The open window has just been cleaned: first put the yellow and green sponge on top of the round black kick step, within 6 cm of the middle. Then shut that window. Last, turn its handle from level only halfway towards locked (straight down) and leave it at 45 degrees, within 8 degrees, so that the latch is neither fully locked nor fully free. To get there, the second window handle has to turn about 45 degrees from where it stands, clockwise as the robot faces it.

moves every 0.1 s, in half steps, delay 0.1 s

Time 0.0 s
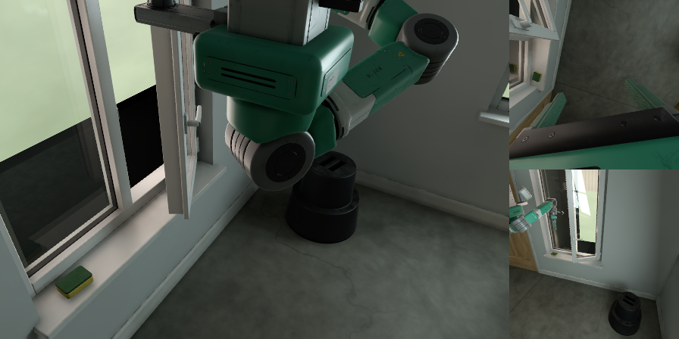C536 R516593480501600501599499511110e581559428

hold
R489506497
R473516490
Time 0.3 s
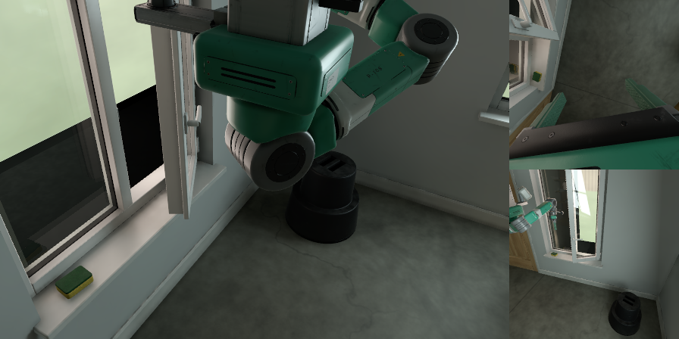C536 R516593480501600501599499511110e581560428

R450532480500500498500
R427548471e473496533
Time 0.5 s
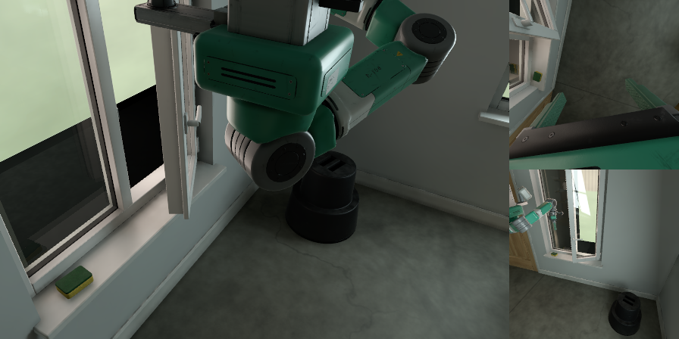C536 R511596478501600501599499511110e579560431

R411558467500500498500e466496544
R406562464500500498500e457496550
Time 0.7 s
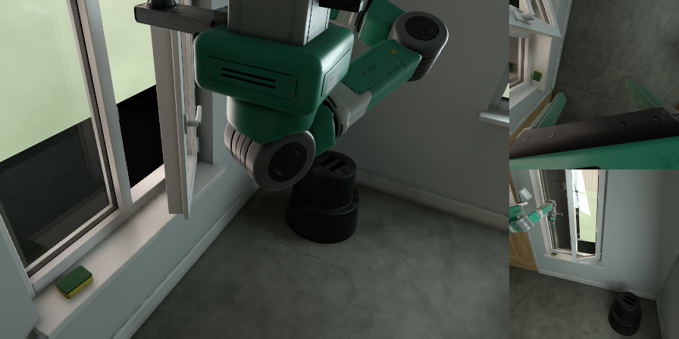C536 R503602475502600501599498511110e576559435

R404566464501500498500e452500555
R405568466e443504560
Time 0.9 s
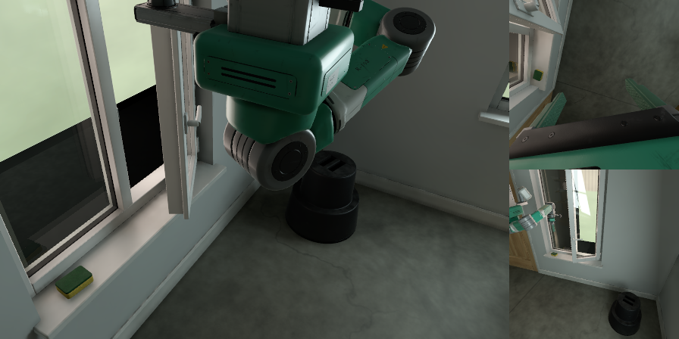C536 R493608472504600501599496511110e571559440

R405572466504498499500e439510563
R407572466504496501500e433510560
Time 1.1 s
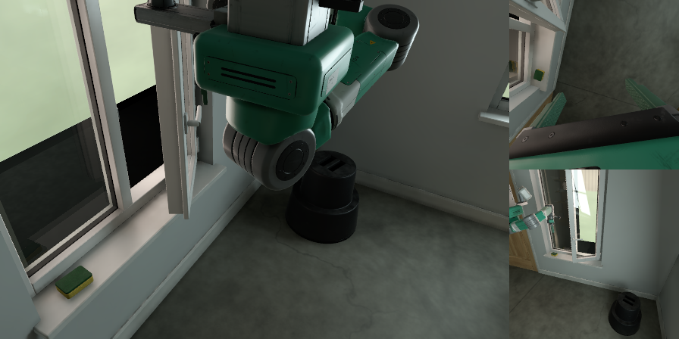C536 R484616469504600502599495511110e565560447

R409572465506494500500e426512560
R409574467507494502500e418514558
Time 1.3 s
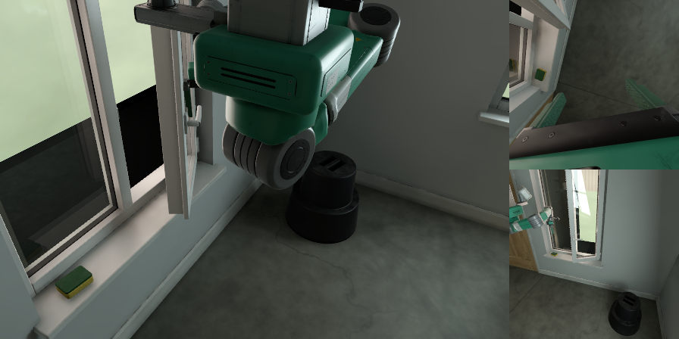C536 R475623466505600504599495513110e558561453

R407578468507494502500e411518557
R412578469507494502500
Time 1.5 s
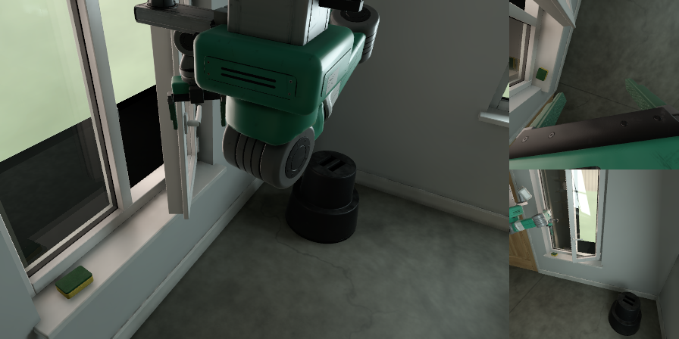C536 R466630463504600506599495515110e549562459

R412578470509492502500
R413578472509490504500
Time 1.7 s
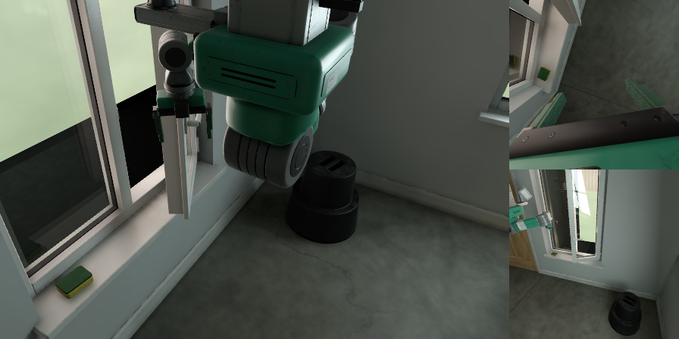C536 R457638460504600509598495517110e540565464

R413582472511488503500
R415582472511488503500e394540531
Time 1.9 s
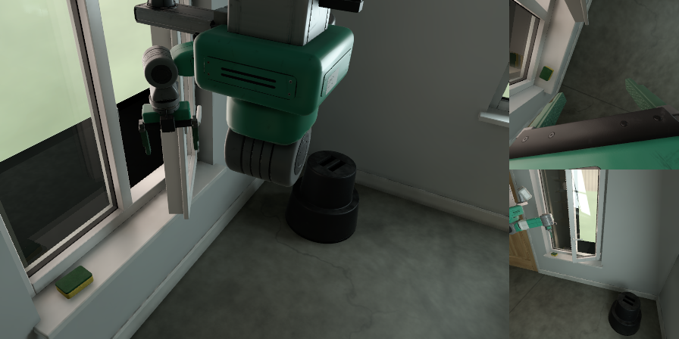C536 R449646457503599512598495520110e529569468

R415584474511488503500e392542523
R415586474511486503500e393550517
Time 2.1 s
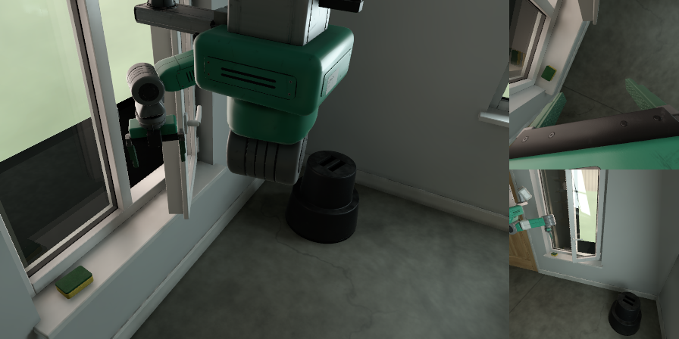C536 R440655455502599516597494524110e518573471

R418586475512484505500e399556509
R418588477510482506500e403558502
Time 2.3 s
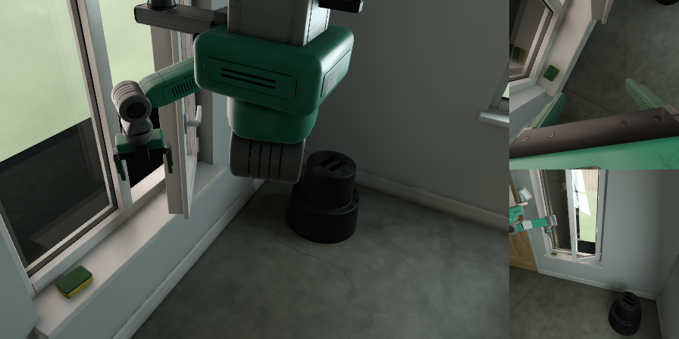C536 R432663452500598520595494529110e508579472

R418590477510482506500
R418588479510480506500
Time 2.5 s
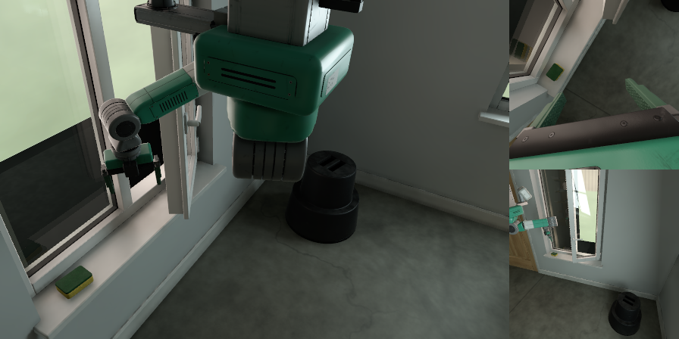C536 R424672450497597522594495535110e499585472

R418592477510478508500
R418590479510476508500
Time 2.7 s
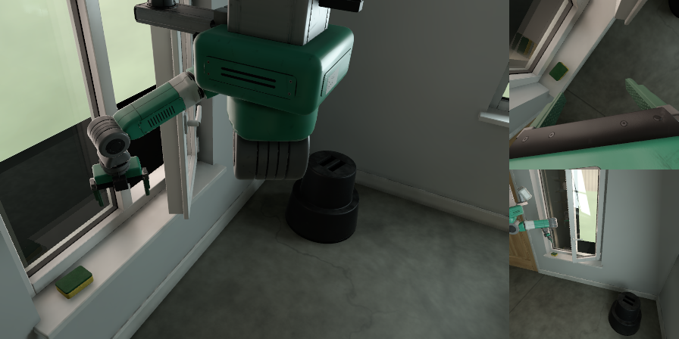C536 R416681448494597525591495541110e490591471

R419592481510474508500
R419592483510472506500
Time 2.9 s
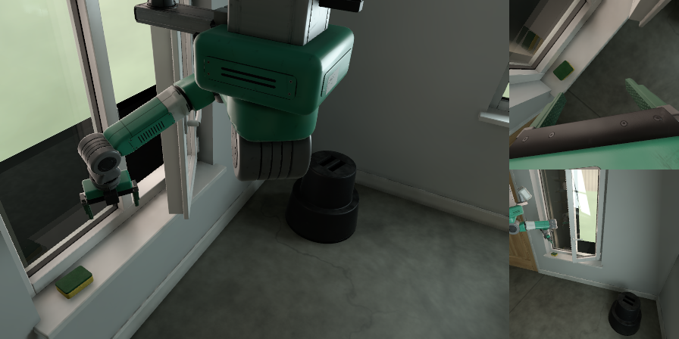C536 R408690446489596528587496549110e482598468

R419592483508470506500
R419592483506470507500e436556460
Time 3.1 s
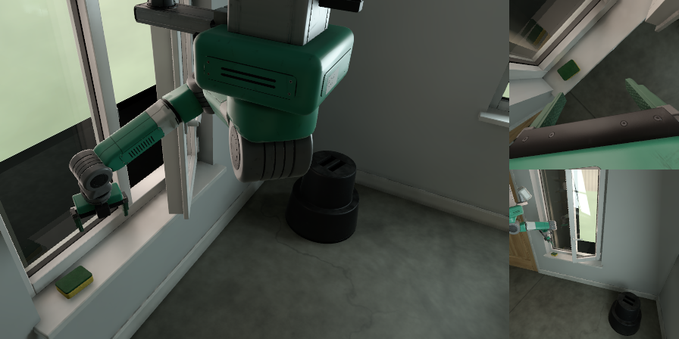C536 R400699444485595529582495557110e475604465

R419594483504468507500e442554459
R419592483502464508500
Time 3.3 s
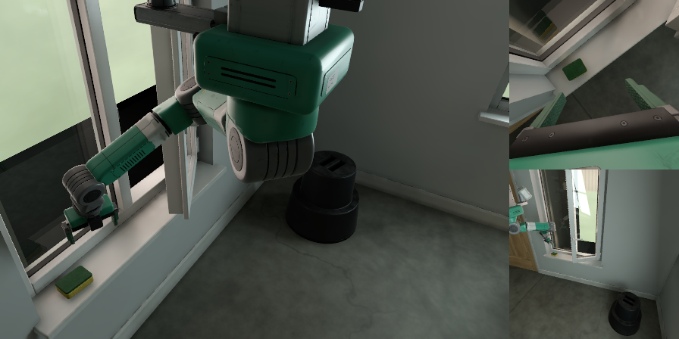C536 R392709442480594528575496565110e469609461

R426586486501464506500
R435574489500468506500
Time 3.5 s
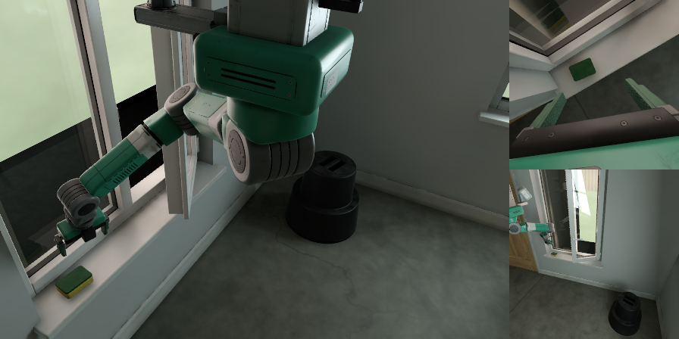C536 R384717441475593526567497574110e464614456

R451558494499476504500
R466540496499482504500
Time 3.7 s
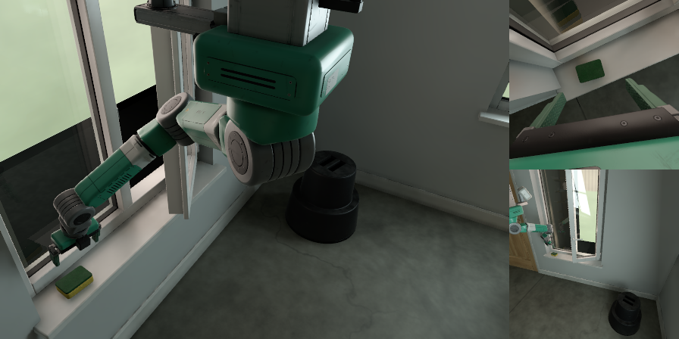C536 R379724440472593523560498580110e461619453

R479522499
R490510500500494502500
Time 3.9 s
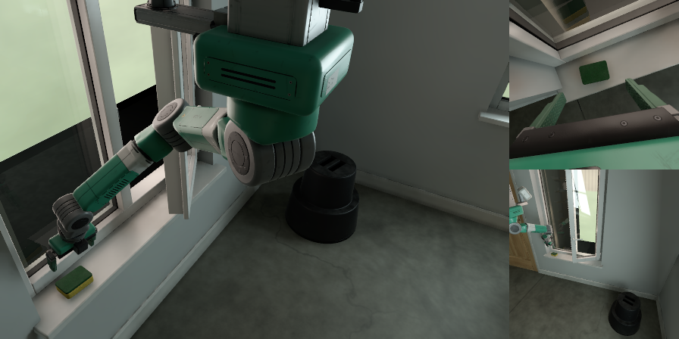C536 R377727439470593521556499583110e459620451

R497502503500498500500
hold
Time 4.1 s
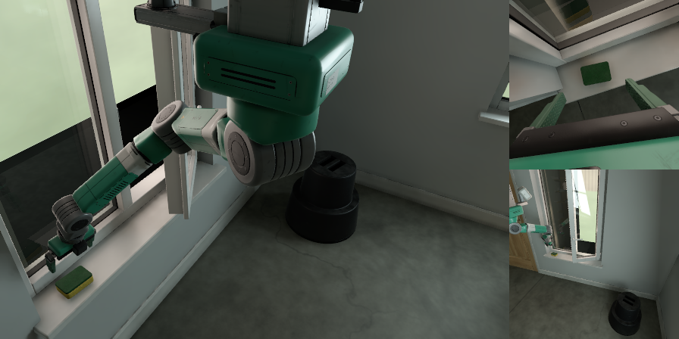C536 R376727439470593521555499583110e459621451

hold
hold
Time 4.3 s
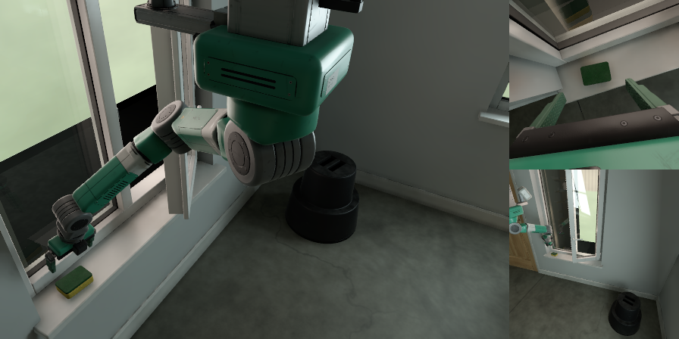C536 R376727440470593521556499583110e459621451

R500510502e500508500
R500528502e498526500
R500546500e498544499
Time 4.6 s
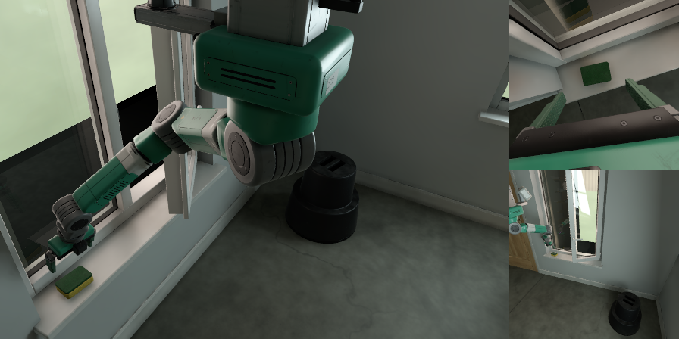C536 R376728440470593521556499583110e459623451

R500554500e500552498
R500552500e500552498
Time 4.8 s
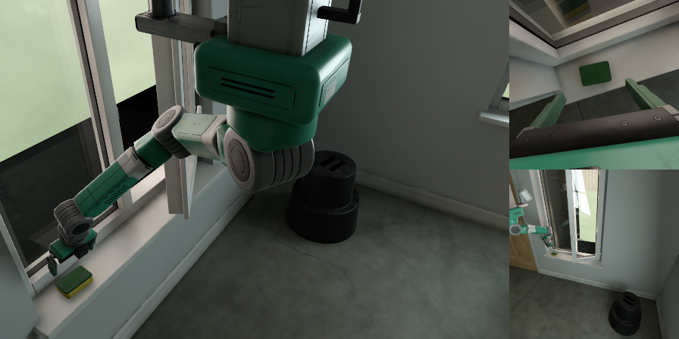C536 R376733440470593521556499583110e459628450

R500546500e500546500
R502530500e501534504
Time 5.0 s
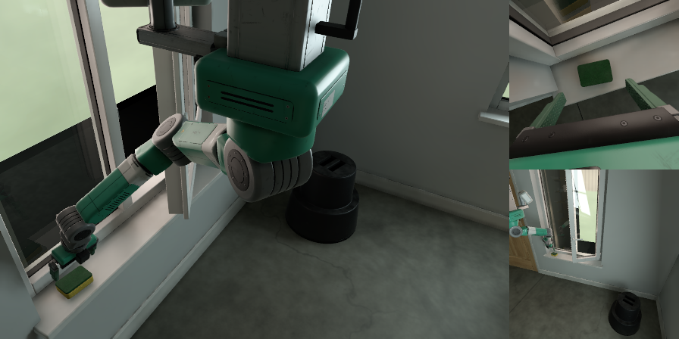C536 R376739440470593521556499583110e459633450

hold
hold
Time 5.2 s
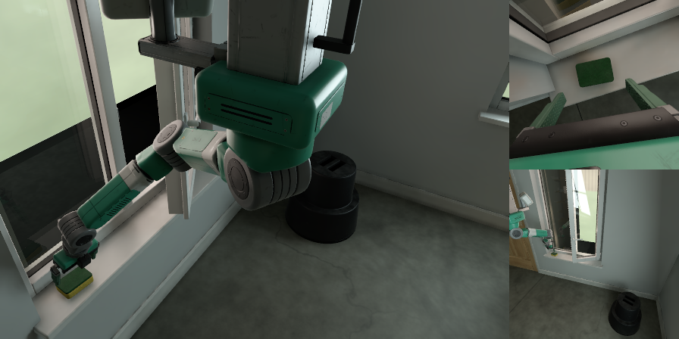C536 R377741440470593521556499583110e459635451

R498500500
hold
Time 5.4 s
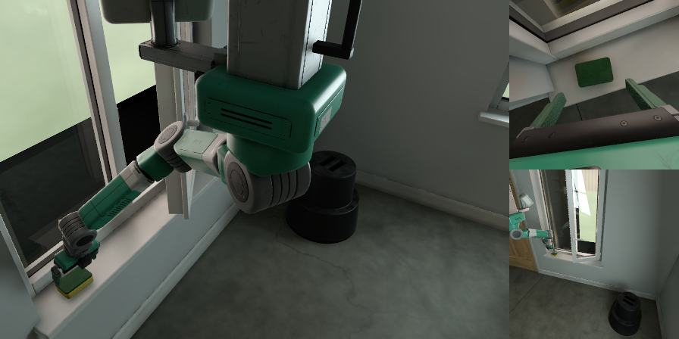C536 R376741440470593521556499583110e459635451

hold
R497514503
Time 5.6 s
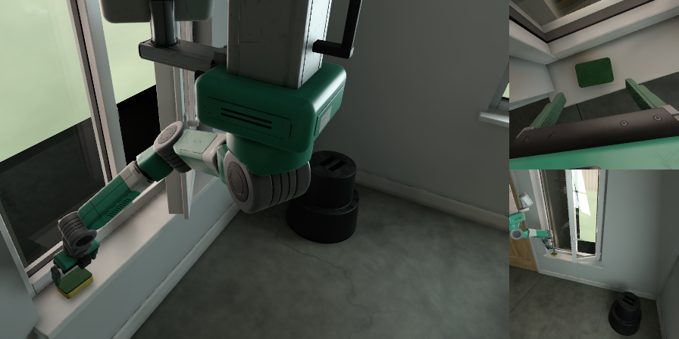C536 R376741440470593521556499583110e459635451

R491530506500502500500
R484552510
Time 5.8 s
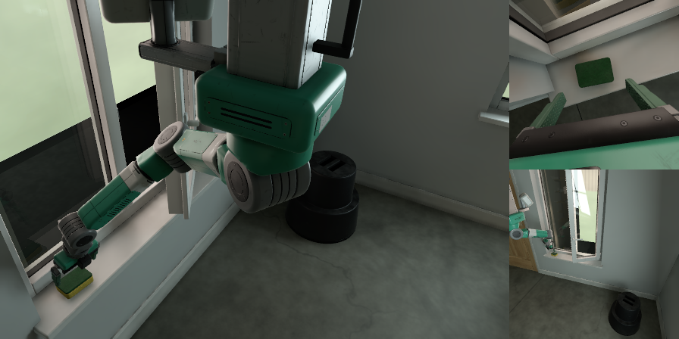C536 R376743440470593521556499583110e458636449

R479566514500502500500
R479570516500502500500
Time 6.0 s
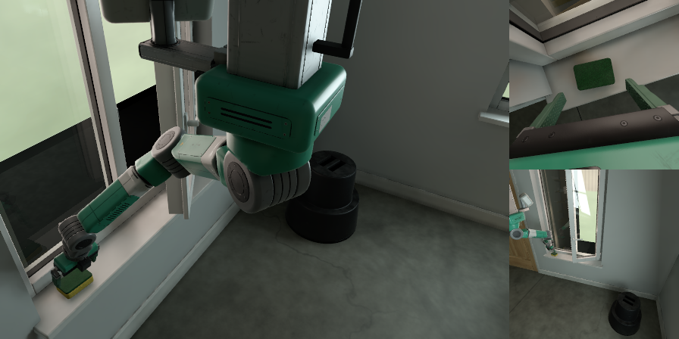C536 R374748441470593521556499583110e456641445

R481564515500502500500
R484552512
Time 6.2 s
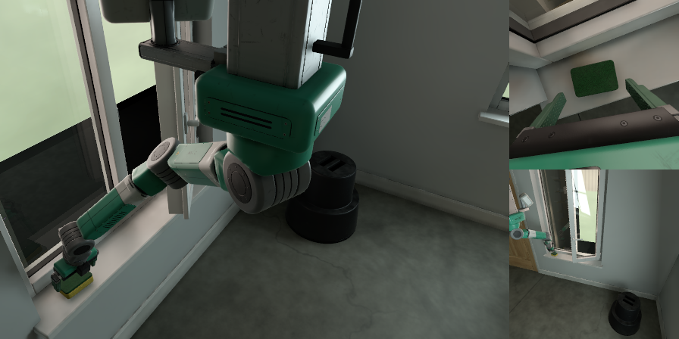C536 R372755443470593521557499582110e454646440

R488542509
R489530507
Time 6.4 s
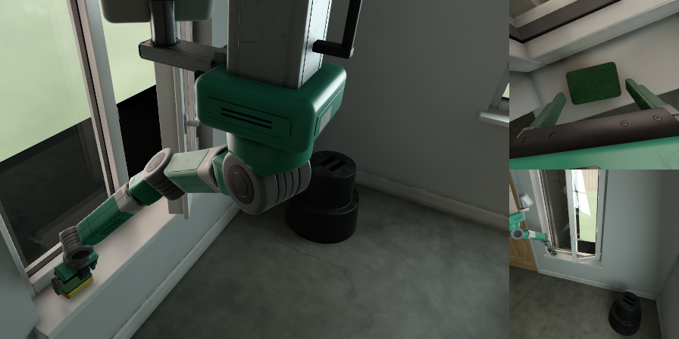C536 R371760444471593521557499582110e453649435

R493524506
R495514503
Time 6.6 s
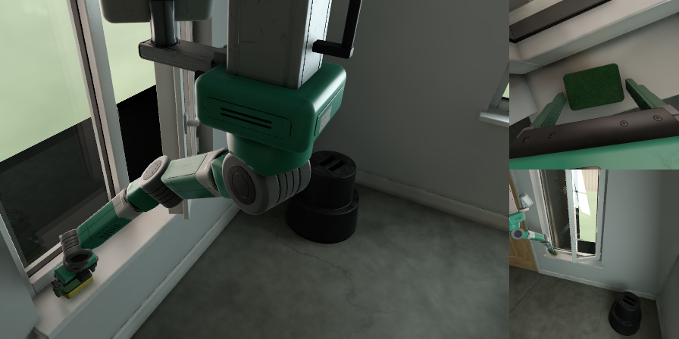C536 R370763445471593521557499582110e452652432

hold
hold
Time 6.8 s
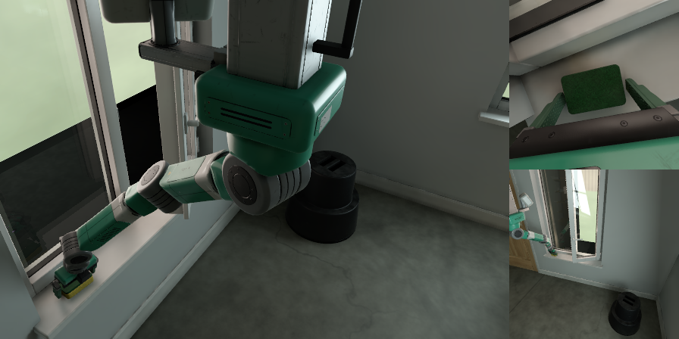C536 R369764445470593522557499582110e451652431

hold
hold
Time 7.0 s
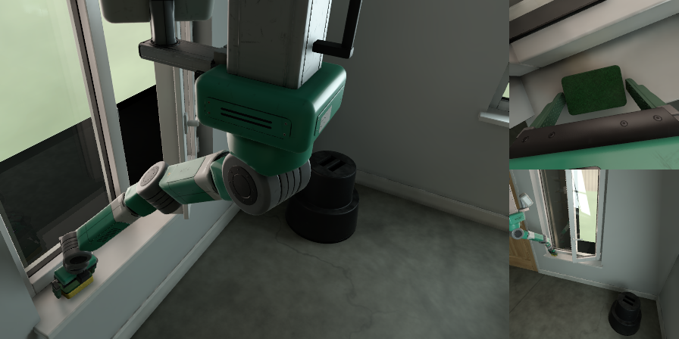C536 R369764445470593522557499582110e451652431

R500500500500500500469
hold
hold
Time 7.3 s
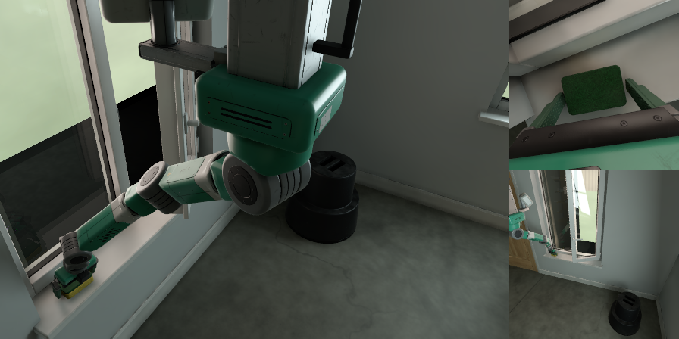C536 R369764445470593522557499582095e451652431

hold
hold
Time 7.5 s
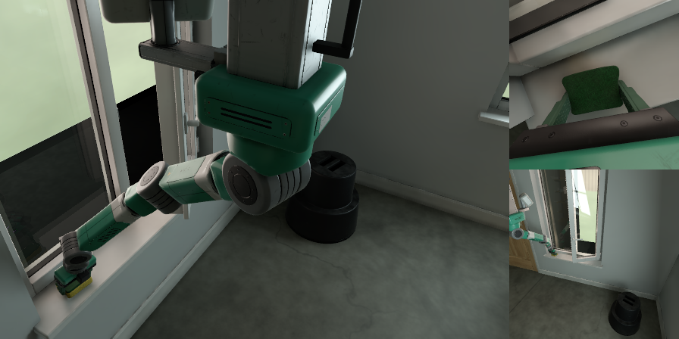C536 R369764445470593522557499582080e451652431

hold
R504492501500502500500
R512474505500504500500
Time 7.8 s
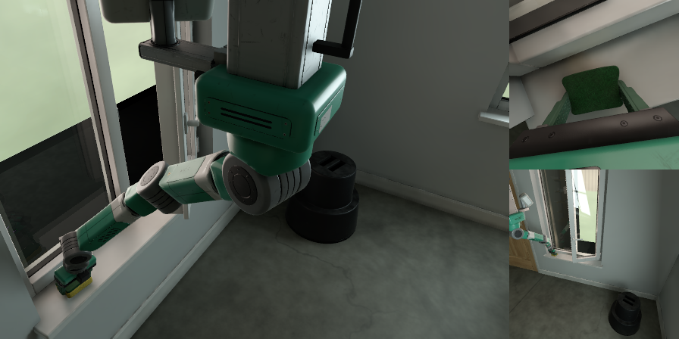C536 R369764445470593522558499582080e452652432

R535460516500512500500e527460565
R567458530500522500500
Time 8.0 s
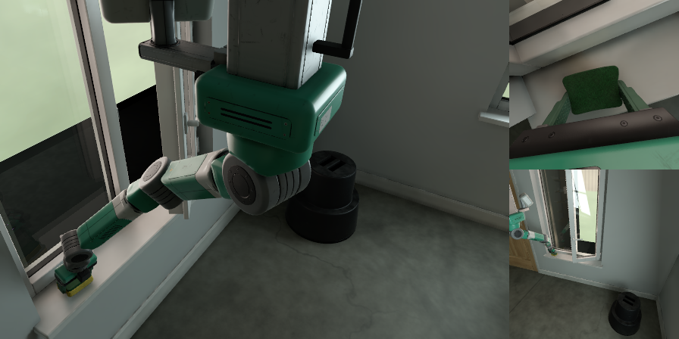C536 R372760446471593523560499580080e454648438

R599470539500530500500
R616482543500536500500
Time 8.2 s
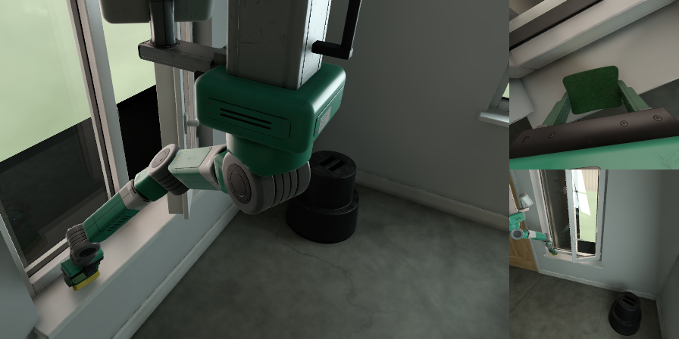C536 R381756450473593526567499574080e461645446

R620492542500538498500
R619494540500538498500
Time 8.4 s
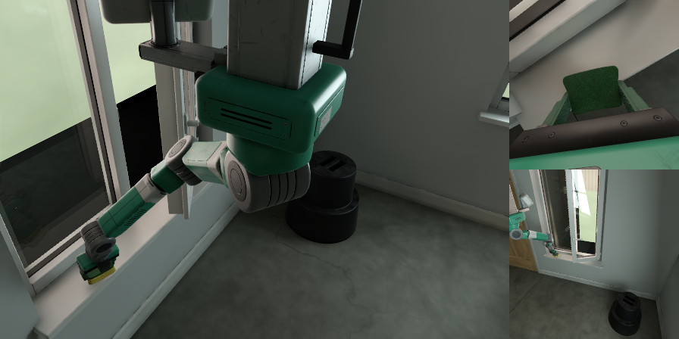C536 R393755454477593529576499565080e469644453

R621494540500540500500
R625494539500540500500
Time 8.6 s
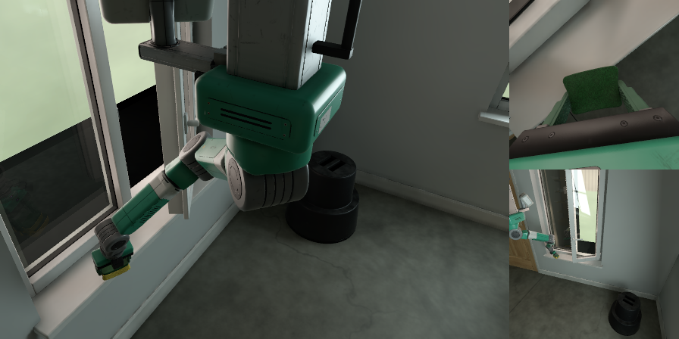C536 R404754457480593532584499554080e479643458

R624494535500540498500
R619490532500540498500e588490530
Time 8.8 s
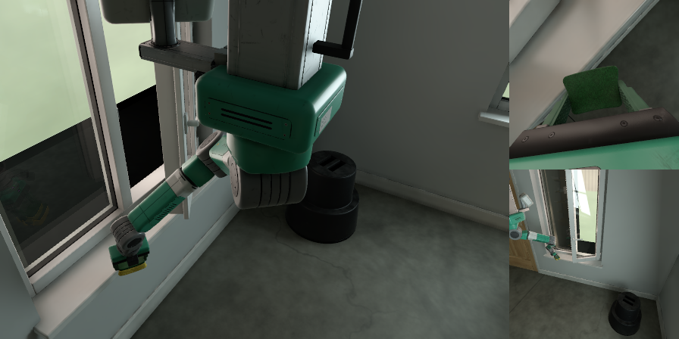C536 R417754460485593534591499542080e489643461

R613490529500538500500
R601490526500534500500
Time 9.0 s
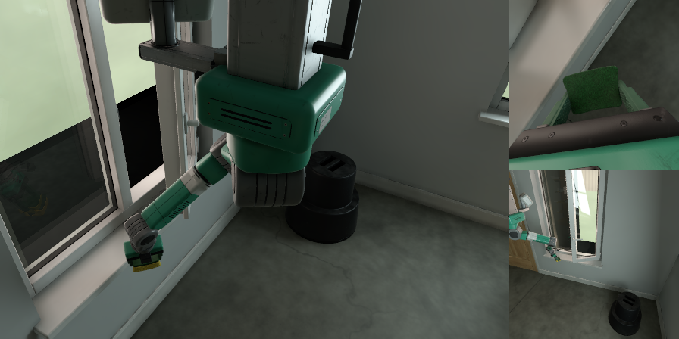C536 R428752463489593535595500530080e497642463

R582492521500526498500
R555492513500518498500
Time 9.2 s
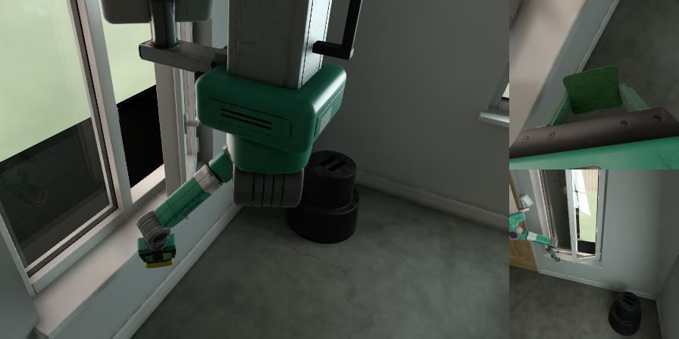C536 R437752465493593536598500520080e504641464

R531496509500512500500
hold
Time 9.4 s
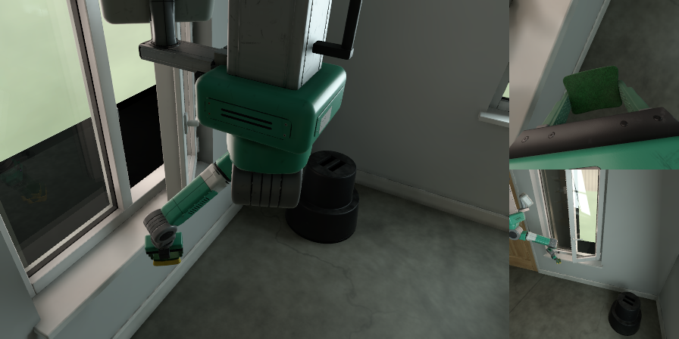C536 R441751466495593536599500516080e507641465

R502500501
hold
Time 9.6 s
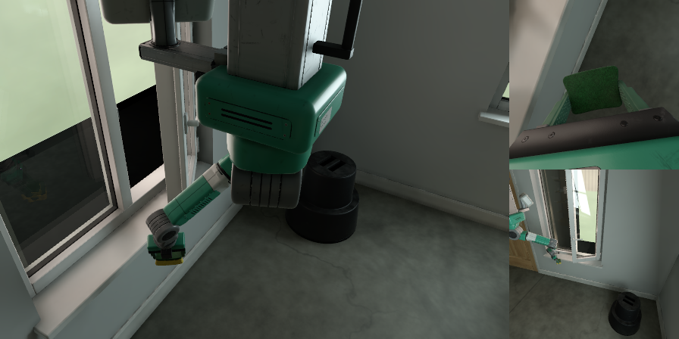C536 R441751466495593536599500515080e508641465

hold
hold
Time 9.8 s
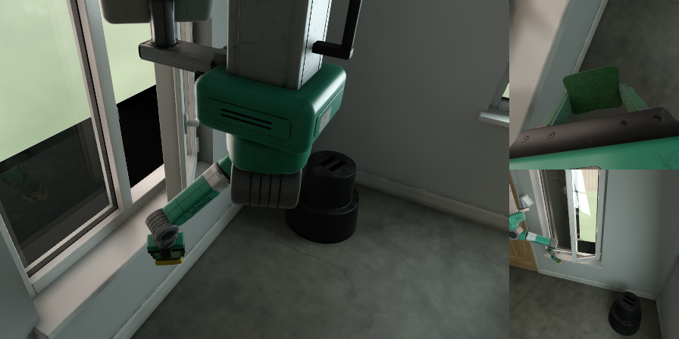C536 R441751466495593536599500515080e508641465

B500497498
R500500500 B500492496
B500486493
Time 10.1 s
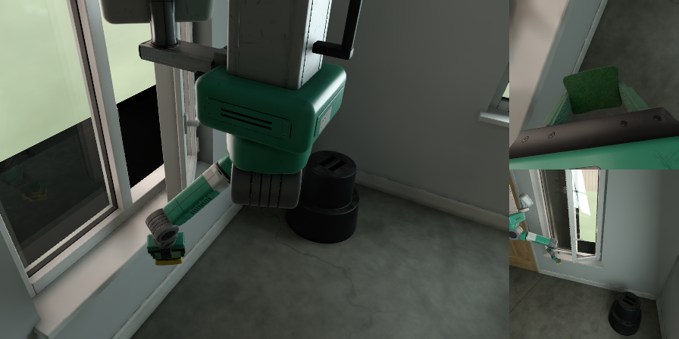C536 R442751466495593536599500515080e508641466

B500480489
B500475486
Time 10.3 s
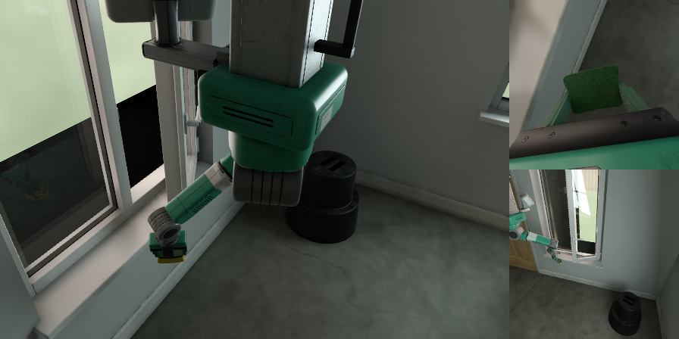C536 R444751470495593536599500514080e511641469

B500469483
B500463480
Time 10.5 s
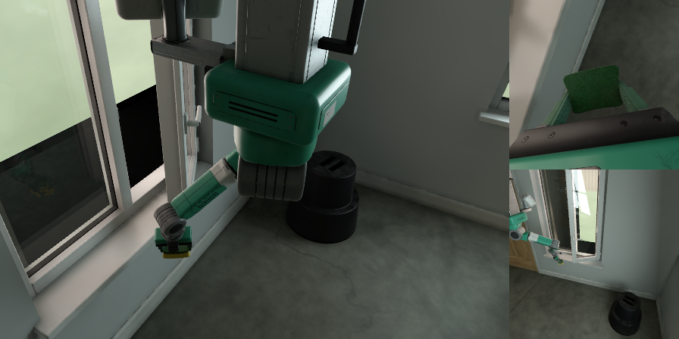C536 R448751476496593537599500512080e516641474

B501458477
B502454475
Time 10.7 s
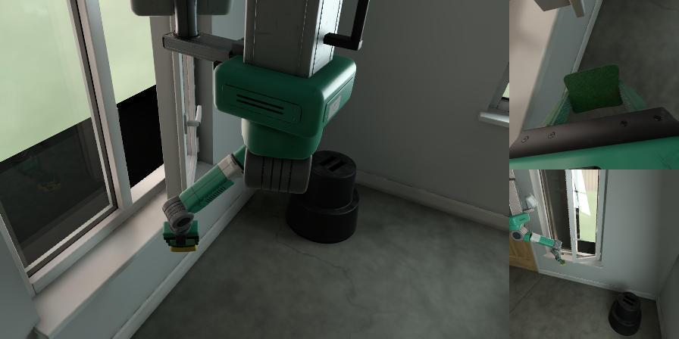C536 R455751485497593537600500509080e523641482

B503448472
B505443470
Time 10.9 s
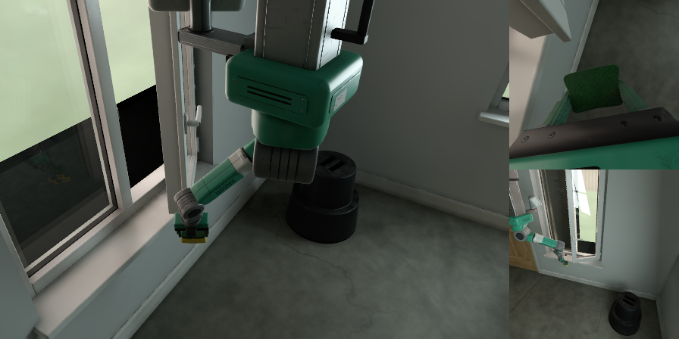C536 R462751496498593537600500505080e531641491

B507439468
B508436466
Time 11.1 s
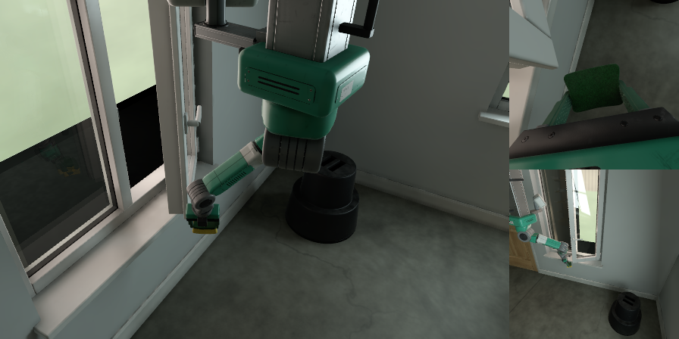C536 R472751510500593537600500500080e540641502

B509434465
B511431463
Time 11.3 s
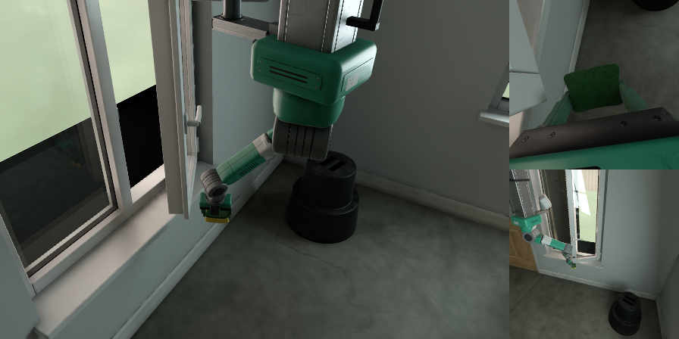C536 R483751524502593537600500495080e550641513

B514428462
B517426460
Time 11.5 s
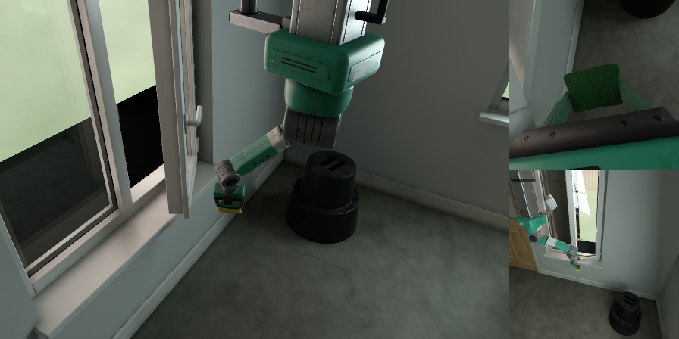C536 R495751539504593536600500490080e562641526

B519426461
B522425460
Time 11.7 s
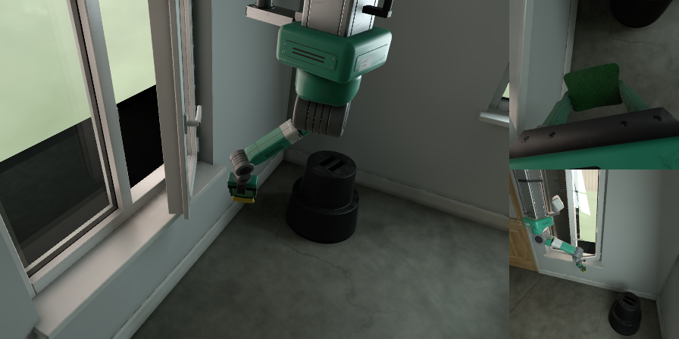C536 R508751556506593536599500484080e574641538

B524426460
B525427460
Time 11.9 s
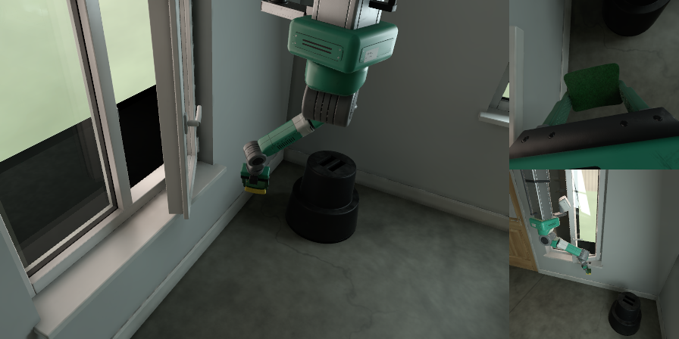C536 R521751573508593536598500479080e585641551

B527428460
B529431461
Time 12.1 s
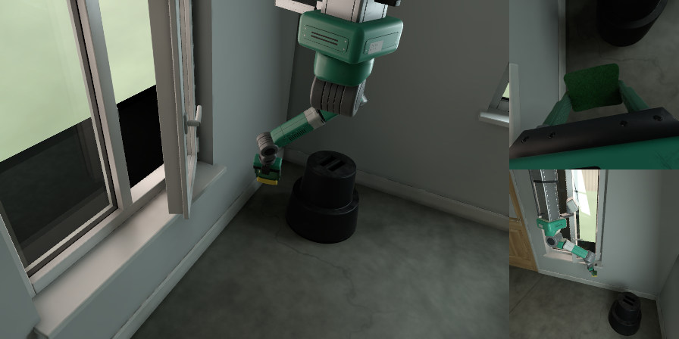C536 R534751589510593535596500473080e597641563

B531433461
B531437463
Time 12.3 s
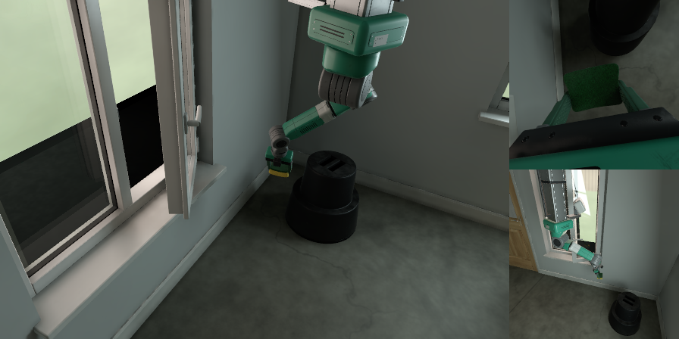C536 R547751604512593535595500468080e608641575

B531440465
B531444467
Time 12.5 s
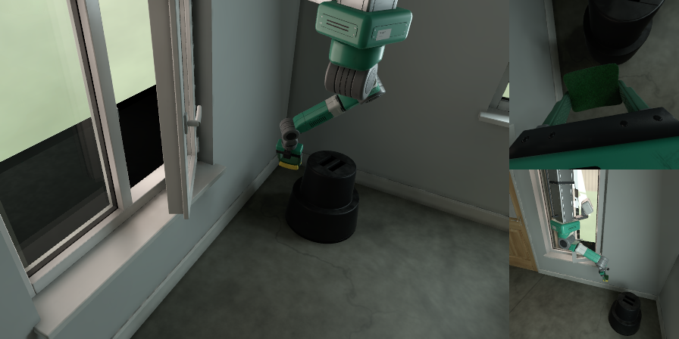C536 R559751618514593534593500463080e618641586

B531448468
B529453470
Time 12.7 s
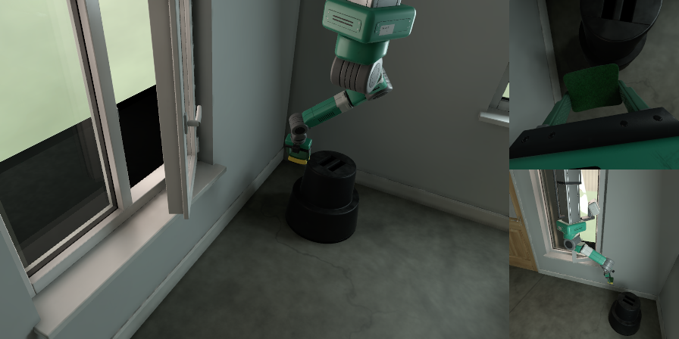C536 R571751631516593533591500458080e627641595

B528456472
B527461475
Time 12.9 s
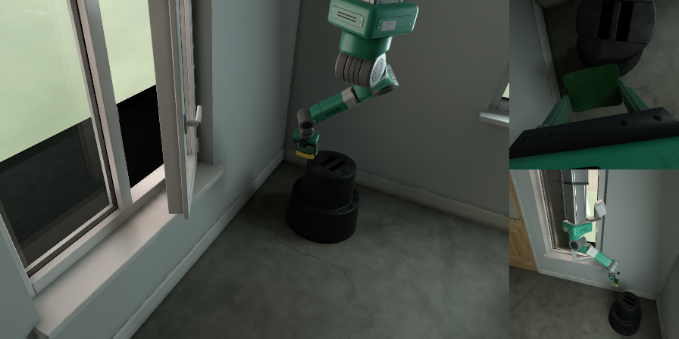C536 R580751641517593533589500455080e635641603

B525466477
B521471480
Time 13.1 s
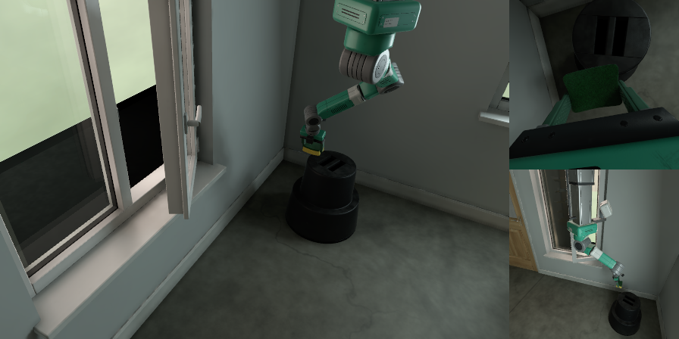C536 R589751650518593532587500451080e641641609

B518476483
B515480487
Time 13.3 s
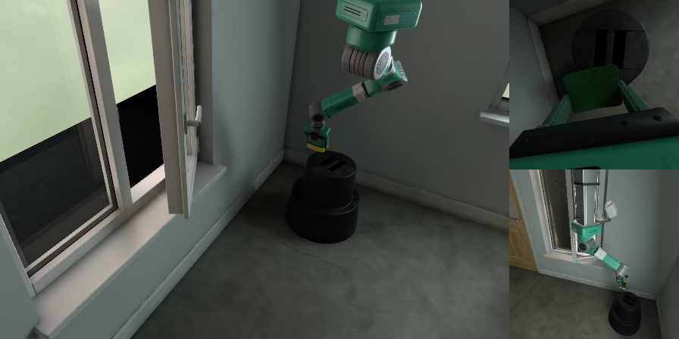C536 R595751656519593531586500449080e646641614

B512485490
B509490493
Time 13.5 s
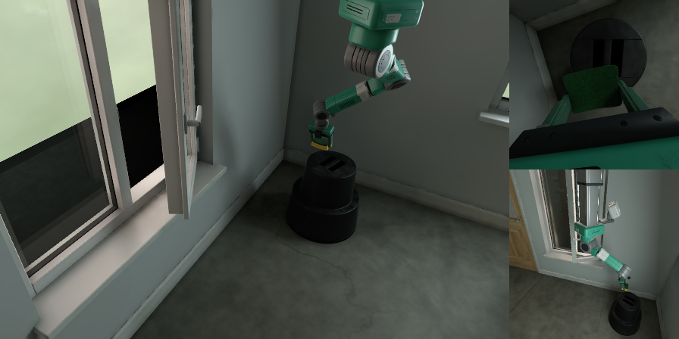C536 R599751660520593531585500447080e649641617

B505494496
hold
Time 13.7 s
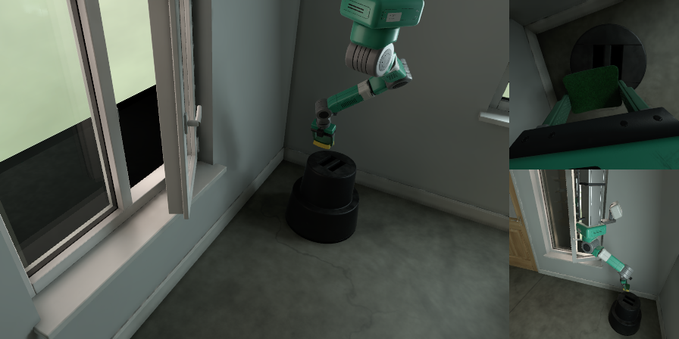C536 R601751663520593531585500447080e651641618

hold
hold
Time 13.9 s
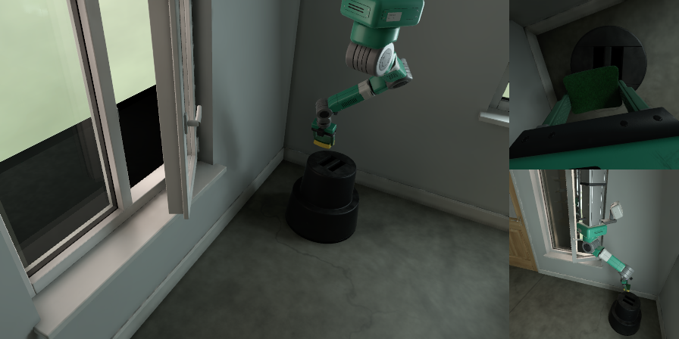C536 R602751663520593531585500447080e651641618

hold
hold
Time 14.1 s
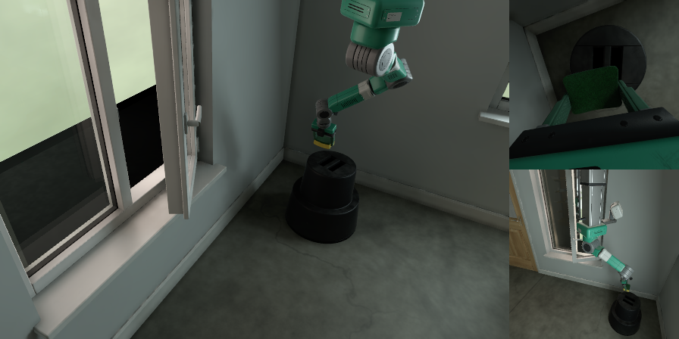C536 R601751662520593531585500447080e651641618

hold
hold
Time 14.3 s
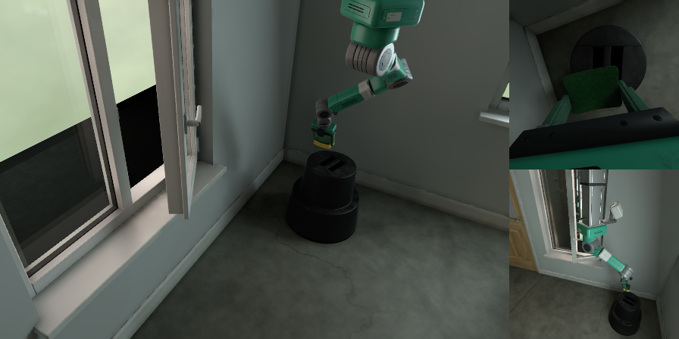C536 R601751663520593531585500447080e651641618

R510516500500506500500
R523532500500512500500
R542554502500518500500e502544468
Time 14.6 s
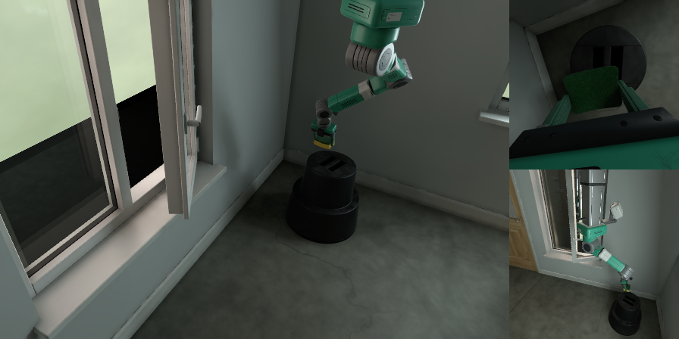C536 R603753663521593530583500445080e650643617

R557566504500522500500e505560453
R567578504500524500500e498564451
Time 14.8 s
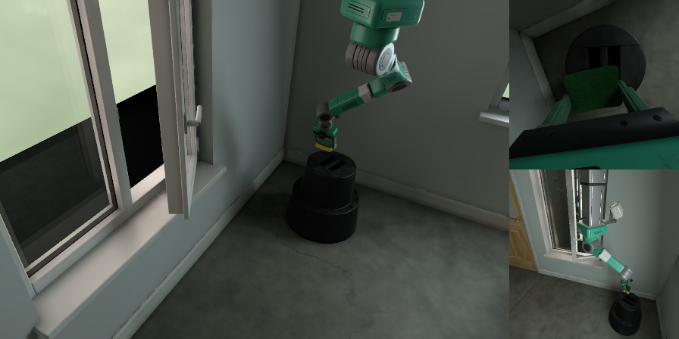C536 R607758663522593529579500439080e651649613

R567580504500522500500e491566449
R553578505500516500500e482560459
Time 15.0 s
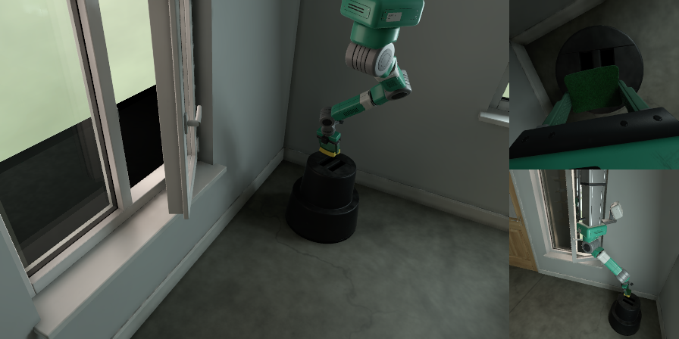C536 R614766663525593527574499433080e650655608

R538574503500512500500
R521558501
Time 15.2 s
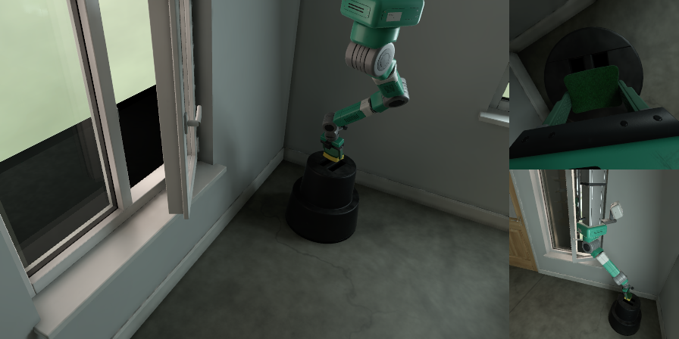C536 R619774663526593525570499429080e647660606

R509544502502502500500
R504534501
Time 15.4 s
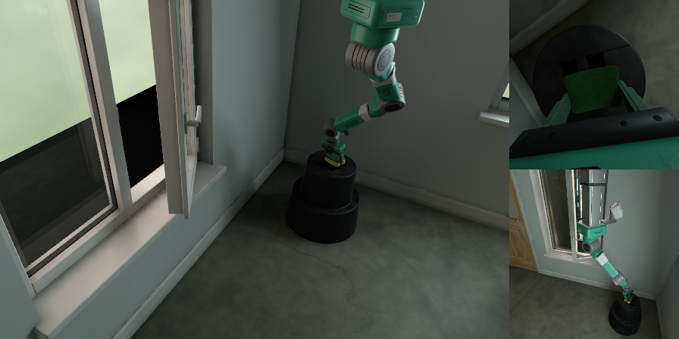C536 R620780664527593525569499428080e644663605

R502528500
hold
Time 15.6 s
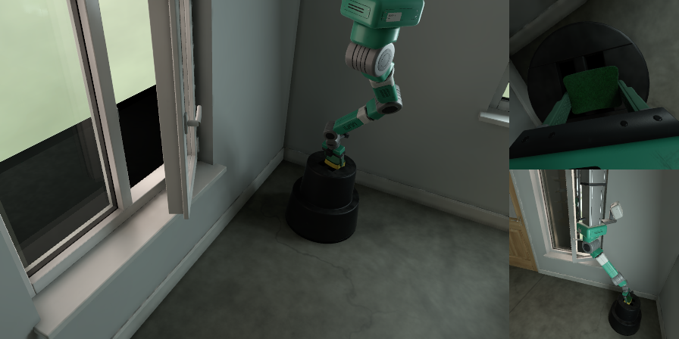C536 R621783664527593525569500428080e642664605

R500504500
hold
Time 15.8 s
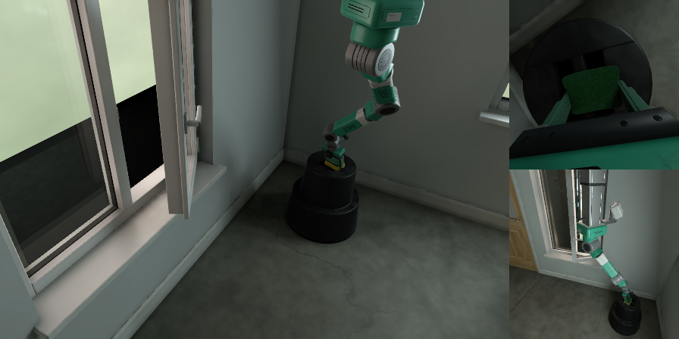C536 R621784664527593525569500428080e642665605

hold
R500502500500500500526
hold
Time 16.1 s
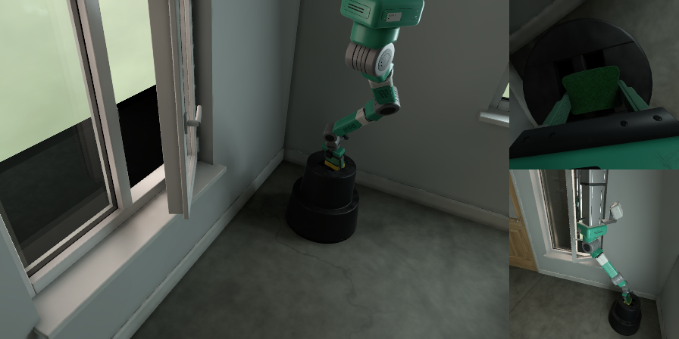C536 R621784664527593525569500428080e642665605

hold
hold
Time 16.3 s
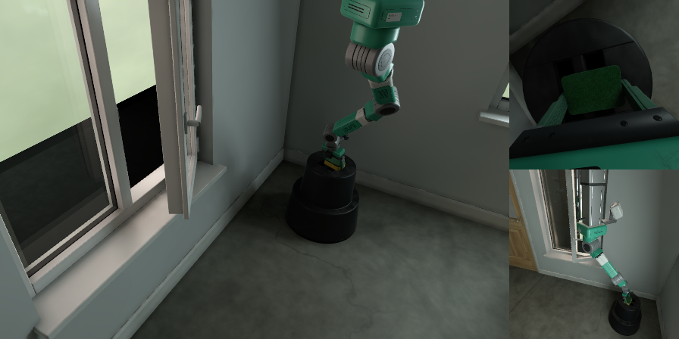C536 R621784664527593525569500428106e642665605

hold
hold
R493482496
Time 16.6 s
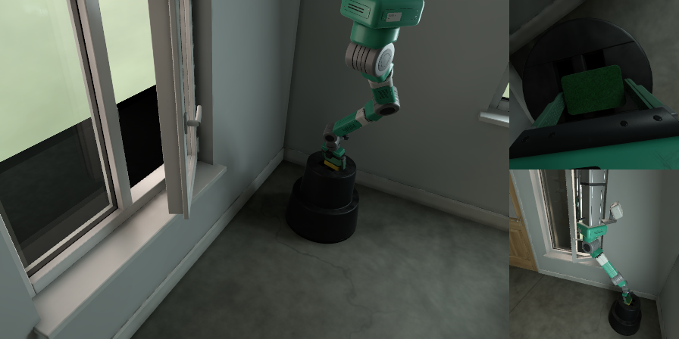C536 R621784664527593525569500428106e642665605

R483462490
R465440482502500500500
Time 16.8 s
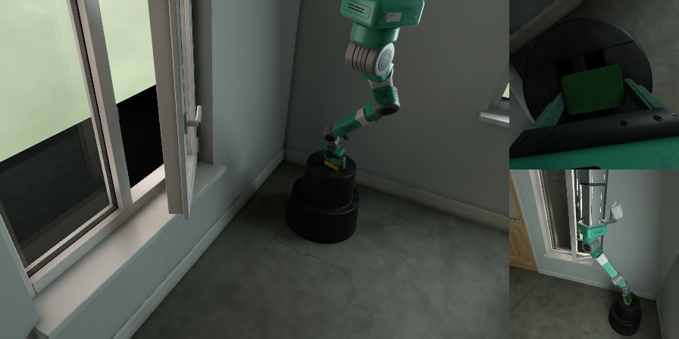C536 R620782663527593525569500428106e644663605

R445428477503502497500
R423430472506500499500
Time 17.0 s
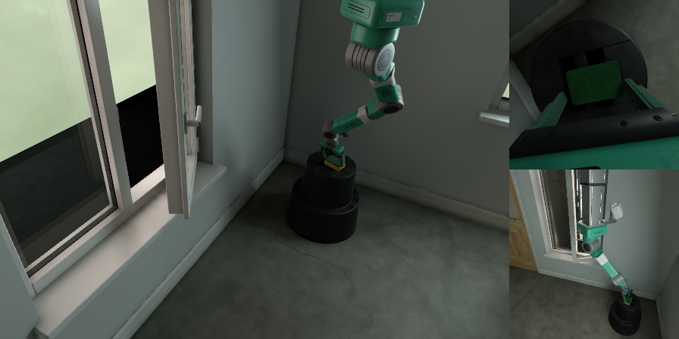C536 R616776661527593526569500428106e647661605

R408436470508500498500
R401444467511498501500
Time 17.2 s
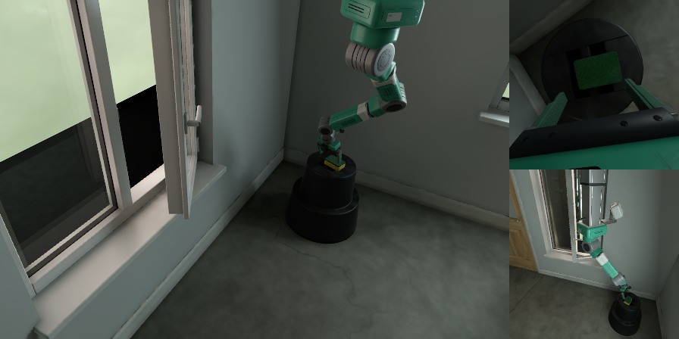C536 R608769659528592528569501428106e647660605

R395450469511496503500
R393456467512494505500
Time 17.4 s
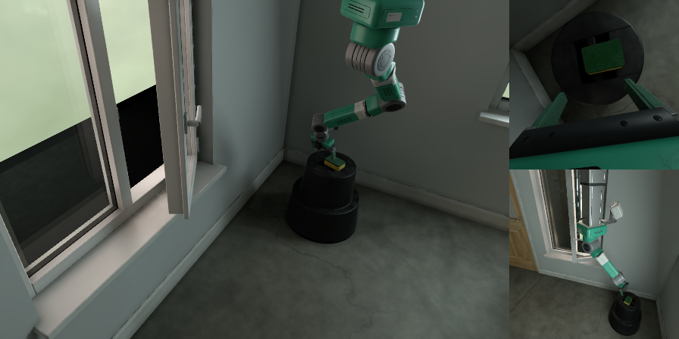C536 R598763656527591532570504429106e646661606

R392458465514492507500
R392456463515490511500
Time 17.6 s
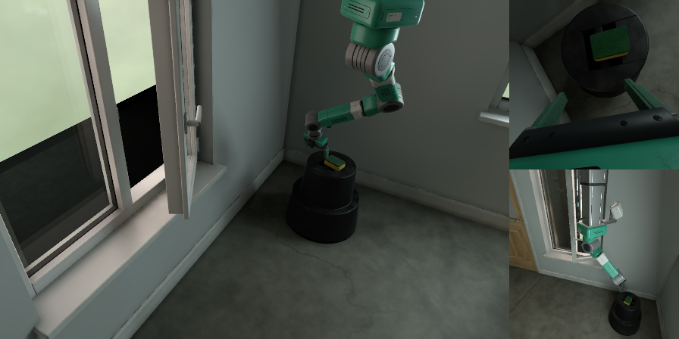C536 R588759653525590536571508430106e643663606

R393454461516488515500
R395452460517488516500
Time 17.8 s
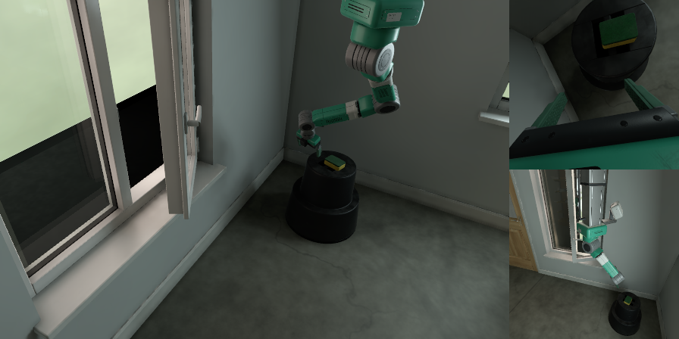C536 R577755649520589541573514433106e640665607

R397450458517486518500e478518493
R398446455516484523500e480518493
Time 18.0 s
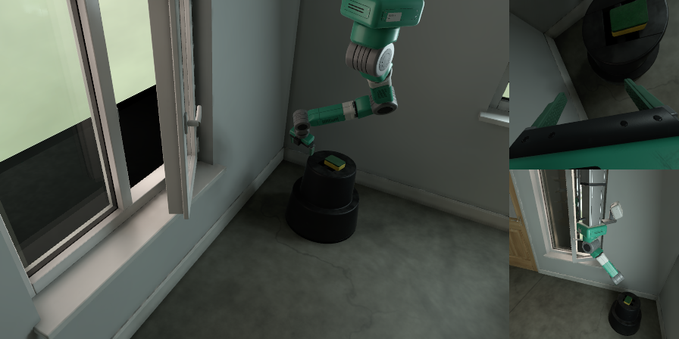C536 R567750645513587547575522438106e638666606

R402444454516482523500e482514494
R403442452517480525500
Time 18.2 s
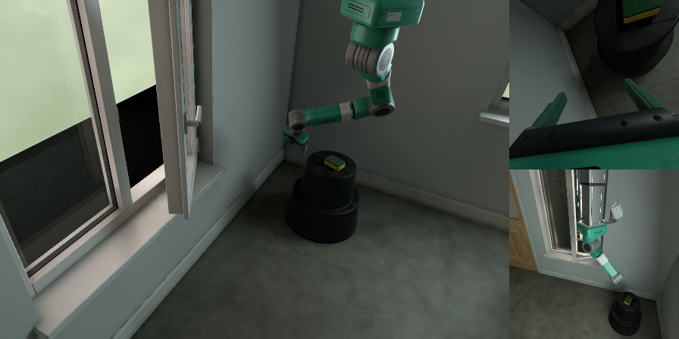C536 R557744641504585552576531443106e636668606

R403440450517480527500
R406438445516478529500
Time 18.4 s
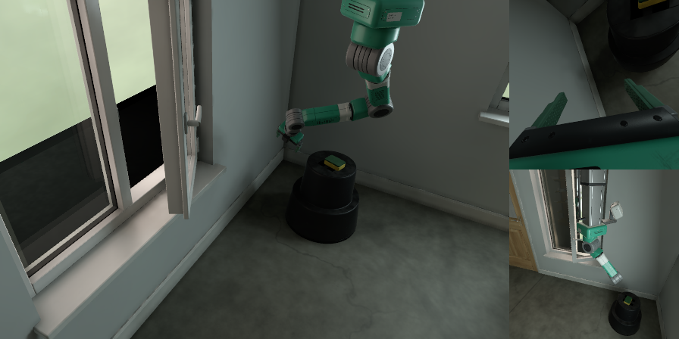C536 R547738637493582557577541451106e634669606

R410436444516478529500
R413434441514478530500e483512498
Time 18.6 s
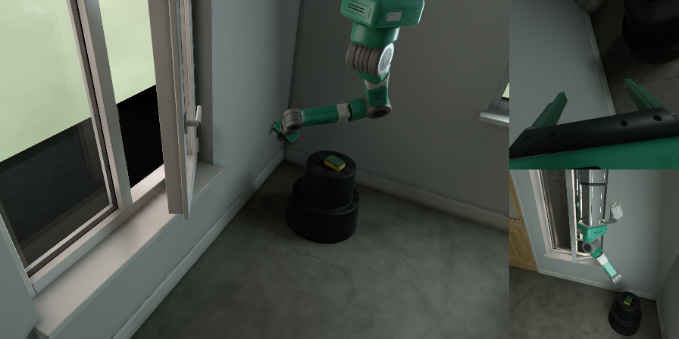C536 R538732631481577561576551459106e632669606

R414432437512476530500e483512496
R420432436512476530500e483510498
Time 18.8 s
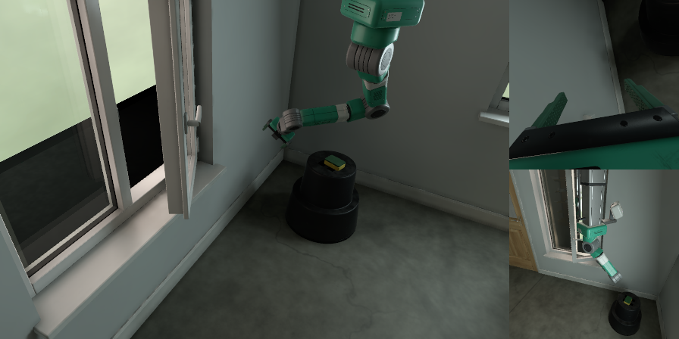C536 R529725626469572562573560467106e630671606

R421430433510474531500e482506501
R425430430508476531500
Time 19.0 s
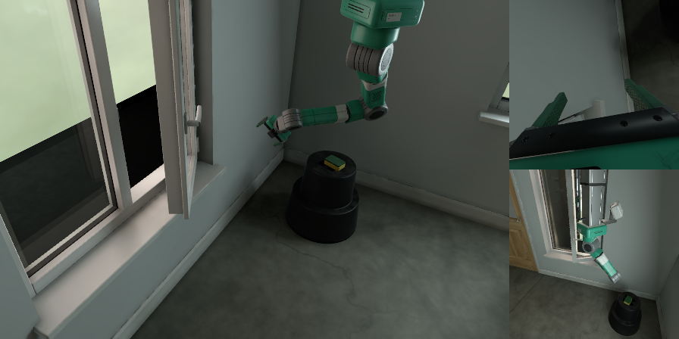C536 R521719619457566562569568476106e628672606

R428428425508474531500
R432428424506474532500
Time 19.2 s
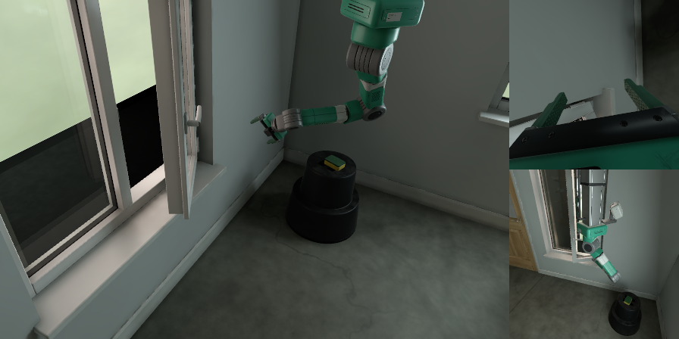C536 R513712612446559560563576483106e626672606

R435428423503472530500e479508499
R437428421503472530500
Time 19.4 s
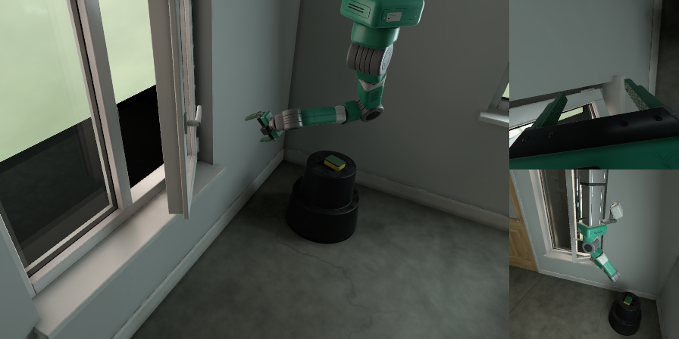C536 R506704605435551555556582490106e624673606

R440428416501472531500
R444426415499472529500
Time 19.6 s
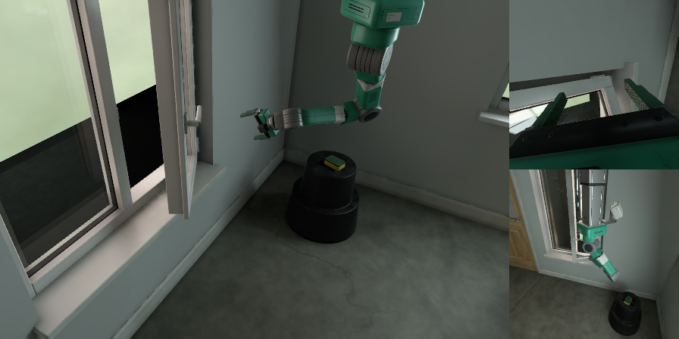C536 R500697597425544549549587496106e621674606

R448426414499472529500
R450426409497472530500e473514490
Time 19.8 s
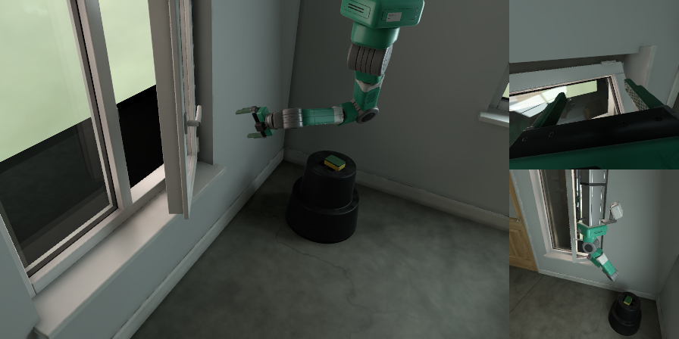C536 R494690589417536542540592500106e618675606

R454428408497470528500e472514486
R458426407494470526500
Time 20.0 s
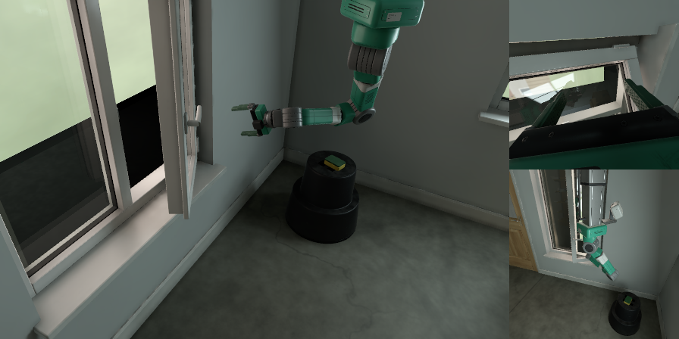C536 R489683580410528533530595503106e615677604

R460428407494470526500
R464428406494470526500
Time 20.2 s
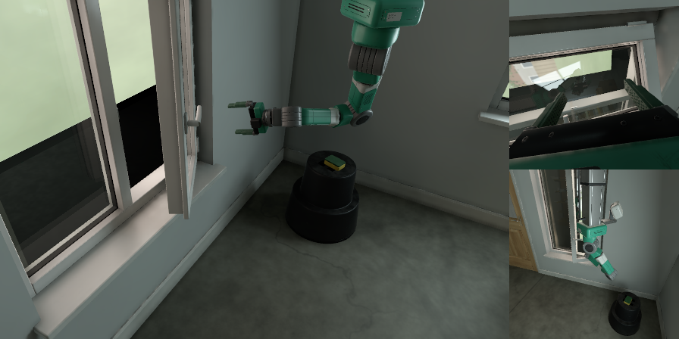C536 R485675571405520524522598504106e611679603

R468432405494470524500
R473438416493472522500
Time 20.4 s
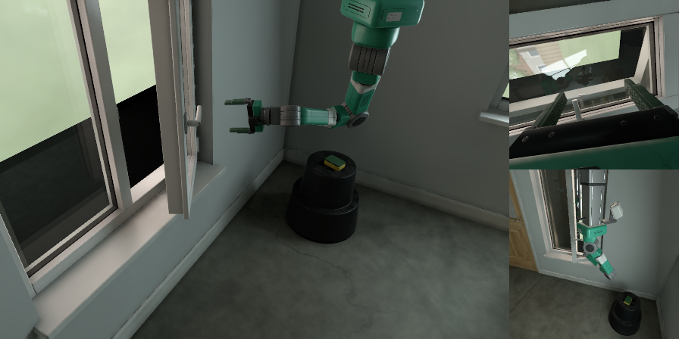C536 R481668561402512513513599504106e607680601

R479450431492476518500
R487462450495482514500
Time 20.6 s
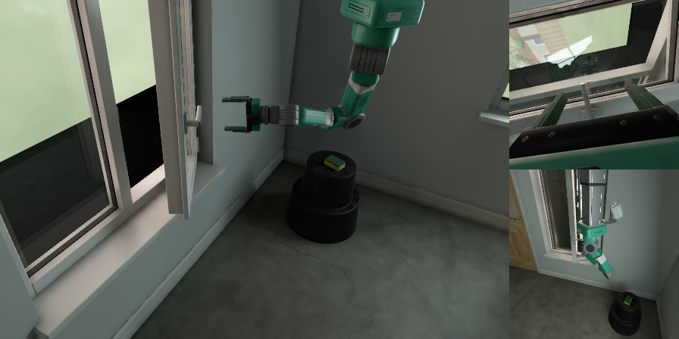C536 R478662553400505504505600502106e604681600

R491474465496488509500e488510486
R495486481
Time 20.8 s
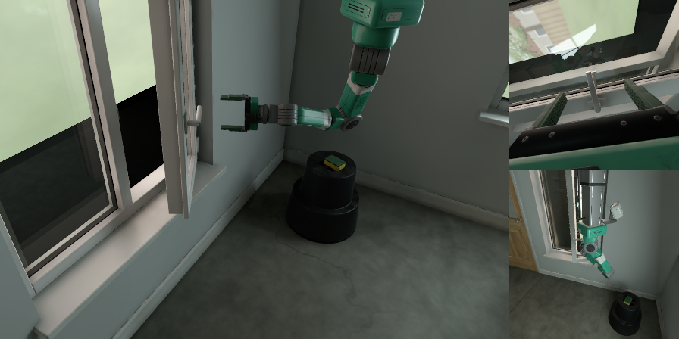C536 R477659549400501499501600501106e602682599

hold
hold
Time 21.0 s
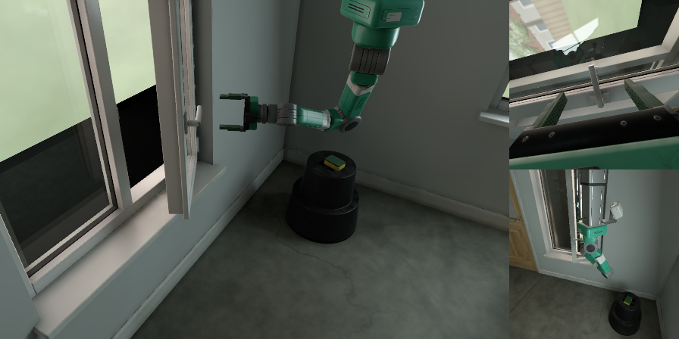C536 R477658547400500497500600500106e602683598

hold
hold
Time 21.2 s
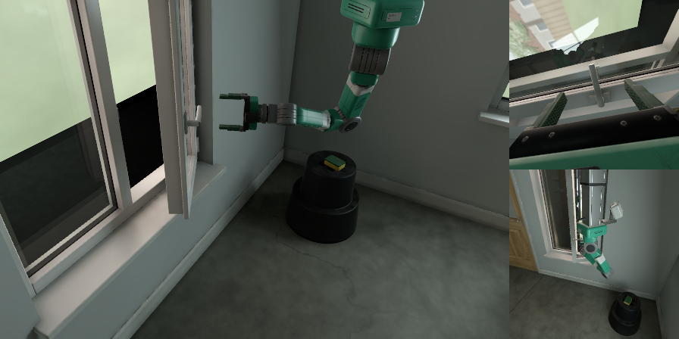C536 R477658547400500497500600500106e602683598

R481500499500500500460
R458502498500500500460
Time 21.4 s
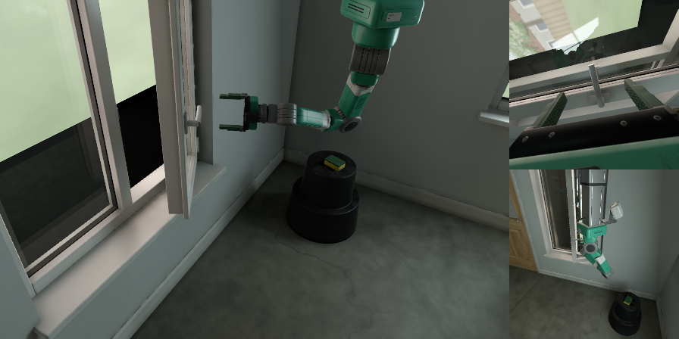C536 R476658547400500497500600500106e601683597

R429500495500500500460
R416500494500500500479
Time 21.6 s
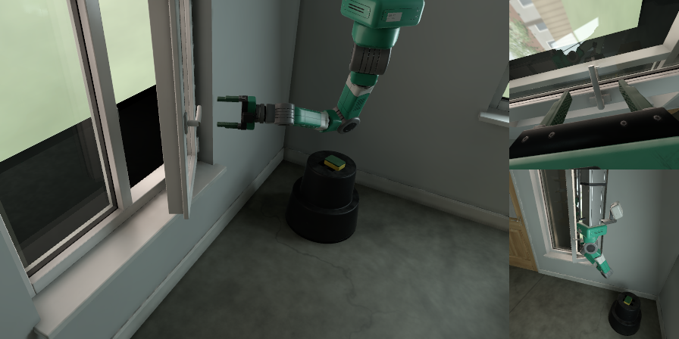C536 R471658547400500497500600500067e597684594

R418500494
R433502496
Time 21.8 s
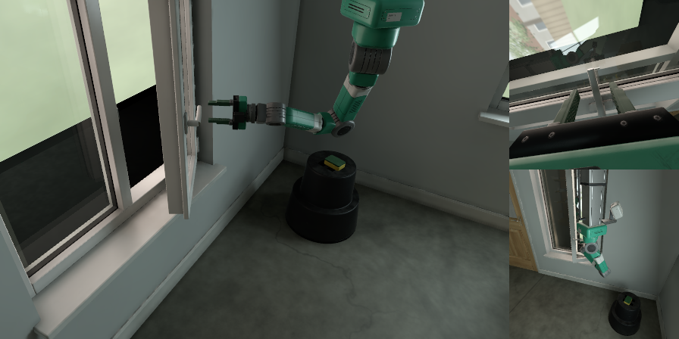C536 R462658547400500497500600500055e590686589

R452502498
R467502498e474504480
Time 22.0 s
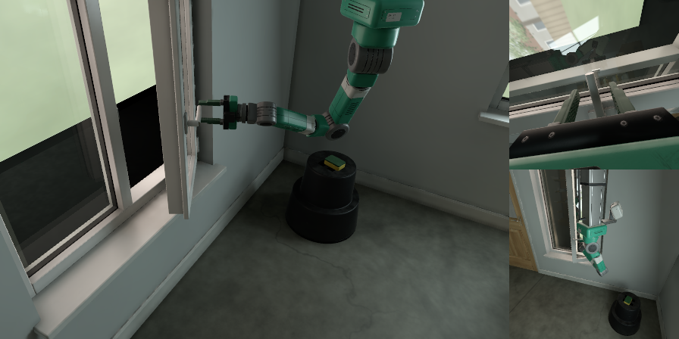C536 R456658546400500497500600500055e586687586

R481500499e486502487
Re496500493
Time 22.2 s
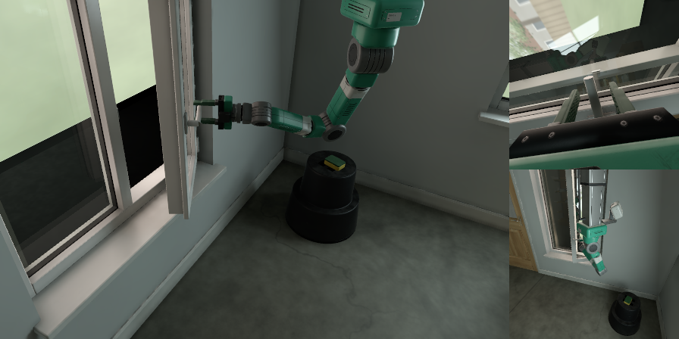C536 R453658546400500497500600500055e584687585

hold
hold
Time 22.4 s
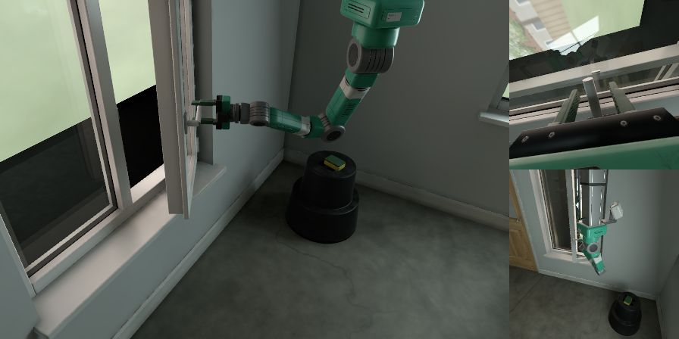C536 R453658546400500497500600500055e584687585

hold
R500500500500500500460
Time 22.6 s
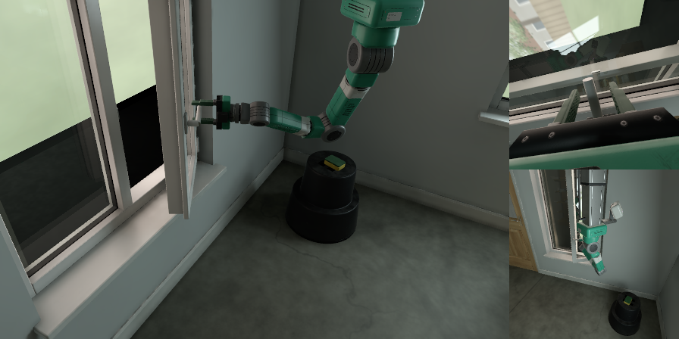C536 R453658546400500497500600500055e584687585

R500500500500500500460
R500500500500500500460
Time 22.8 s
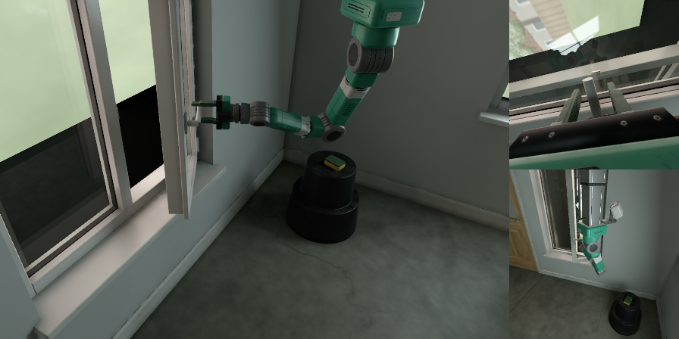C536 R453658546400500497500600500027e584687585

R500500500500500500473
hold
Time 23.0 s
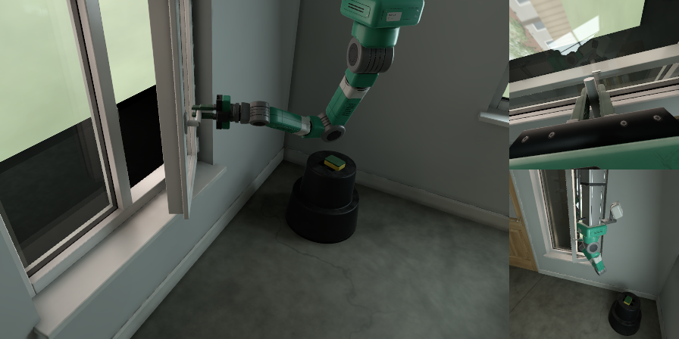C536 R453658546400500497500600500017e584687585

hold
R490502500500504498500
R471502499500510498500
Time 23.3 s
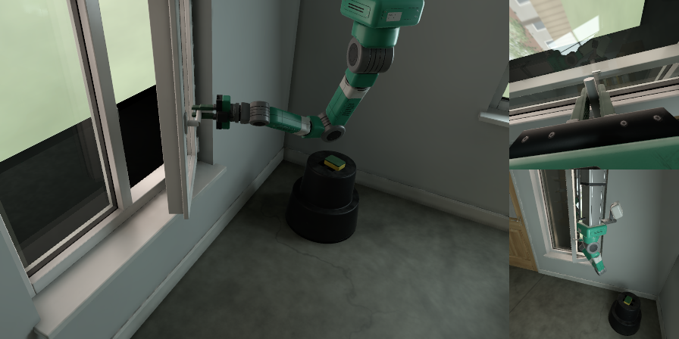C536 R453658546400500497500600500017e584687584

R446504499500520498500e446502458
R424504502500528498500e416486478
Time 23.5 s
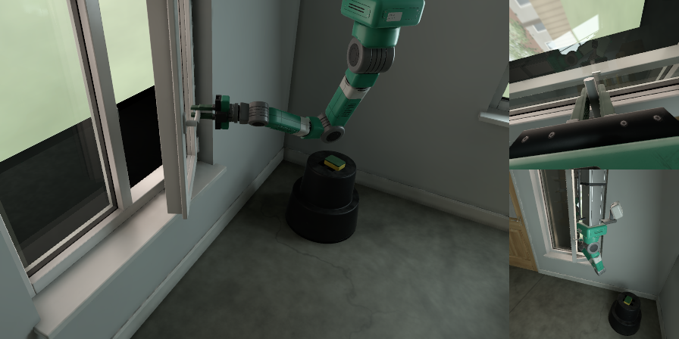C536 R450658546400500501500600500017e579688580

R413504505500532498500e394470489
R406506511501534498500e386458489
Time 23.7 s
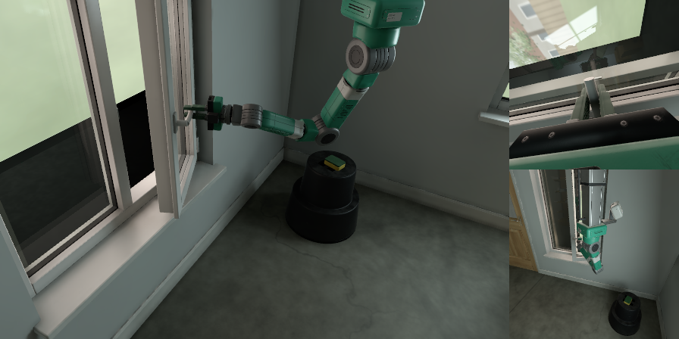C536 R442658546401500513500600500017e569685579

R405504518502534500500
R413504522502532500500
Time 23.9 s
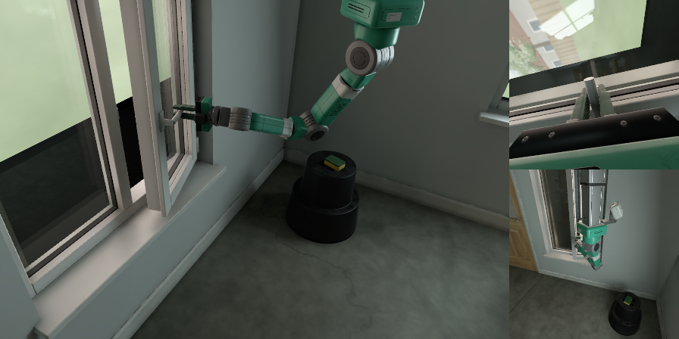C536 R433658547403500525500600500017e557680577

R427504522500526500500
R447504519500520500500
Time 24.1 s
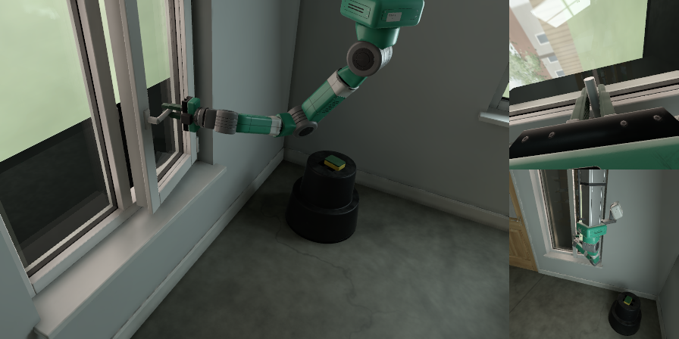C536 R424658549407500536500600500017e547674575

R463502517500514500500
R477502514500510498500
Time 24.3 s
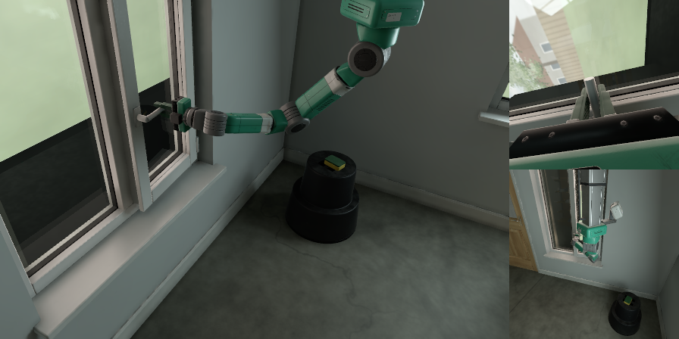C536 R419658551409500542500600500017e542671573

R486504510
R492504508501502498500
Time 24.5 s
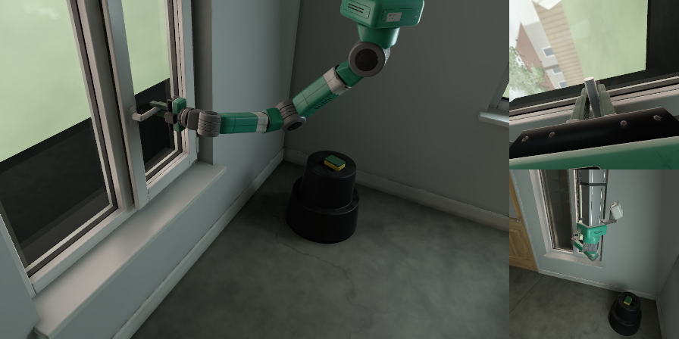C536 R417658552411500545500600500017e541670572

R492504508501502498500
R492504508500504498500
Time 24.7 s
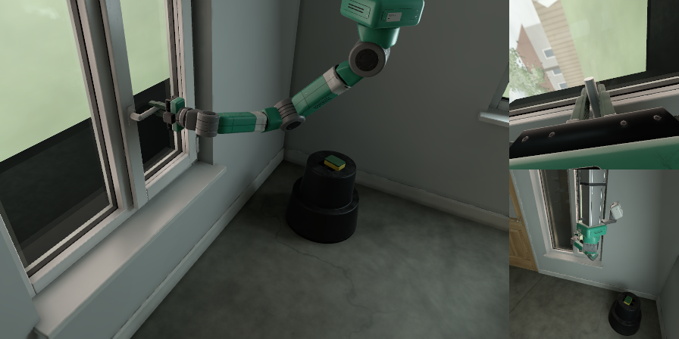C536 R416658552411500546500600500017e540669572

R490504509
R492504508500504498500
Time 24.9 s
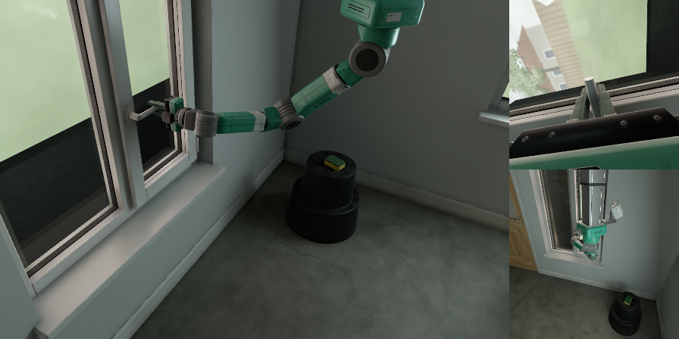C536 R415658552412500547500600500017e539668571

R492504508
hold
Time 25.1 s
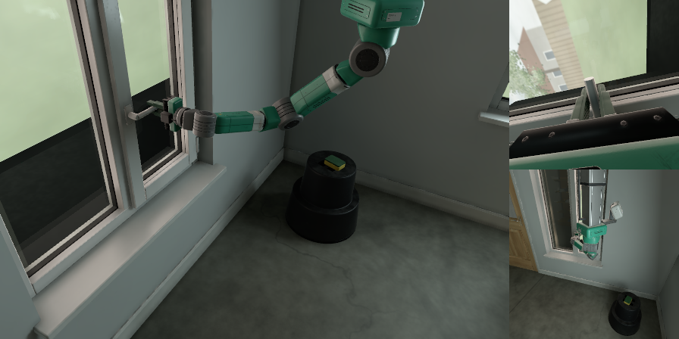C536 R414658552412500548500600500017e538668571

hold
R494508508494502501500
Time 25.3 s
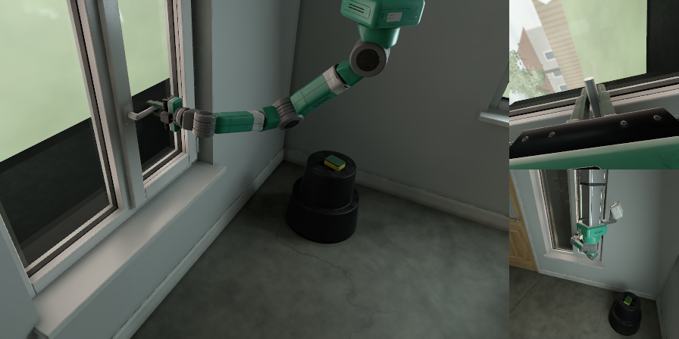C536 R414658552412500548500600500017e538668571

R493514506489502505500
R493522504478502510500
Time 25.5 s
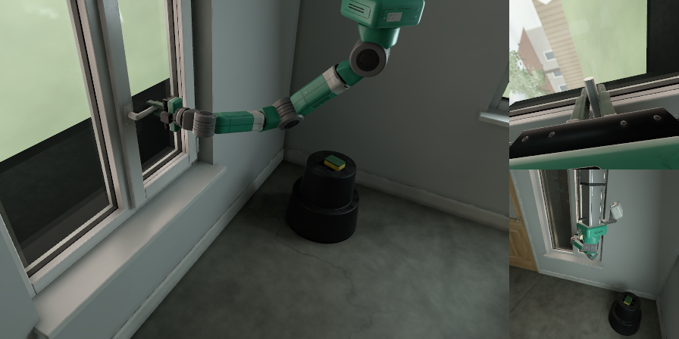C536 R414658552412500548499600498017e538668571

R492530502468502514500
R492534500463502517500
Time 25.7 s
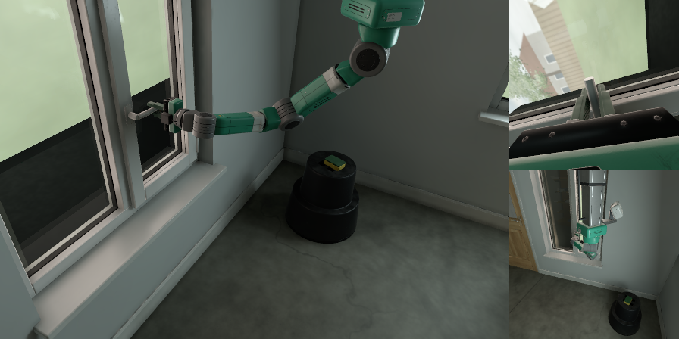C536 R414660552412500548494599489017e539669570

R491536496461502518500
R490534494461502518500
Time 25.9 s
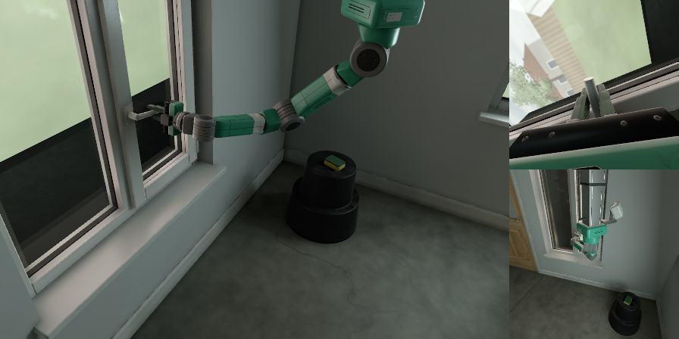C536 R414663552412500548488597478017e539669568

R490534492461502518500
R487534491459500518500
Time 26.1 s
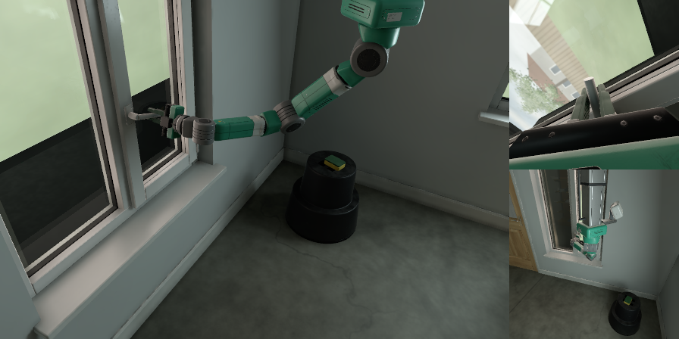C536 R414666551412500548482592467017e539670567

R487534489459500518500
R486532487461500516500
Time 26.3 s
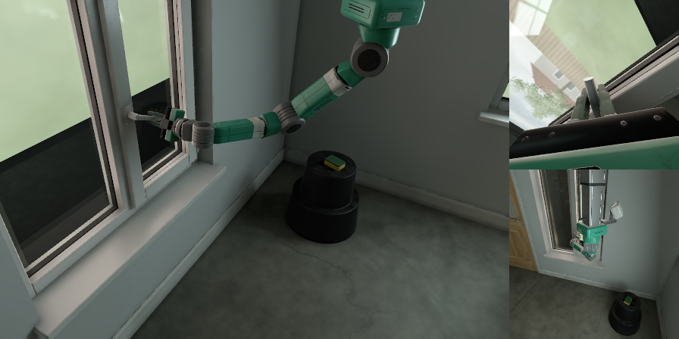C536 R413668550412500548476586456017e539670565

R486530485461500516500
R486526485465500515500
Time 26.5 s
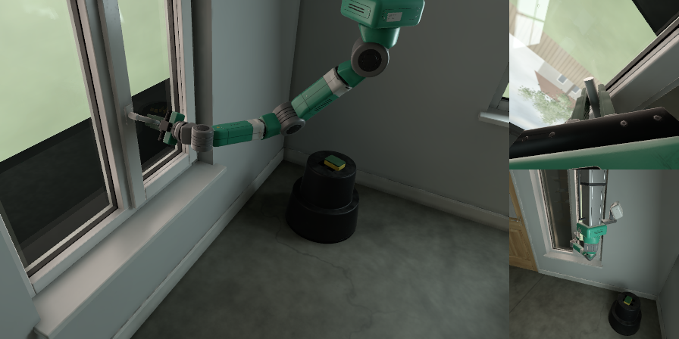C536 R412671549412501548471579446017e539670563

R486522487470500512500
R489516490477500508500
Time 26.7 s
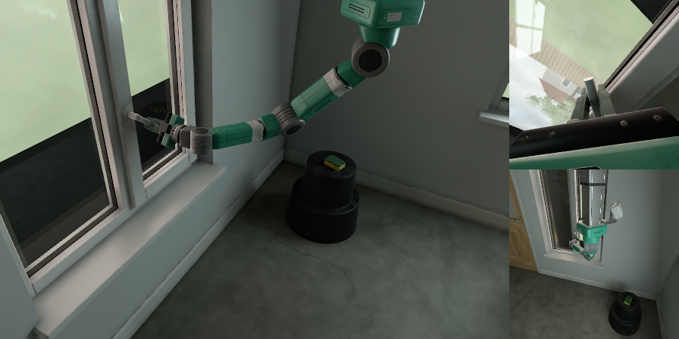C536 R412672547412501548468573439017e538669562

R490514492483500506500
hold
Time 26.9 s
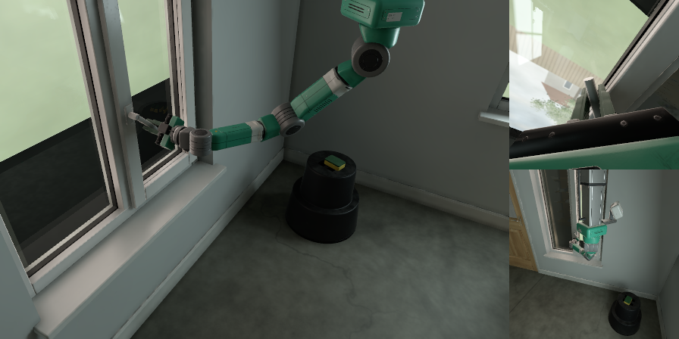C536 R411673547412501548466569436017e538669561

R491508498492500502500
hold
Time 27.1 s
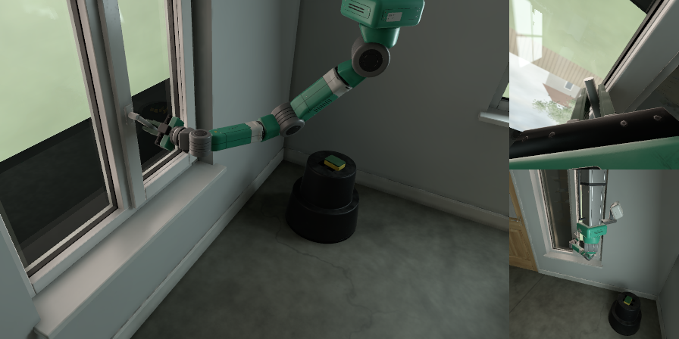C536 R411673546412501548466568435017e538669561

hold
hold
R494504500496500501540
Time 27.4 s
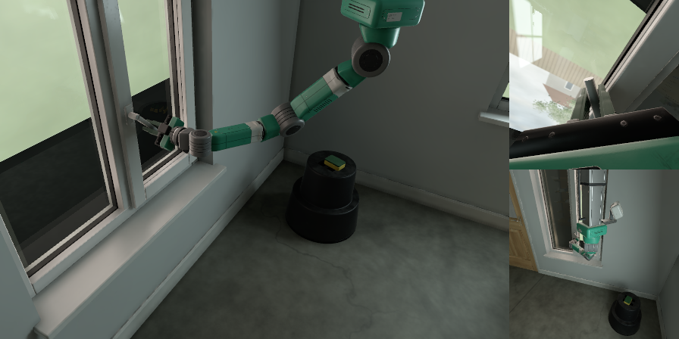C536 R411674546412501548466568435017e538669561

R496504499496500501540
R500498500496500501540
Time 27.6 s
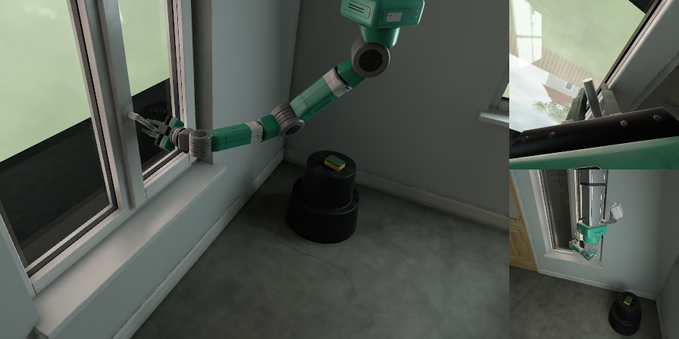C536 R411674546412502548466567434049e538669561

R508496500498500500521
R521498495
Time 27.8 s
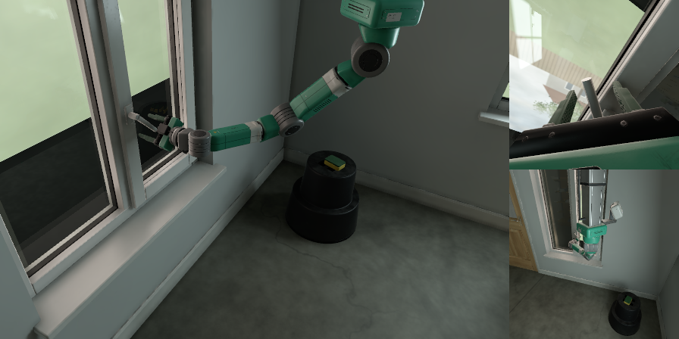C536 R411674546412502548466567434070e538669561

R535498483
R558500469
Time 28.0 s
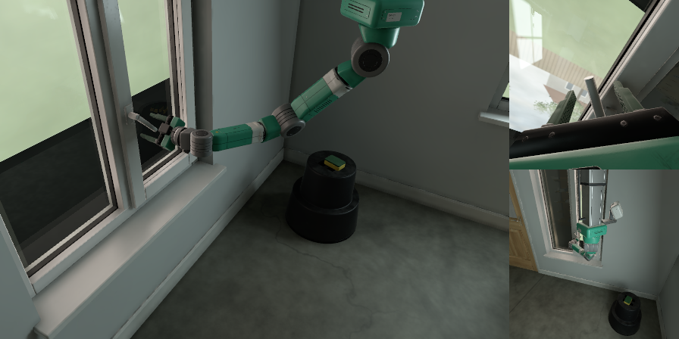C536 R414673545412502547466567434070e540671561

R579500460
R590500455
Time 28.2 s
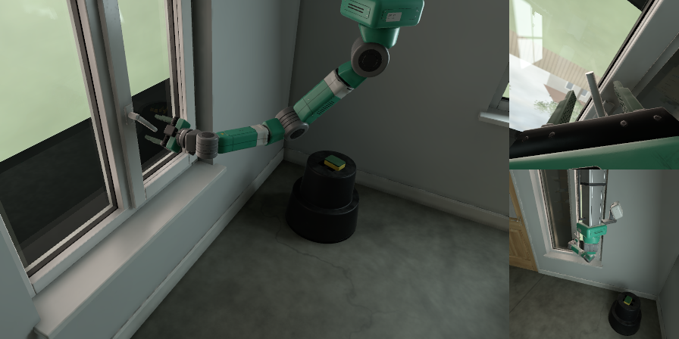C536 R421673541412502547466567434070e545675561

R592498454
R582498459
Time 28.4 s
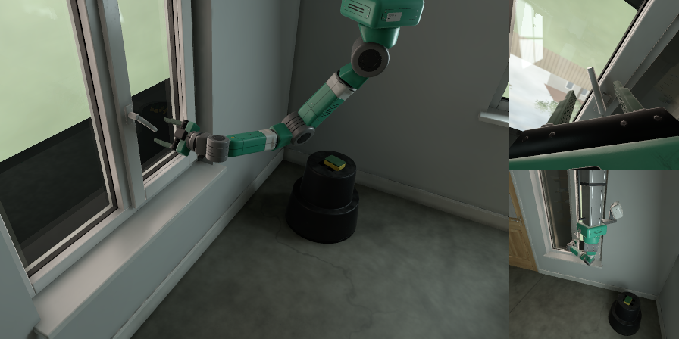C536 R431673536412502547466566433070e551679560

R567498465500502500500
R551498473
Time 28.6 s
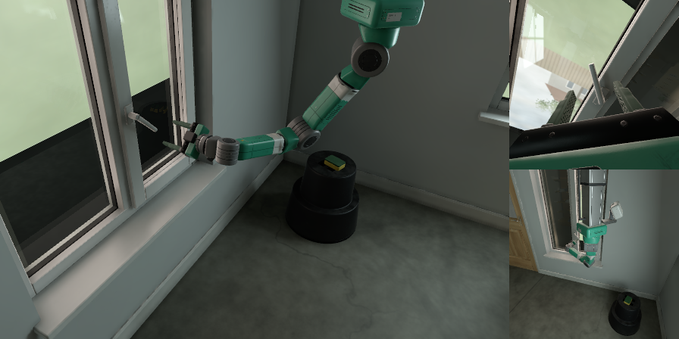C536 R438673532412502547466566433070e556682559

R532498482
R516500492
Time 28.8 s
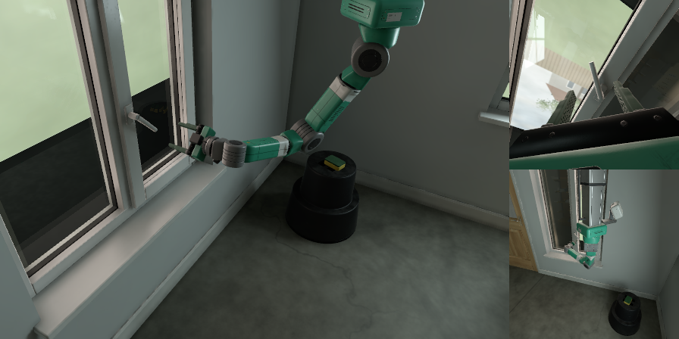C536 R441673530412502548466566434070e558683558

hold
hold
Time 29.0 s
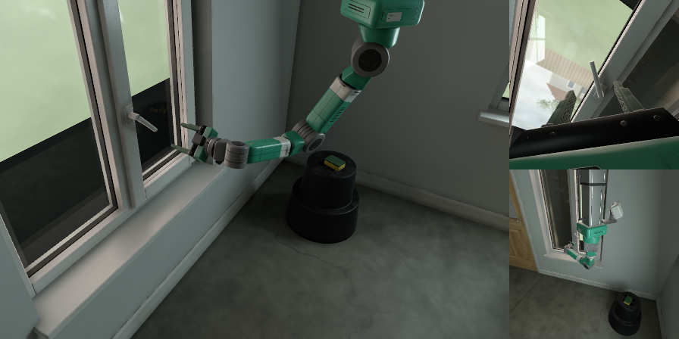C536 R442673530412502548466566434070e559684558

hold
hold
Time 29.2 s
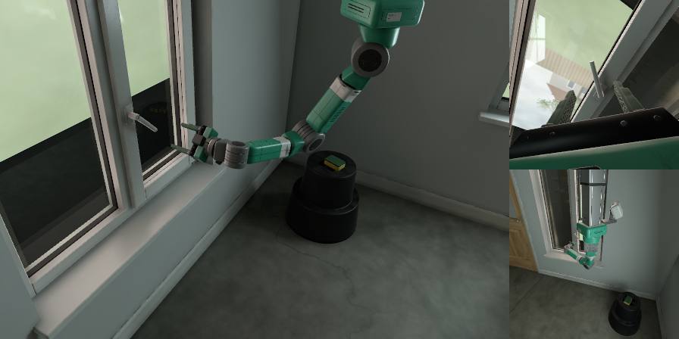C536 R442673530412502548466566434070e558684558

hold
hold
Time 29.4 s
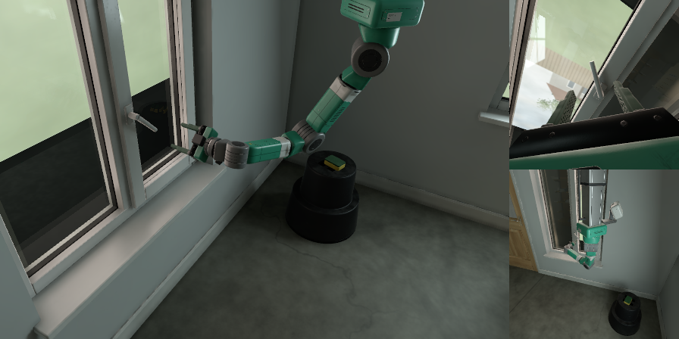C536 R442673530412502548465566434070e558684558

hold
hold
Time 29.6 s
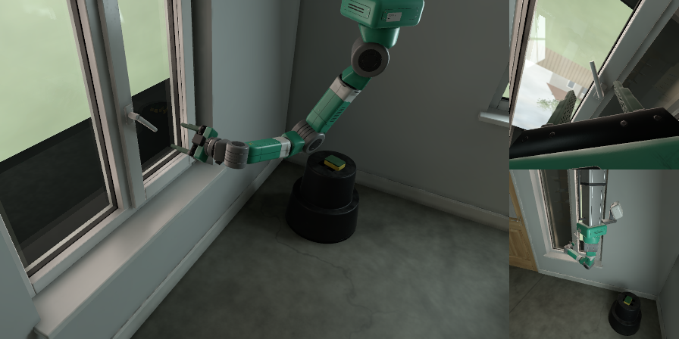C536 R442673530412502548465566434070e558684558

hold
hold
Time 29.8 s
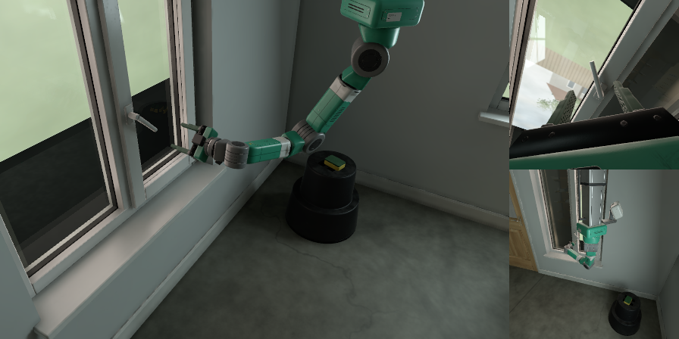C536 R442673530412502548465566434070e558684558

done
